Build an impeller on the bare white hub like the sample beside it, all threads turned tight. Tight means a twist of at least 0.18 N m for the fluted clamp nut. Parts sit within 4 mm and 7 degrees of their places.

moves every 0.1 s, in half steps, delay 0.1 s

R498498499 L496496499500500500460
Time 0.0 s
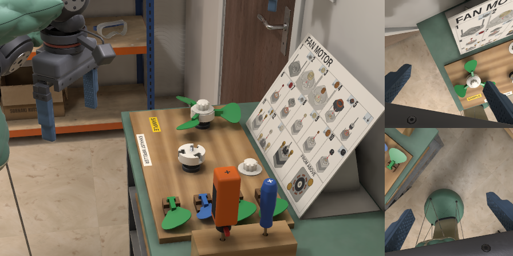C530 R453623462499600500460500408110e350588392 L556622620500600500460500408110e462594702

L496504485499504498460
L493516460499510496460
L490530432496518493460
L488542408495524489464e527500470
L486552396493528489500e530498465
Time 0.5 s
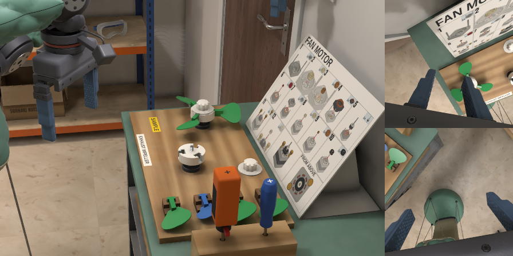C530 R453623462499600500460500408110e350588392 L555627610503600498452500412030e464595700

L485552392493530489500e535500460
L486552394491530490500e537506459
L485552392491530488500e540508456
L485554390489530489500e541508454
L485552392489530490500e542510449
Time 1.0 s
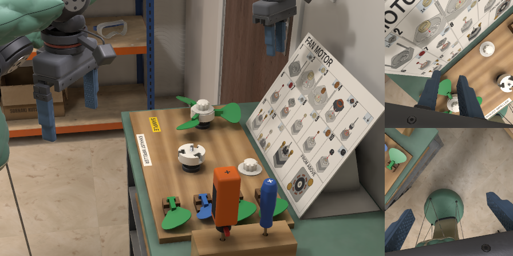C530 R453623462499600500460500408110e350588392 L552642582512599489430500429026e471595692

R496498499 L487554392490530492500e545512444
L487554390490530492500e546516442
L488550393488528493500e546518442
L486554394488530493500e547522438
L486552396488530493500e547524436
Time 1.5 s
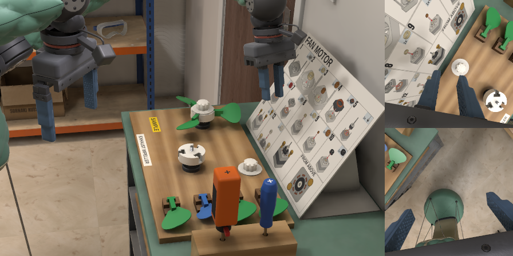C530 R453623462499600500460500408110e350588392 L548659550513596475412500453026e483599676

L486552394486530493500e548530433
L488552393486528495500e549534429
L489552397486528495500e547538427
L492552415489522497500
L496546445493512498500
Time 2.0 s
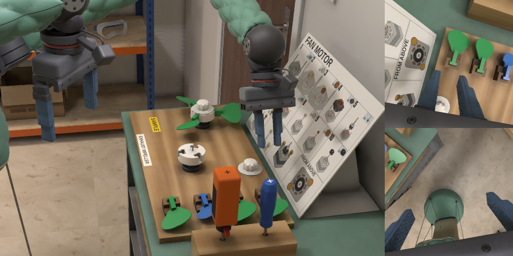C530 R453623462499600500460500408110e350588392 L545673524509592462403500475026e491604663

L499532473
hold
L498498501
hold
hold
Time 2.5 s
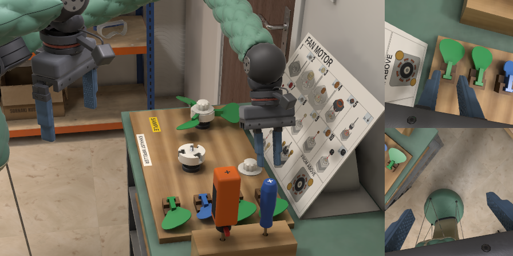C530 R453623462499600500460500408110e350588392 L545679519509591460402500479026e495608658

hold
hold
L499494502
hold
hold
hold
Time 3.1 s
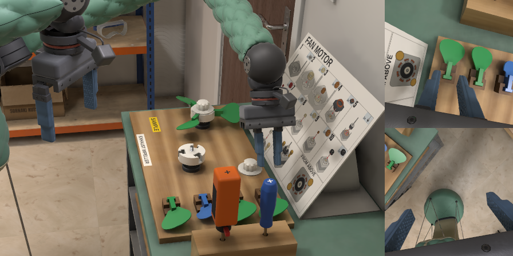C530 R453623462499600500460500408110e350588392 L545678519509591460402500478026e495608658

L498520494
L498546486e517520471
L499558482e520524466
L499554480e520524466
L500544484e518526468
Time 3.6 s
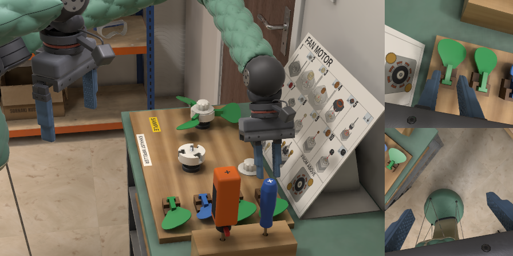C530 R453623462499600500460500408110e350588392 L545686516509591461402500479026e497610655

L501534487e515522471
L500518492
hold
hold
hold
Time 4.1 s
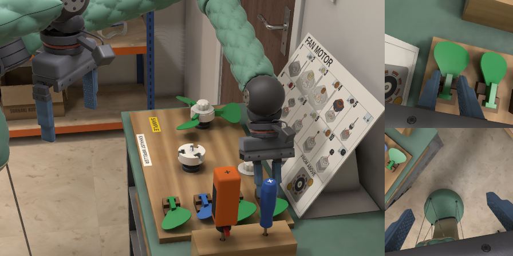C530 R453623462499600500460500408110e350588392 L545694513509591460402500478026e499613651

hold
L499498502500500500474
hold
hold
hold
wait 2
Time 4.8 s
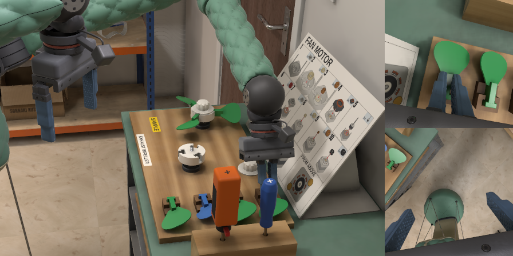C530 R453623462499600500460500408110e350588392 L545695513509591461402500478008e499613651

L498492501
L498470501
L495446503
L479432516500494500500e489476511
L458430530498484501500e478460525
L436448548498474499500e468456544
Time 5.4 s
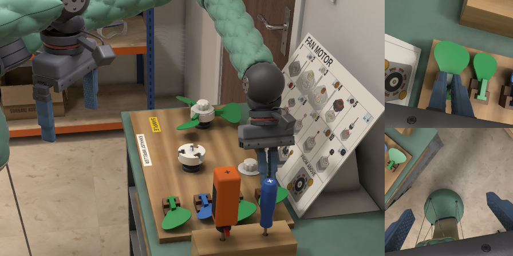C530 R453623462499600500460500408110e350588392 L544686514509591461403500477008e497609654

L420470563499466498500e463462555
L409484570498462501500e460466558
L405492571498460501500e462476558
L407498569498462501500e475508561
L417506562500466500500e485522552
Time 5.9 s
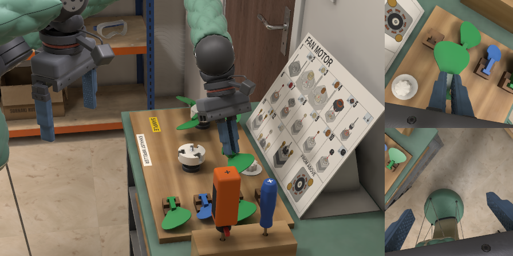C530 R453623462499600500460500408110e350588392 L520677532524590464417500445008e483598675

L445522544500476500500e495518526
L474532519e504510501
L493524504500498500500e510510491
Le510508489
hold
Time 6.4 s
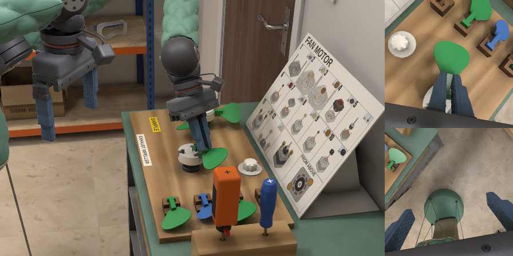C530 R453623462499600500460500408110e350588392 L511683540529590467425500434008e482601679

hold
hold
hold
L498502501500498500500
L498506501
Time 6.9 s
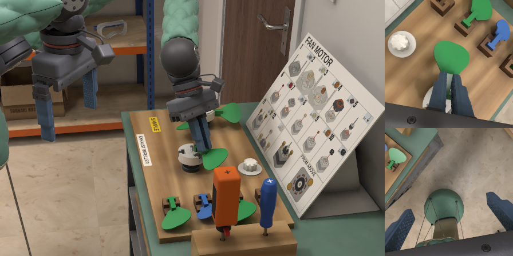C530 R453623462499600500460500408110e350588392 L511683540529590467425500433008e482601679

L498510501
L498514501
L498518501
L498518501
L496514501
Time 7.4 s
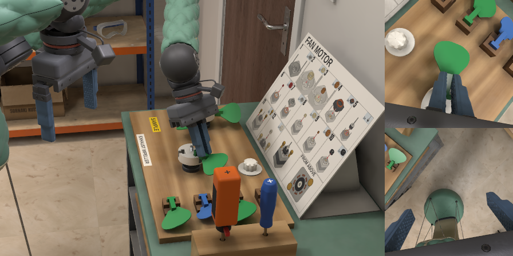C530 R453623462499600500460500408110e350588392 L511688540529590468426500433008e484603679

L496510501
L499506502
hold
L498498501
hold
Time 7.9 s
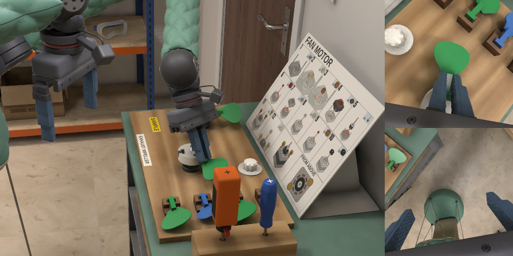C530 R453623462499600500460500408110e350588392 L511690540529590468426500433008e484604679

L498498501500500500517
hold
hold
hold
L498492501
L499472498
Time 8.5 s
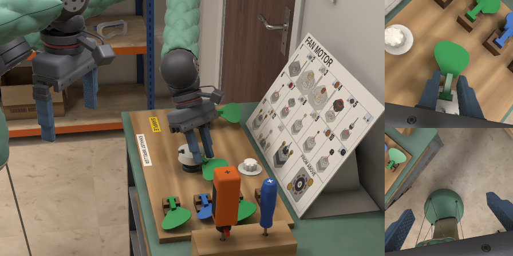C530 R453623462499600500460500408110e350588392 L511690540529590468426500433025e484604679

L502452493502504499500e497480488
L519450464502518499500e510480466
L538460432501534502500e528494441
L552480409502544501500e545512420
L558498401502548501500e554528407
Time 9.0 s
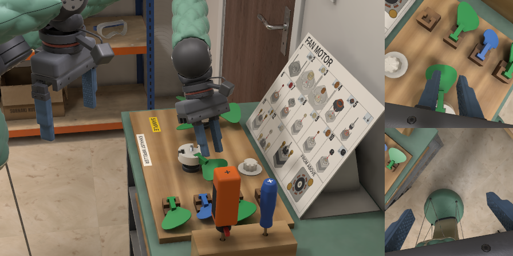C530 R453622462499600500460500408110e350588392 L516680530522591464415500447025e485600673

L554512407502544501500e554538407
L547520419500540500500e547542415
L528534449500528500500e535540439
L511548478e525538462
L501550496499504498500e518532476
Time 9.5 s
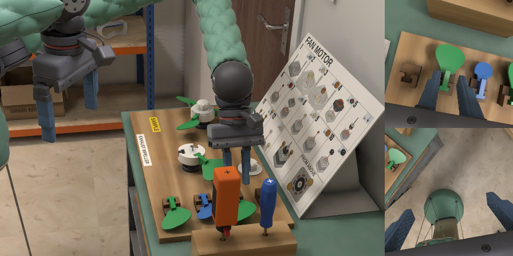C530 R453623462499600500460500408110e350588392 L528687510508592461402500478025e496608653

L499542502e513524486
L499524502
hold
hold
hold
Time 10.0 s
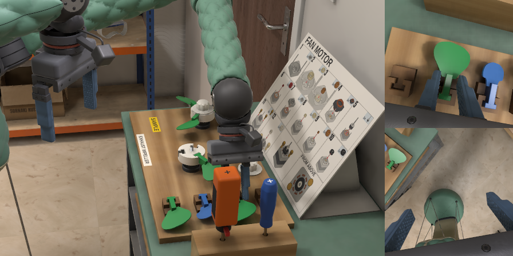C530 R453623462499600500460500408110e350588392 L528695509509592461402500479025e498611651

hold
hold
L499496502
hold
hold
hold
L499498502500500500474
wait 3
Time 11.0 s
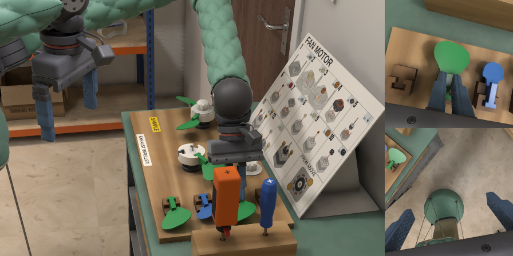C530 R453623462499600500460500408110e350588392 L528695509509592461402500479009e498611651

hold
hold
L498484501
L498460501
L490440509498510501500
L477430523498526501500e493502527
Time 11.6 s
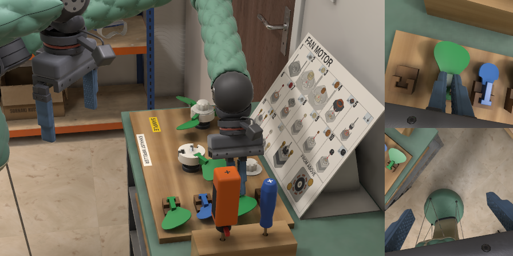C530 R453623462499600500460500408110e350588392 L528689509508592461402500479009e498610651

L461438540498544501500e492516541
L448458553498562501500e495536551
L439480560498572501500e498550548
L436490563498576501500e499552544
L434496563499578502500e501548533
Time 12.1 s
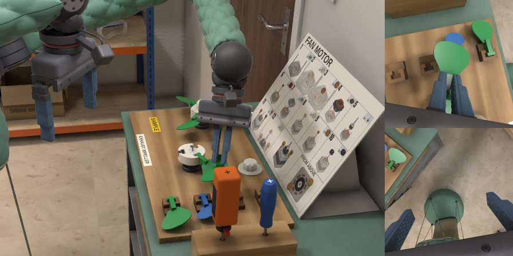C530 R453623462499600500460500408110e350588392 L516678522488591460405501530008e495615665

L436496561499578502500e502540522
L436496561501578502500e502534516
L436496561501576502500e503530512
L438498560501574502500e505526503
L439502558501572502500e504518501
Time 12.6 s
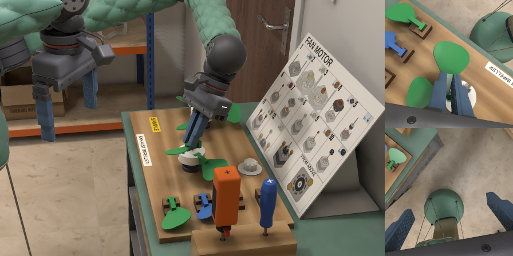C530 R453623462499600500460500408110e350588392 L500677538464590477447500584008e493624674

L450516545501558502500
L473530524501532502500
L490530509
L497514503
hold
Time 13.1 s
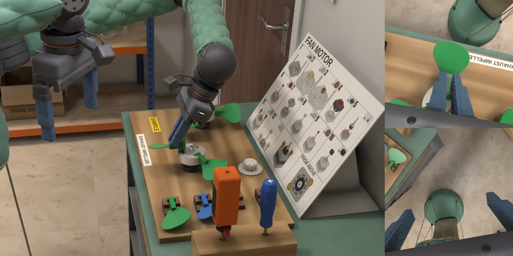C530 R453623462499600500460500408110e350588392 L492683546457590491479500598008e494628676

hold
hold
hold
hold
L499500498
hold
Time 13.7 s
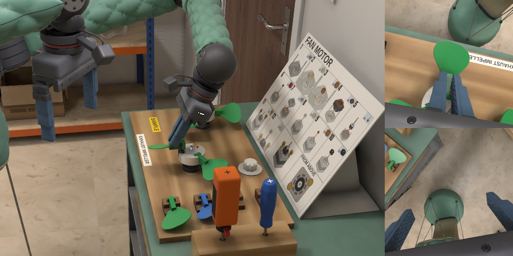C530 R453623462499600500460500408110e350588392 L492683546457590491478500598008e494629676

hold
hold
L498500501499502498500
L498504501
L496508501
L498514501
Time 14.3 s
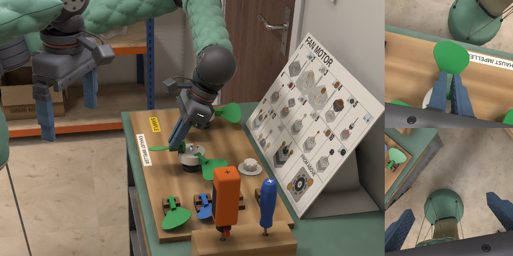C530 R453623462499600500460500408110e350588392 L492685546457590491479500598008e494629676

L498518501e506506490
L498518501
L498514501
L498512501
hold
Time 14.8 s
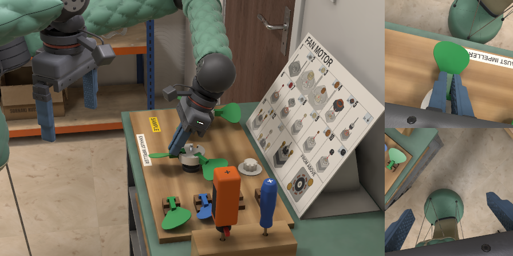C530 R453623462499600500460500408110e350588392 L492690546458590491479500598008e494631675

L498500501
hold
hold
L498498501502500499517
hold
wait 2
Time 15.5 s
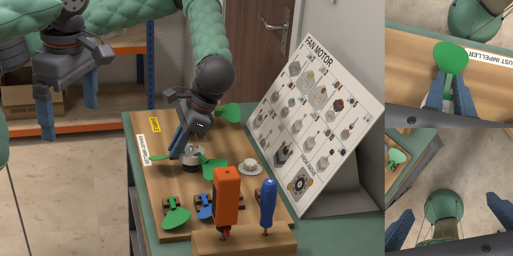C530 R453623462499600500460500408110e350588392 L492690546458590492479499598025e495631675

L498482501500498500500
L498458499500496500500
L499446480499480498500e501480489
L501454450499450498500e502470483
L502470429499430498500e504470476
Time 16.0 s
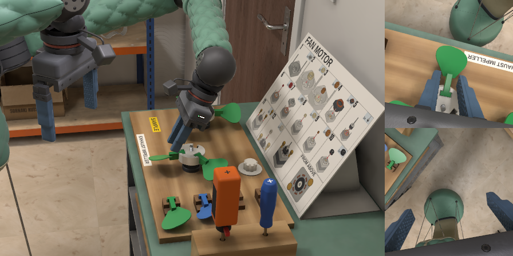C530 R453623462499600500460500408110e350588392 L492683544459590489473499596025e494628675

L502488423500420500500e506472469
L503498420499418498500e508470467
L503500420499418498500e509462456
L504500422501420498500e509452442
L504498422502420499500e507442434
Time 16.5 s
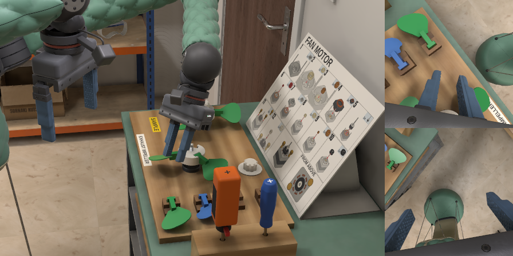C530 R453623462499600500460500408110e350588392 L493680522480591464412500548025e495615665

L502502423500420500500e505436420
L503508425499422498500e504434406
L502522439501436498500e505448410
L500542463500458500500e508478431
L500552484500478500500
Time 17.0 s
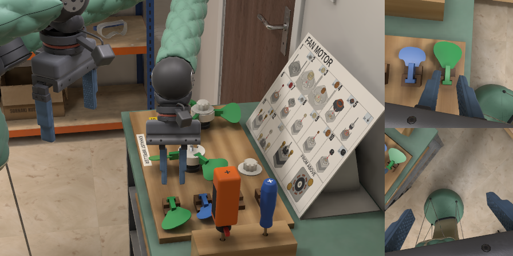C530 R453623462499600500460500408110e350588392 L494683504505592460401500489025e494600648

L499550498
L499538504
L499516502
hold
hold
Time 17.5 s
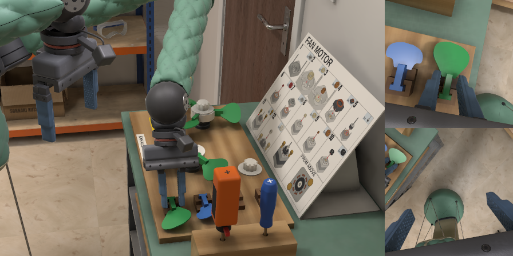C530 R453623462499600500460500408110e350588392 L494695502508592461402500479025e496602642

hold
hold
L499498504
L500498506
hold
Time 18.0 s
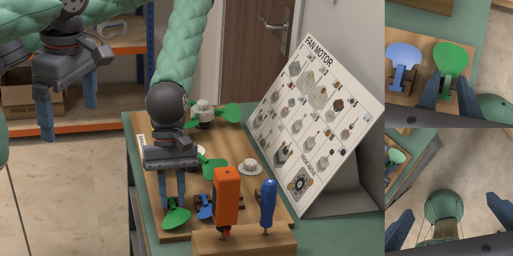C530 R453623462499600500460500408110e350588392 L494694502508592461402500479025e496602642

hold
hold
L499498502500500500474
hold
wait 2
L499486502
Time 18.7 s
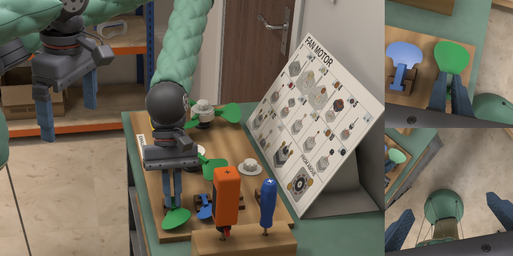C530 R453623462499600500460500408110e350588392 L494695502508592461402500479009e496602643

L499460502e496492501
L501440510498488501500e486474510
L503432528498466501500
L508438544499446498500
L509458556499432498500e468448513
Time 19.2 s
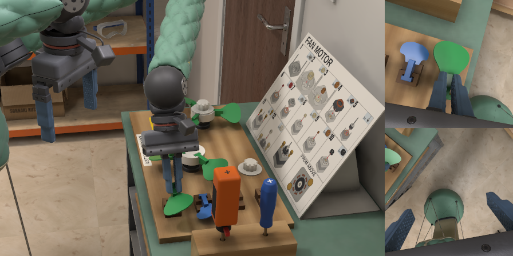C530 R453623462499600500460500408110e350588392 L495683506515591462407500463008e491592648

L510480561500424500500e472452503
L513490563500422500500e476458496
L512494561500420500500e480464489
L511496563500418500500e483468484
L511494565501418498500e485470481
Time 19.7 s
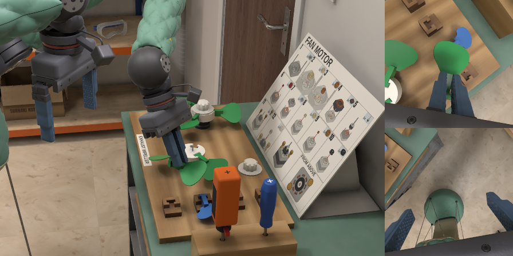C530 R453623462499600500460500408110e350588392 L498679520535591478447500415008e484582649

L511494563501420498500e498488484
L511496563500420500500e513516494
L513498563500420500500e512514492
L511498565502420499500e505502486
L510494561501422498500e514520498
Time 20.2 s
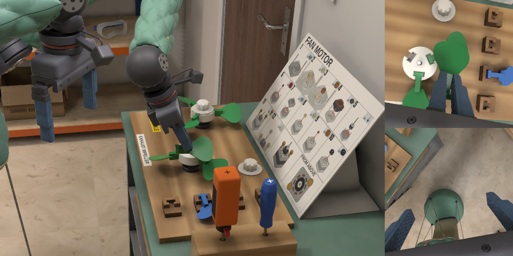C530 R453623462499600500460500408110e350588392 L502678536541591508520500402008e482579649

L508494562499420498500e521534507
L511496563500420500500e512522507
L511498563502422499500e505508503
L510502561502424499500e503508505
L507512548502438499500e507512504
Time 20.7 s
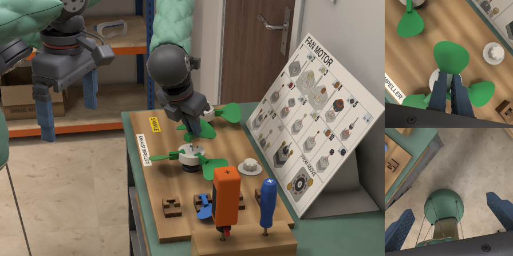C530 R453623462499600500460500408110e350588392 L505678554523590536585500447008e483582653

L504526530500462500500e514518496
L502530514500484500500e516518490
L500516506
hold
L498496501
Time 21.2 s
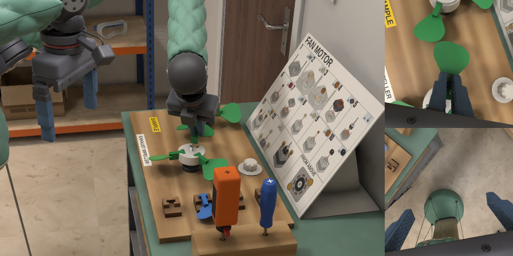C530 R453623462499600500460500408110e350588392 L506683560513590541595501469008e485584653

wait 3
L498498501
hold
L498498501
hold
hold
L499502502499498498500
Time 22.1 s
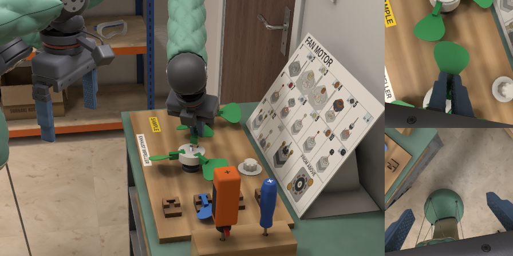C530 R453623462499600500460500408110e350588392 L506683559513590541595500469008e485584653

L499506502499498496500
L499510502
L499512502499500498500
L498516501
L498518501
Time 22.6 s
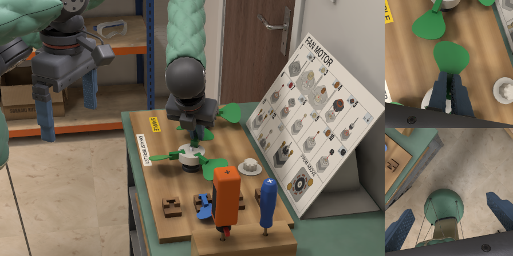C530 R453623462499600500460500408110e350588392 L506687559515590541595498470008e486586652

L499516502
L499512502
L498506501
hold
hold
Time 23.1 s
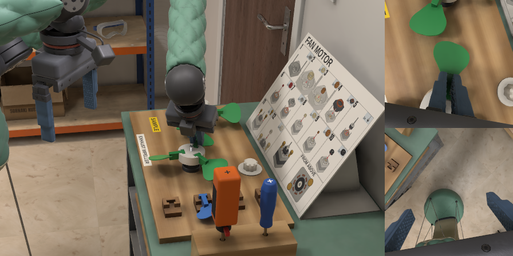C530 R453623462499600500460500408110e350588392 L506690559515590541595498470008e487587652

L499498502500500500517
hold
hold
hold
R498498507499500498462 L499494502
R500508525498496494500 L502470501498502501500
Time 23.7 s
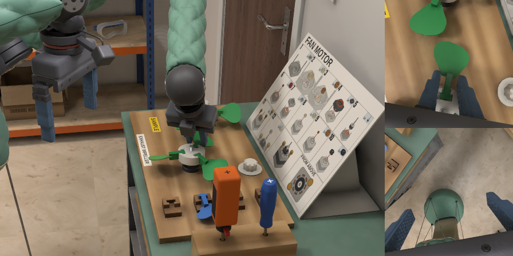C530 R453623462499600500460500408110e350588392 L506690559515590541595498470025e487587651

R504522546495490491500 L512446497494508502524e489490511
R508538575494482485500 L546448486482528509500e495512535
R511548594495478481500 L584466475469550517500e510548551
R514552604494476479500 L608488471465562524500e524574550
R514554606494476477500 L614504469464566526500e532584533
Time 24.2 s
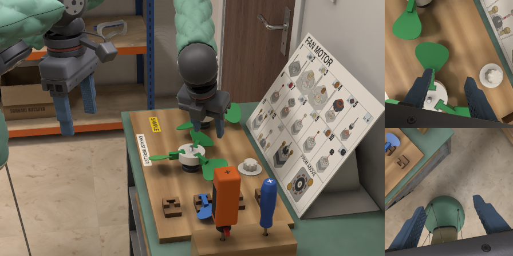C530 R455631476510599497471500404072e356586394 L516680556515595526587500451049e485589660

R514556604496476476500 L600526471469558525500e538584509
R511556603500476475500 L574544476479544520500e537572490
R508552599500476477500 L536554486489524511500
R506552600500476477500e571498535 L509550494
R509552601502476477500e574498538 L498528499
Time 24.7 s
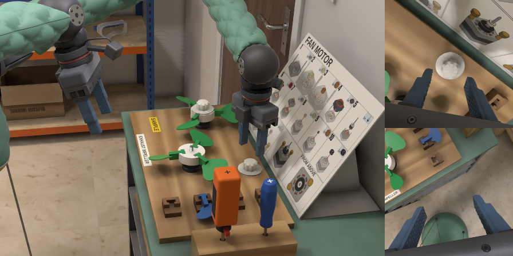C530 R459646504532595497493499400072e372583401 L538689549500600500558500418049e492607664

R509554603503476474500e579504541 L496508501500500500500
R510554599504476476500e584514542
R513558596504478478500e589520544
R522558581504482482500e586528543
R528566567504486484500e585538539
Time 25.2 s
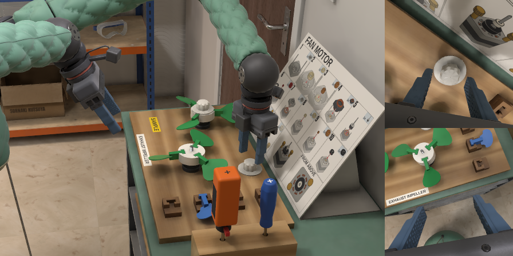C530 R463662531550586507514500401072e392582413 L538693549500600500557500418049e493609664

R537568544504490491500e574548530
R542566524
R538556510501500498500
R528544505
R513522503
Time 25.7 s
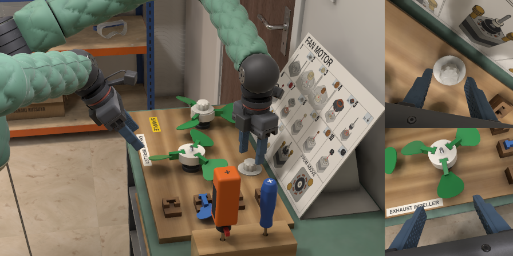C530 R473679542556582513522500402072e410592421 L539693549500600500557500418049e493609664

R502506501
hold
hold
hold
hold
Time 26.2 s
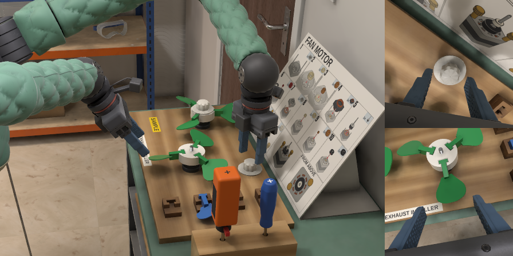C530 R475683542556582513522500402072e412594422 L538693549500600500557500418049e493609664

R497496497 L497498497
R495494497 L497496495
hold
hold
hold
L498512501
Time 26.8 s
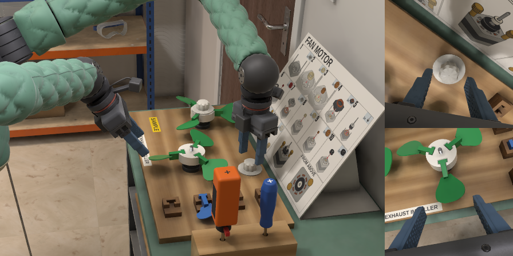C530 R475682542556582513521500402072e412594422 L538693549500600500557500418049e493609664

L498524499
L498528499
L498522499499500498460
L496512501500500500460
L496500501500500500460
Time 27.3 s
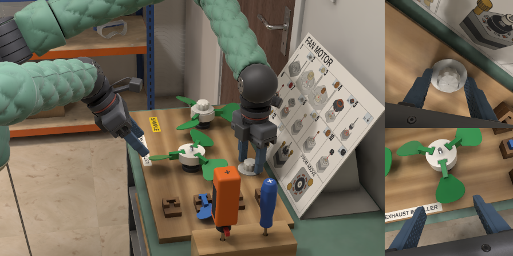C530 R475682542556582513521500402072e412594422 L538699549500600500557500418030e494612664

L498496499500500500470
L498494499
L498474499e503492487
L498450499
L496428499
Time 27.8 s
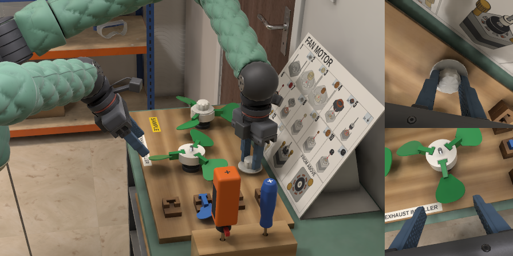C530 R475682542556582513521500402072e412594422 L538696549500600500557500418030e494611663

R498500501 L490420501502498499500
R509512502 L463426500502486499500e487470499
R518526504 L431446498500472500500e483466505
R524536506 L408470496500462500500e484472509
R527538507 L393488496500456500500e486478510
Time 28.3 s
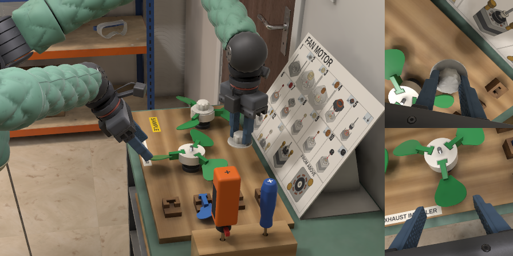C530 R479688543556582513521500402072e416598423 L526679549500600500571500430030e488601667

R524536506 L389496497500454500500e487480506
R520530505 L394498498501456502500e488480503
R518526504 L421508499501468502500
R513520503 L454518498501482502500
R509512502 L479514497500490500500
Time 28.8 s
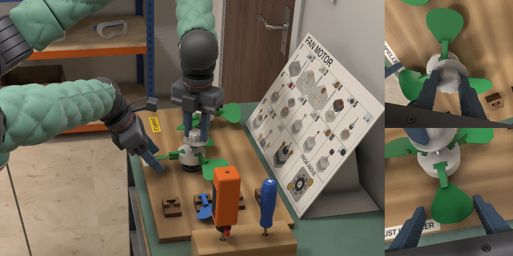C530 R484696544556582513521500402072e421603425 L504681549500600500589500455030e485596670

L494504500
hold
hold
hold
R498498499
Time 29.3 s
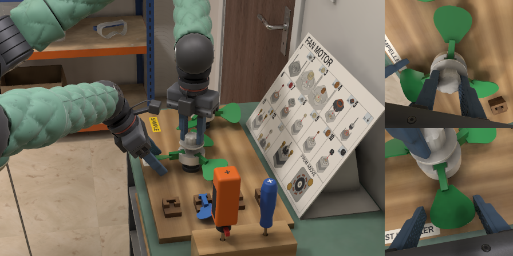C530 R485697545556582513521500402072e422604426 L503682549500600500591500458030e485596670

R498498499498500501500 L498500499
L498506499
L498512499
L498514499
L498512499
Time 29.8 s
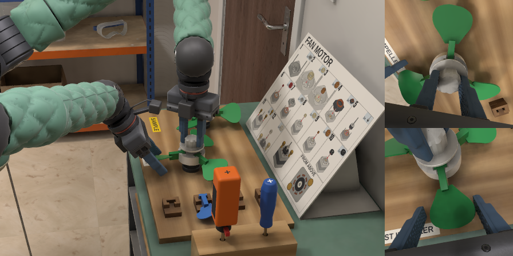C530 R485697545556582512522499402072e422604426 L503685549500600500591500458030e485597669

L498508499
L498502499500516500500
L498502499500542500500e511516495
L498502499501570502500
L498502501501592502500e516530498
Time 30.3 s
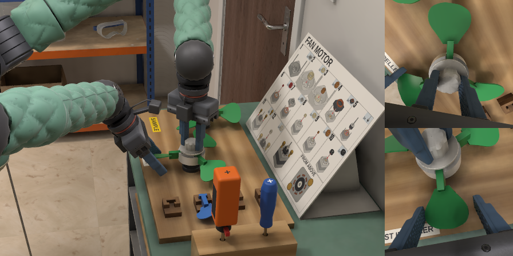C530 R485697545556582512521499402072e422604426 L503686548500600500575500434030e487600670

L498502501500606500500
L498502501500612500500e515532500
L498502499500614500500
L498502499502614499500e515530494
L498502499500614500500
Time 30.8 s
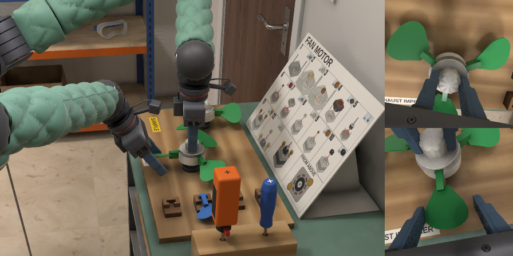C530 R485697545556582512521499402072e422604426 L503686548500600500494500400030e489605671

L498502499500612500500e512530499
L498502499500610500500
L498502499500612500500e512526497
L498502499500612500500
L498502499500612500500e512526497
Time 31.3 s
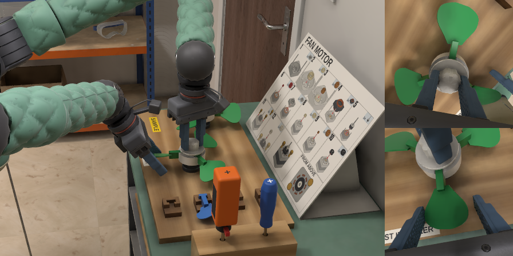C530 R485697545556582512522500402072e422604426 L503686548500600500412500453030e491611672

L498502499500614500500
L496502499500612500500e510526499
L496502499499612498500
L496502499500612500500e510524497
L498502499500612500500
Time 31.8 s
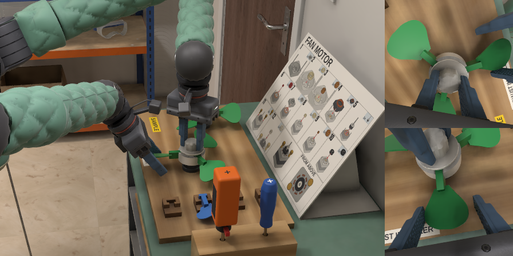C530 R485697545556582512522500402072e422604426 L503686548501600500415500553030e492617673

L496502499500612500500e508524498
L496502499500612500500
L496502499500612500500e508524498
L498502499501612502500
L496502501501614502500e508522498
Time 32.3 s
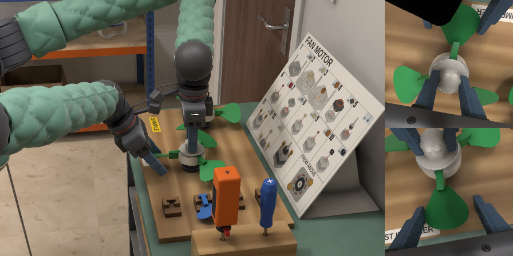C530 R485697545556582512522500402072e422604426 L503686548501600500501500600030e493621673

L496502501498612501500
L496502499498614501500e506522498
L498502499501602502500
L498502499501584502500
L498502499500556500500e505512497
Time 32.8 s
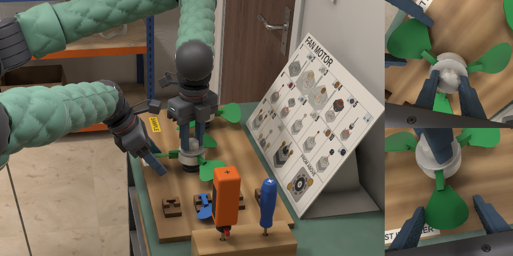C530 R485697545556582512521500402072e422604426 L503686548500600500587500549030e494627674

L496502501500528500500
hold
hold
L498502499500500500512
hold
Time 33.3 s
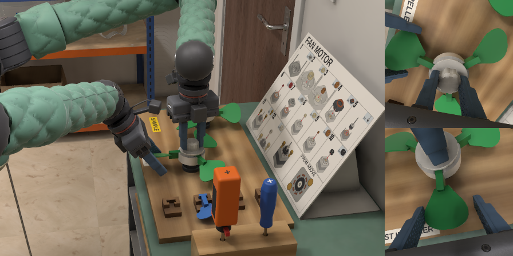C530 R485697545556582512521500402072e422604426 L503686548500600500592500539030e494626674

hold
hold
L496496499500496500500
L496494499500472500500
L498496501500444500500
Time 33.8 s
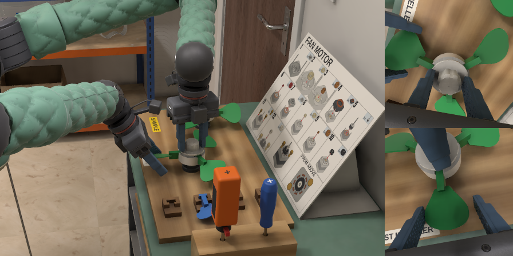C530 R485697545556582512521499402072e422604426 L503687548500600500589500546042e494626674

L498496501500416500500e500492494
L498498499500396500500
L497496497500388500500e502490491
L498496499500388500500e500484492
L498496501500386500500
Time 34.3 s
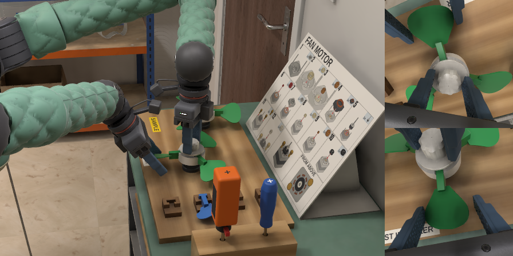C530 R485697544556582512521499402072e422604426 L503687548500600499527500596042e494624674

L498496499500386500500e500488494
L498496499500386500500
L498496499500388500500e501488489
L498496499500388500500
L498496499500388500500e500486492
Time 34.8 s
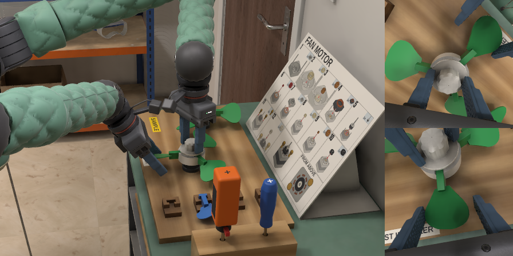C530 R485697545556582512521499402072e422604426 L503687548500600500430500571042e492619674

L498496501500386500500
L498496501500386500500e499484490
L498496499500388500500
L496496499500390500500e499482488
L496496499500388500500
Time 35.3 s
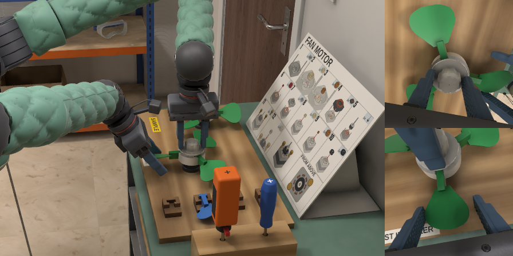C530 R485697545556582512521499402072e422604426 L503686549500600500407500464042e491613673

L498496499500388500500e499482488
L498496499500384500500
L498496499500384500500e499482488
L498496499500386500500
L498496499500388500500e499482488
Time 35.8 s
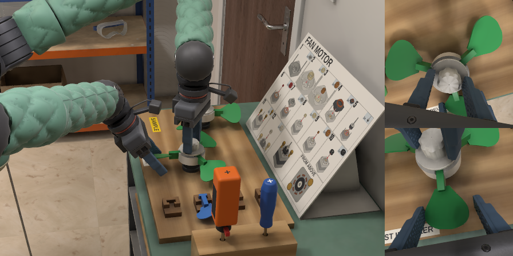C530 R485697545556582512521499402072e422604426 L503686548500600500474500403042e489608672

L498498499500386500500e498480486
L498496499500386500500e496474486
L498496499500386500500
L496496499500390500500e496478486
L496498501500408500500
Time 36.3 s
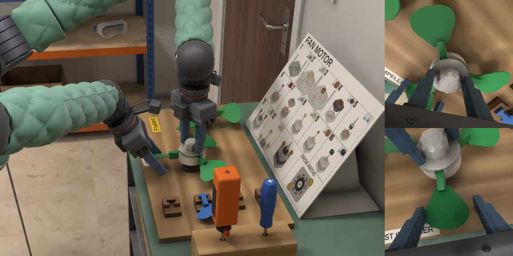C530 R485697545556582512521499402072e422604426 L503686548499600500578501438042e487600670

L498496499499428498460
L498498499500458500460
L498496499500486500464
hold
L498496499500506500500
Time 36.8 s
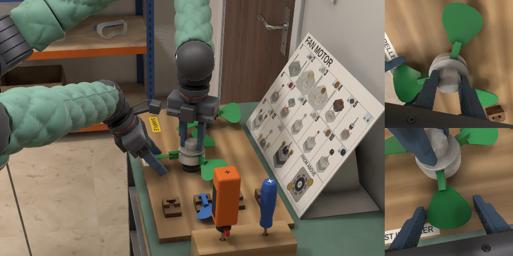C530 R485697545556582512521499402072e422604426 L503686548500600500595500467030e486598669

L498496499500528500500e506506492
L498496499499556498500
L498496499499584498500
L498496499500602500500e516532500
L498496499500612500500
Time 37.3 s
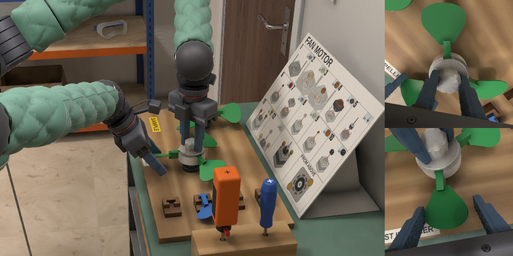C530 R485697545556582512521499402072e422604426 L503686548500600500561500421030e487602670

L498496499500614500500e514530498
L498498499500614500500
L498496499500612500500e512530499
L498496499500612500500
L498496499500612500500e512528499
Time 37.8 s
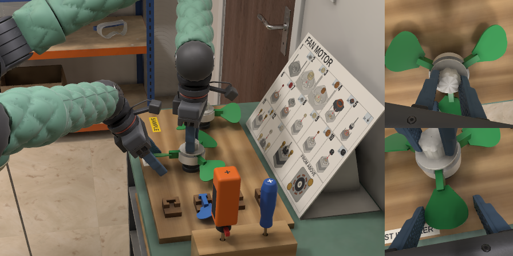C530 R485697545556582512522500402072e422604426 L503686548500600500470500404030e489607671

L498498499500612500500
L496496499500614500500e510524499
L496498499500612500500
L498496499500612500500e510524497
L498498499500610500500
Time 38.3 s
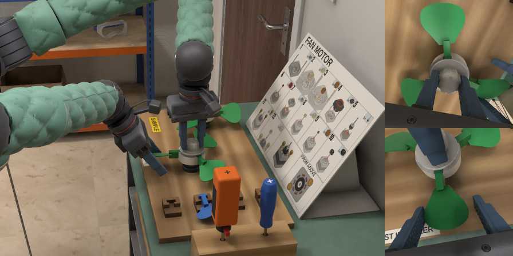C530 R485697545556582512521499402072e422604426 L503686548500600500403500478030e491613673

L498496499500614500500e510524497
L496496499500614500500
L498496499500614500500e509522495
L498498499500614500500
L498496499500614500500e508522498
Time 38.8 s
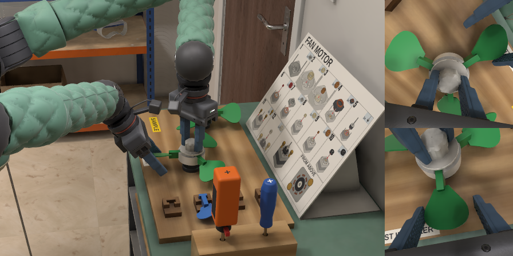C530 R485697545556582512521499402072e422604426 L503686548500600500432500574030e492618673

L496496499500612500500
L496496499500614500500e508520492
L498498499500614500500
L498496499500614500500e507520496
L498496501500612500500
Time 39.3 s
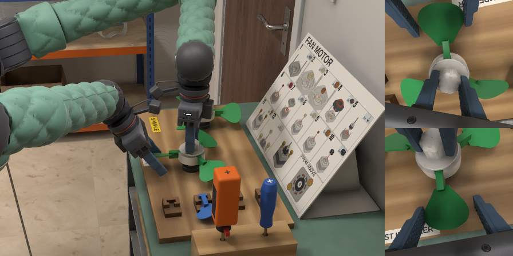C530 R485697545556582512521499402072e422604426 L503686548500600500541500591030e494624674

L498496499500608500500e507518496
L498498499500594500500
L496496499499574498500
L496498499500542500500e505508495
L498496499500514500500
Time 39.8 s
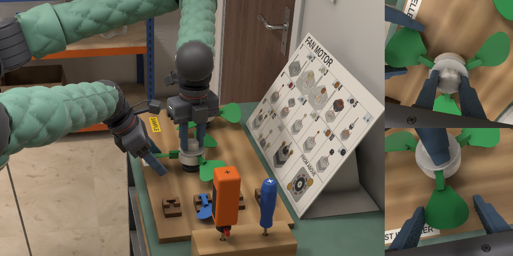C530 R485697545556582512521499402072e422604426 L503687548500600500592500540030e494627674

hold
hold
hold
L498496501500500500512
hold
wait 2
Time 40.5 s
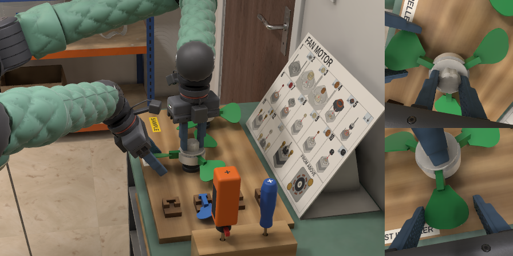C530 R485697545556582512521500402072e422604426 L503687548500600499592501539040e494627674

L498496499502496499500
L498496499502472499500
L496498499500444500500
L496498499500416500500e501494496
L498498499500396500500
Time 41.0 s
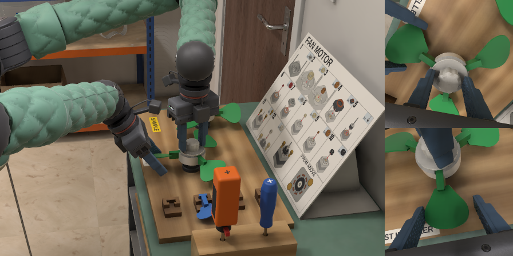C530 R485697544556582512521500402072e422604426 L503686548500600500582500557042e494626674

L498496499499388498500e500488492
L498496499499386498500
L498496499500386500500e500484492
L498496499501386502500
L498494499500386500500e500486492
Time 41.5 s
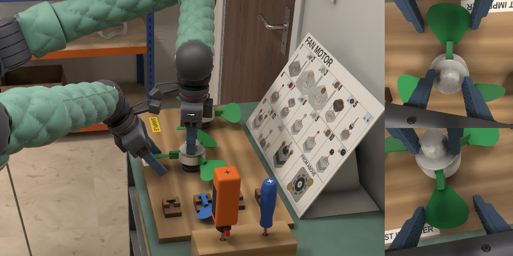C530 R485697545556582512521499402072e422604426 L503687548500600500496500600042e493622674

L498498499500386500500
L498496499500388500500e499484490
L498496501502384499500
L498496499502386499500e501486489
L498498499500390500500e500486492
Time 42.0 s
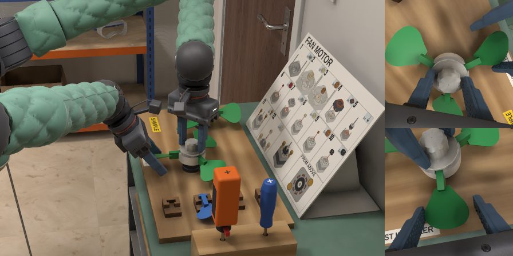C530 R485697545556582512521499402072e422604426 L503686548500600500406500535042e492616673

L498498499500388500500
L496496501500386500500e500488492
L496496499500388500500e499482488
L498496499500386500500
L498496499500388500500e499484490
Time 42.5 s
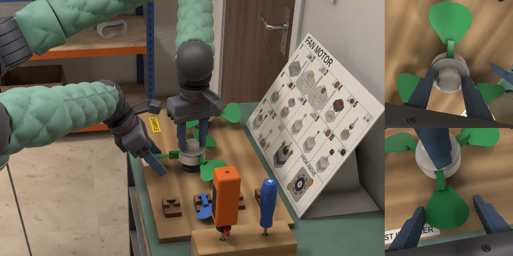C530 R485697545556582512521499402072e422604426 L503687549500600500416500445042e491612672

L498498499500388500500
L498496499500390500500e499482488
L498496501500388500500
L496496499500388500500e496480486
L496498499500386500500
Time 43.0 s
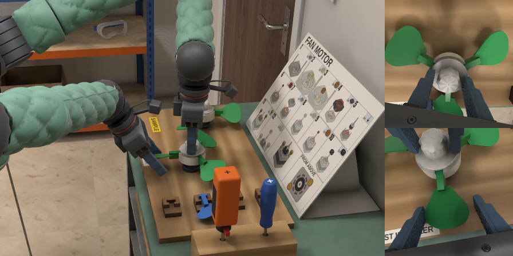C530 R485697545556582512521499402072e422604426 L503686548500600500505500400042e489606671

L498496499500386500500e496476485
L498496499500390500500
L498496499502406499500
L498498501502428499460e500486485
L498498499499460498460
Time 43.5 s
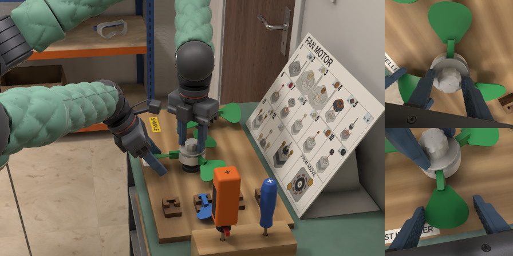C530 R485697544556582512521499402072e422604426 L503686548499600500587501451042e487599669

L498496499499484498460
L498496499500498500468
L498496499500506500500
L498496499500528500500
L498496499500556500500
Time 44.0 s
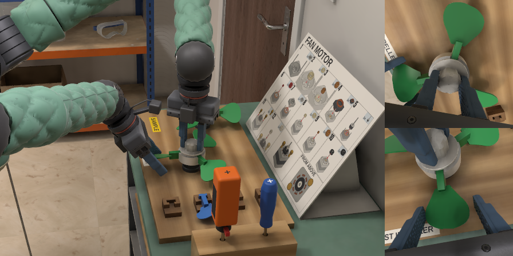C530 R485697545556582512521499402072e422604426 L503687548500600500593500464030e486598669

L498496499500586500500e513524501
L498496501500604500500
L498496499500612500500e515532500
L498498499500614500500
L498496499499614498500e514530496
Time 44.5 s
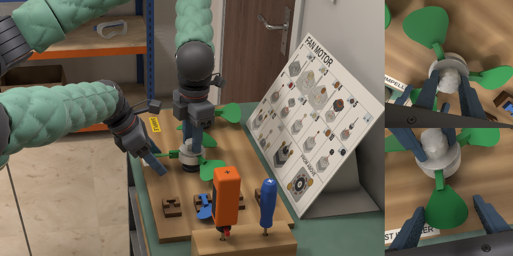C530 R485697545556582512521500402072e422604426 L503687548499600500543500410030e488604671

L498496499500614500500
L498496499500612500500e512528499
L498496499500612500500
L498498499498614501500e510526499
L498498499500616500500
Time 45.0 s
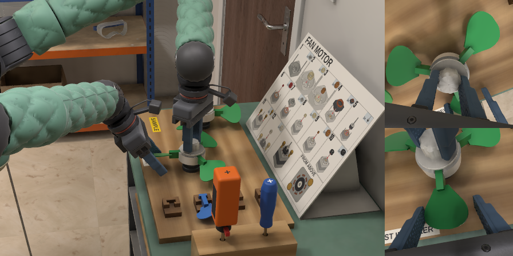C530 R485697545556582512521500402072e422604426 L503687548500600501443500418030e490610672

L498496499500612500500e510524499
L496496499500614500500
L496496499500612500500e510524497
L496496499500614500500
L498496499500614500500e509522495
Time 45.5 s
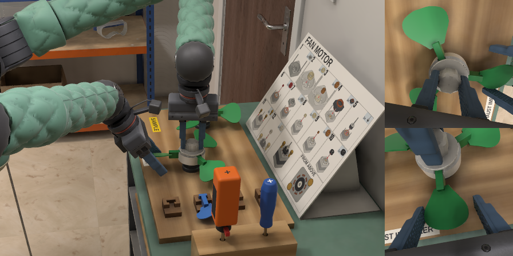C530 R485697545556582512522500402072e422604426 L503687548500600500402500520030e492617673

L498498499500612500500
L498498499500612500500e508522498
L498498499500614500500
L496496499500612500500e507520496
L496496499500612500500
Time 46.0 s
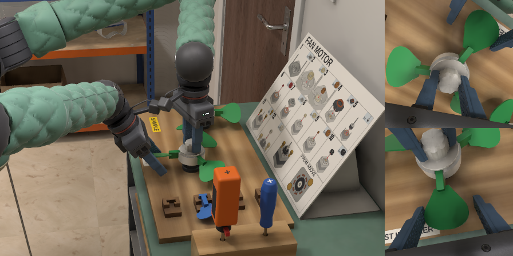C530 R485697545556582512521499402072e422604426 L503687548500600500459500591030e493621673

L498496499500614500500e507520496
L498496499500614500500
L498496499500612500500e507520496
L496498499500610500500
L498496499500596500500e507516494
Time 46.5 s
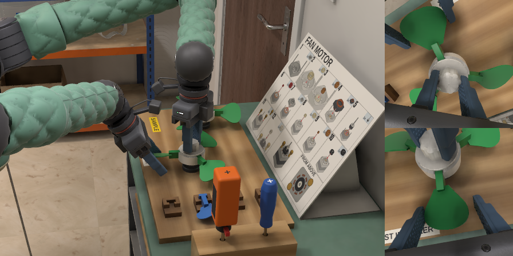C530 R485697545556582512521499402072e422604426 L503687548500600500566500575030e494626674

L498496501500574500500
L498496499500540500500
hold
L498496499502502499500
hold
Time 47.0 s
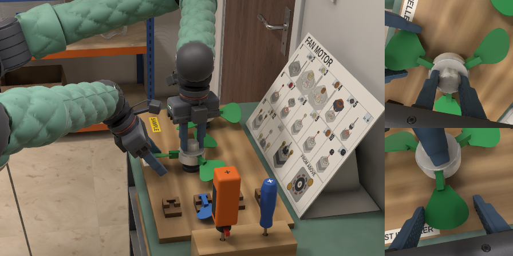C530 R485697545556582512521499402072e422604426 L503687548500600500592500539030e494627674

L496496499500500500512
hold
hold
hold
L498496499500496500500
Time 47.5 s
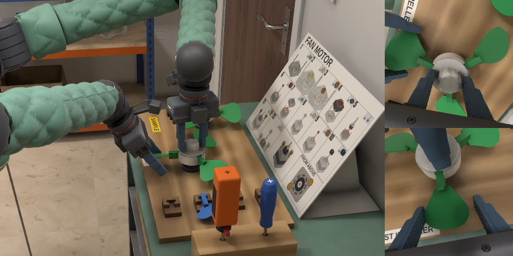C530 R485697545556582512521499402072e422604426 L503687548500600500592500539042e494627674

L498496499500472500500
L498496501500444500500e501494496
L498498501500416500500
L498498499502398499500e502490491
L498498499502388499500
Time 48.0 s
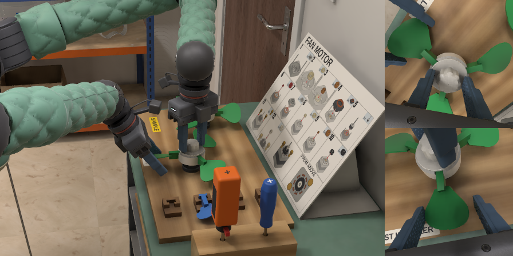C530 R485697545556582512521499402072e422604426 L503687549499600500563501577042e494625674

L498494499499388498500e500486492
L498496499500386500500
L498496499500386500500e500486494
L498498499500388500500
L498496499500386500500e500486492
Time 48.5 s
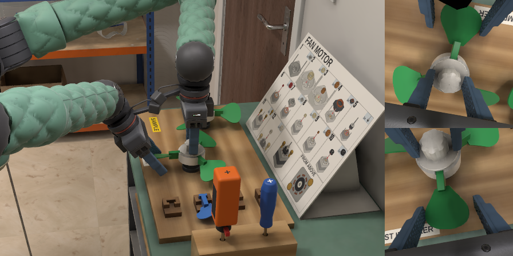C530 R485697545556582512521499402072e422604426 L503687548500600500475500597042e493621674

L498498499500386500500
L498496501502388499500e500486492
L496498501500388500500
L498496499500388500500e500484492
L498496499500388500500
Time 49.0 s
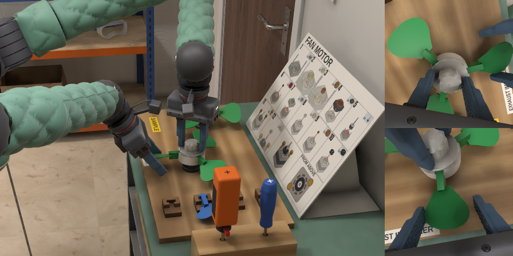C530 R485697544556582512521500402072e422604426 L503687548500600500403500526042e492617673

L498496499500388500500e499484490
L496498499500388500500
L498496499500388500500e499482488
L498496499500386500500
L498494499500388500500e499482488
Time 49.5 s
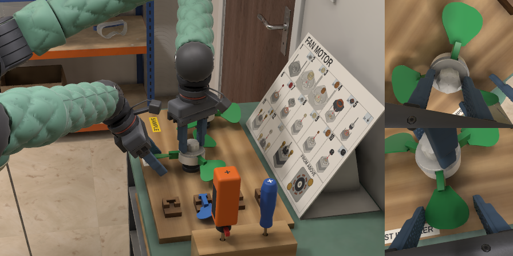C530 R485697545556582512521499402072e422604426 L503687548500600500430500429042e490611672

L498498499500386500500
L498496499500386500500e498480486
L496498501500388500500
L498496499500386500500e496478486
L498496499500388500500
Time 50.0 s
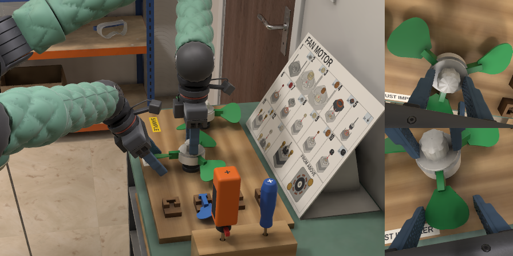C530 R485697545556582512521499402072e422604426 L503687548500600500527500404042e489605671

L498496499500392500500e496478486
L496496499500406500500
L498496499500428500460
L498498501500458500460
L498498501500484500460
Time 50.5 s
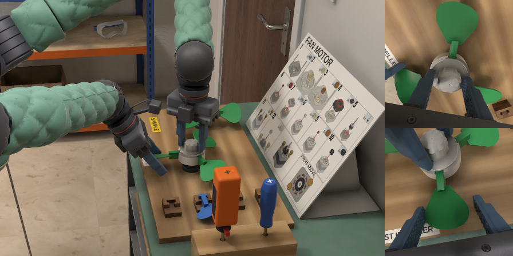C530 R485697544556582512521499402072e422604426 L503687548500600500592500461042e486599669

L498498499500498500469
L498498499502506499500
L498498499502528499500e508506490
L498498499500556500500
L496498499500584500500e513526501
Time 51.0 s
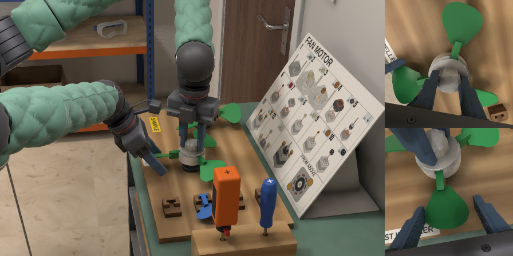C530 R485697545556582512521500402072e422604426 L503687548500600500589500454030e487600669

L496498501500602500500
L498498501500612500500e515532500
L498498499500612500500
L498498499500612500500e514528496
L498498499500614500500
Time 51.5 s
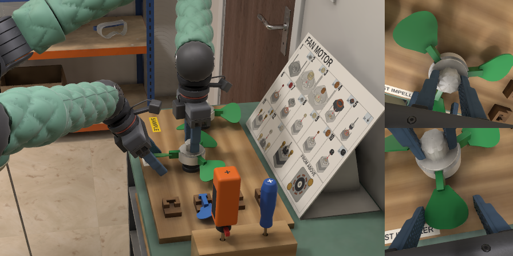C530 R485697545556582512522499402072e422604426 L503687548500600500523500403030e489605671

L498498499500614500500e514528496
L498498499500612500500
L498498499500614500500e512526497
L498498499500614500500
L498498499499612498500e510526497
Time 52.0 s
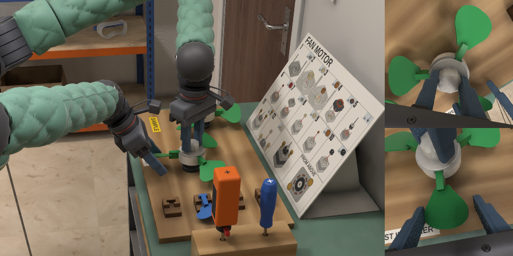C530 R485697545556582512521499402072e422604426 L503687548500600500420500440030e491613672

L498498499499614498500
L498498499500614500500e511526495
L498498499500612500500e509520495
L496498499500614500500
L496498499499612498500e508522498
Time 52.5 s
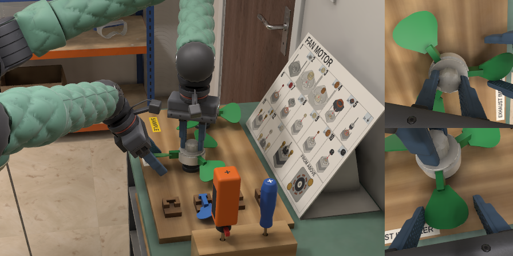C530 R485697545556582512522500402072e422604426 L503687548500600500405500530030e492617673

L498498499500612500500
L498498499500612500500e509522494
L498498499500614500500
L498498499500614500500e508522498
L498498499500612500500
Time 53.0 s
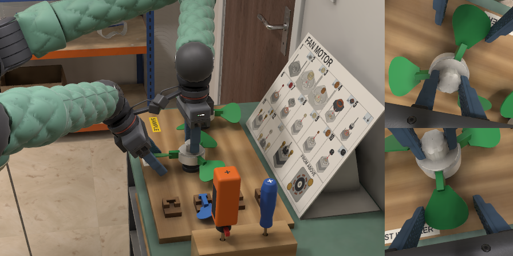C530 R485697545556582512522500402072e422604426 L503687548500600500479500598030e493622674

L496498499500614500500e507520496
L496498499500612500500
L498498499500610500500e507518494
L498498499501594502500
L498498499500572500500
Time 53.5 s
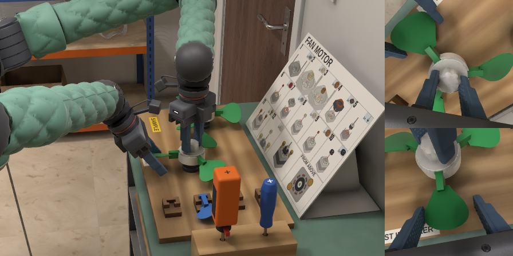C530 R485697545556582512521499402072e422604426 L503687548500600500574500568030e494626674

L496498499500542500500
hold
hold
hold
L498498499500500500512
hold
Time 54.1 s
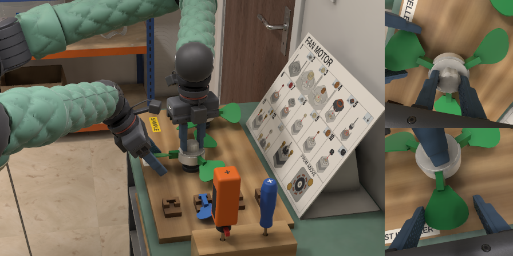C530 R485697545556582512522499402072e422604426 L503687548500600500592500539030e495628674

hold
hold
hold
hold
L496496501500484500500e501496496
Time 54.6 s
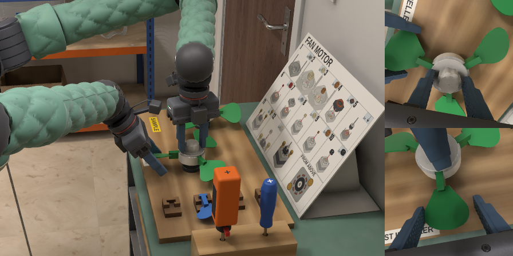C530 R485697545556582512521499402072e422604426 L503687548500600500592500539042e495628674

L498496501500458500500
L498496499500430500500
L498498499500408500500e502492491
L498498499500396500500
L498496499500394500500e500488494
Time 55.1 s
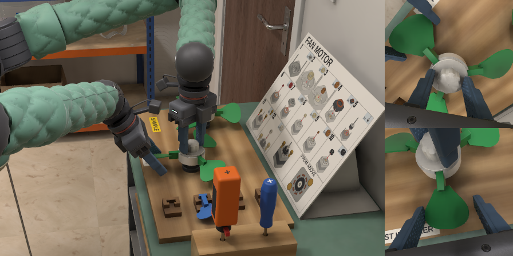C530 R485697545556582512521499402072e422604426 L503687548500600500563500577042e494626674

L498496499500392500500
L498496499500390500500e501488489
L498496499500390500500
L498496499500392500500e500486492
L496498501500392500500
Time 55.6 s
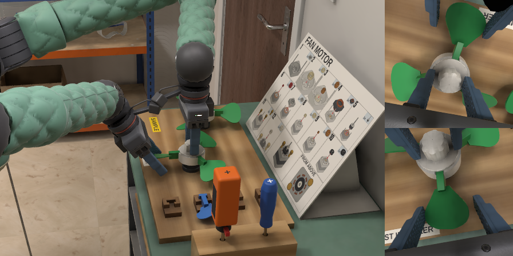C530 R485697545556582512521499402072e422604426 L503687548500600500469500595042e493621674

L496496501502392499500e501488489
L498496501500390500500
L498496499500390500500e501486487
L498498499500390500500
L498496499500392500500e499484490
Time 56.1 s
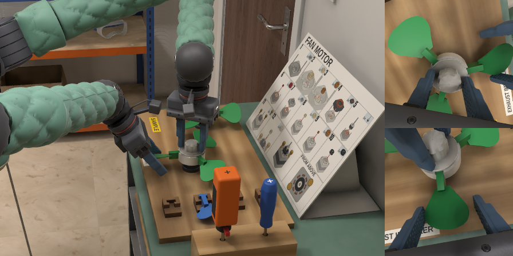C530 R485697545556582512521499402072e422604426 L503687549500600500401500514042e492616673

L498498499500392500500
L498496499500390500500e499486490
L498496499500392500500
L498496499500390500500e500484485
L498496499500386500500
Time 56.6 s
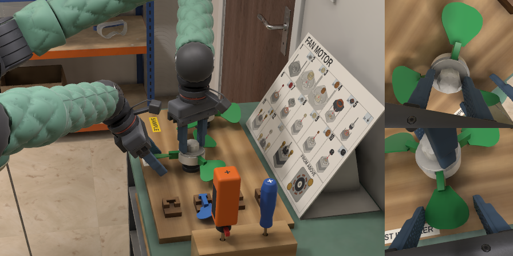C530 R485697545556582512521499402072e422604426 L503687548500600500436500423042e490611672

L496498499500386500500e499480488
L496498499500386500500
L498496501500400500500e497480488
L498496501500418500495
L498496499500448500500
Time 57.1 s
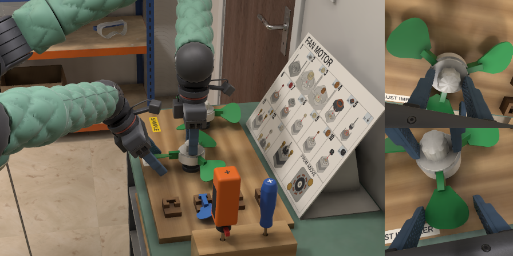C530 R485697545556582512521499402072e422604426 L503687548500600500522500402042e489606671

hold
L498498499500496500495
hold
L498496499500500500495
hold
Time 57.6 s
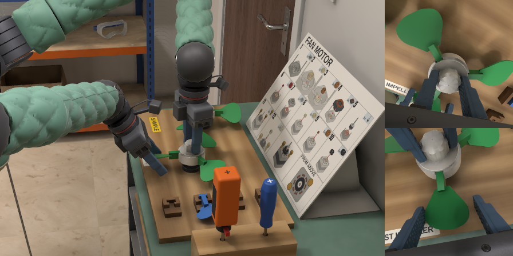C530 R485697545556582512521499402072e422604426 L503687548499600500544500410032e488604671

hold
L496496499499502498500
L496496499499520498495
L498496499500544500500
L498496499502572501500e511518495
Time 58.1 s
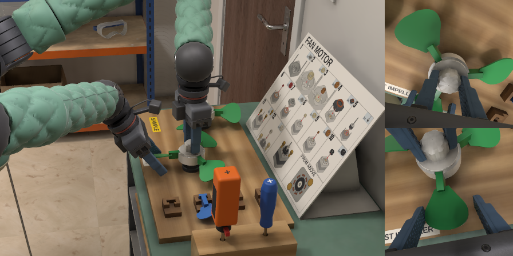C530 R485697545556582512521499402072e422604426 L503687548500600500529500404031e489606671

L498496499500592500500
L498496499500602500500e512524497
L498496501500606500500
L498496501500606500500e510522497
L498498499500604500500
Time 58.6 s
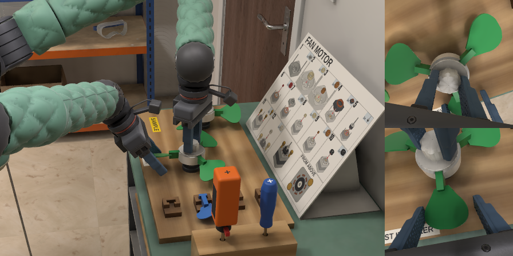C530 R485697545556582512521499402072e422604426 L503687549500600500449500414031e490610672

L498496499500606500500
L498496499500608500500e510522497
L498498499500608500500
L496496499499604498500
L496496499499604498500e509524495
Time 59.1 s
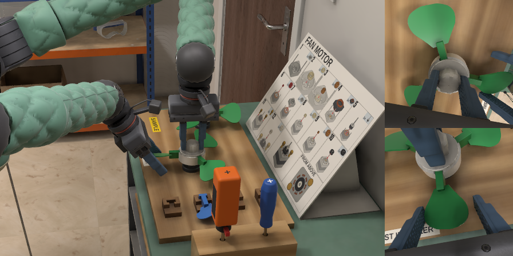C530 R485697545556582512521499402072e422604426 L503687548500600500400500495030e492615673

L498496499500606500500
L498496499500588500500e507516496
L498496499500562500500
L498496499500552500500
L498496499500556500500e507514494
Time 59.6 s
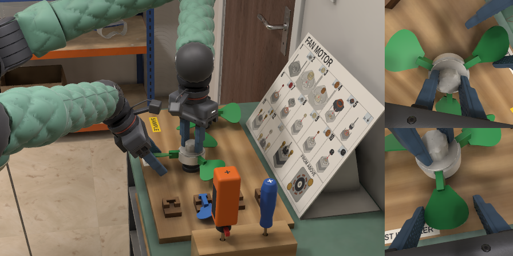C530 R485697545556582512521500402072e422604426 L503687548500600500425500567030e493619673

L498496499500562500500
L496496499500566500500
L496496499500564500500e505512497
L498496499500566500500
L498496499500558500500
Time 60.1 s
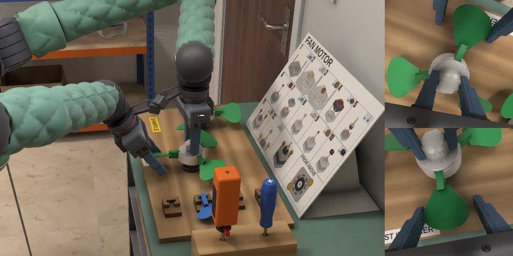C530 R485697545556582512522500402073e422604426 L503687548500600500480500598031e493622673

L498496499500548500500e505512497
L496496499500532500500
L496496499500516500500
L496496499500506500505
hold
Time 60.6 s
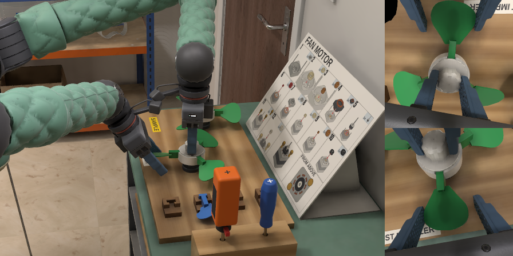C530 R485697545556582512521500402073e422604426 L503687548500600500502500600032e493623674

hold
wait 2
L496496499500504500514
hold
hold
L498498501500500500500
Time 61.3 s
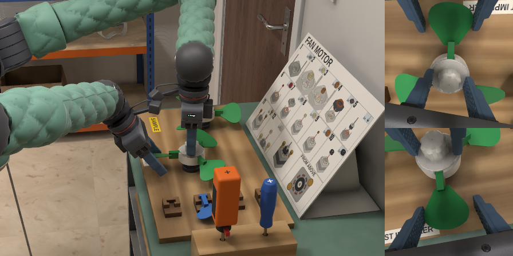C530 R485697544556582512521500402072e422604426 L503687548500600500504500600046e494623674

R496492499 L498490501
R482476496 L498470499
R469456492e476474488 L498446499
R458436489e464462483 L496424499e496472493
R449428489e457460480 L496414499e497468495
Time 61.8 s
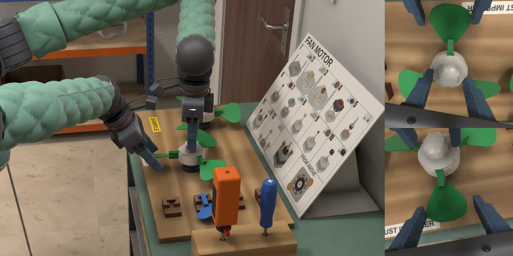C530 R482692544556582512521500402072e419600425 L503682548500600500504500600046e493621674

R449426489e455460479 L498410499e494468491
R452432490e456464481 L499416498e495472491
R460444490e462474481 L499430498e500478492
R471458493e474484486 L498448499e502486491
R486478495e490496492 L498474499
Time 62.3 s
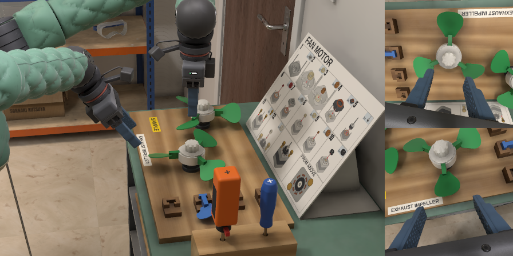C530 R469674541556582512522500402072e405587420 L503659548500600500504500600046e490611674

Re499504496
hold
hold
L496496499
hold
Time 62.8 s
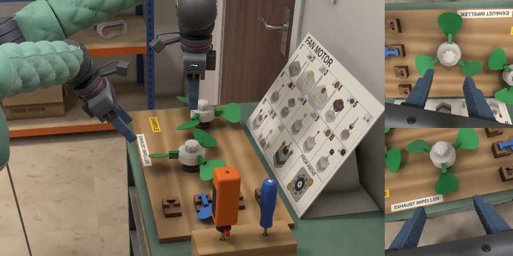C530 R469672541556582512521500402072e404587420 L503657548500600500504500600046e490611673

R494496500 L496496499
L496496499
hold
hold
hold
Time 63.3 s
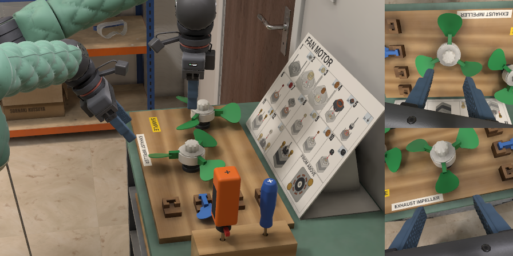C530 R468672541556582512521500402072e404587420 L503657548500600500504500600046e490611673

hold
hold
hold
hold
hold
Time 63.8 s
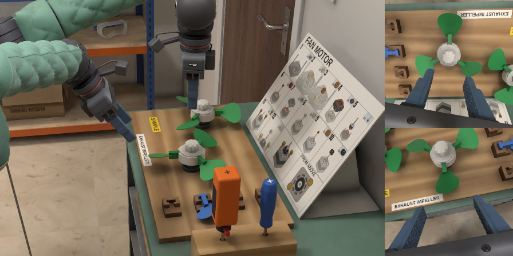C530 R468672541556582512521500402072e404587420 L503657548500600500504500600046e490611673

done
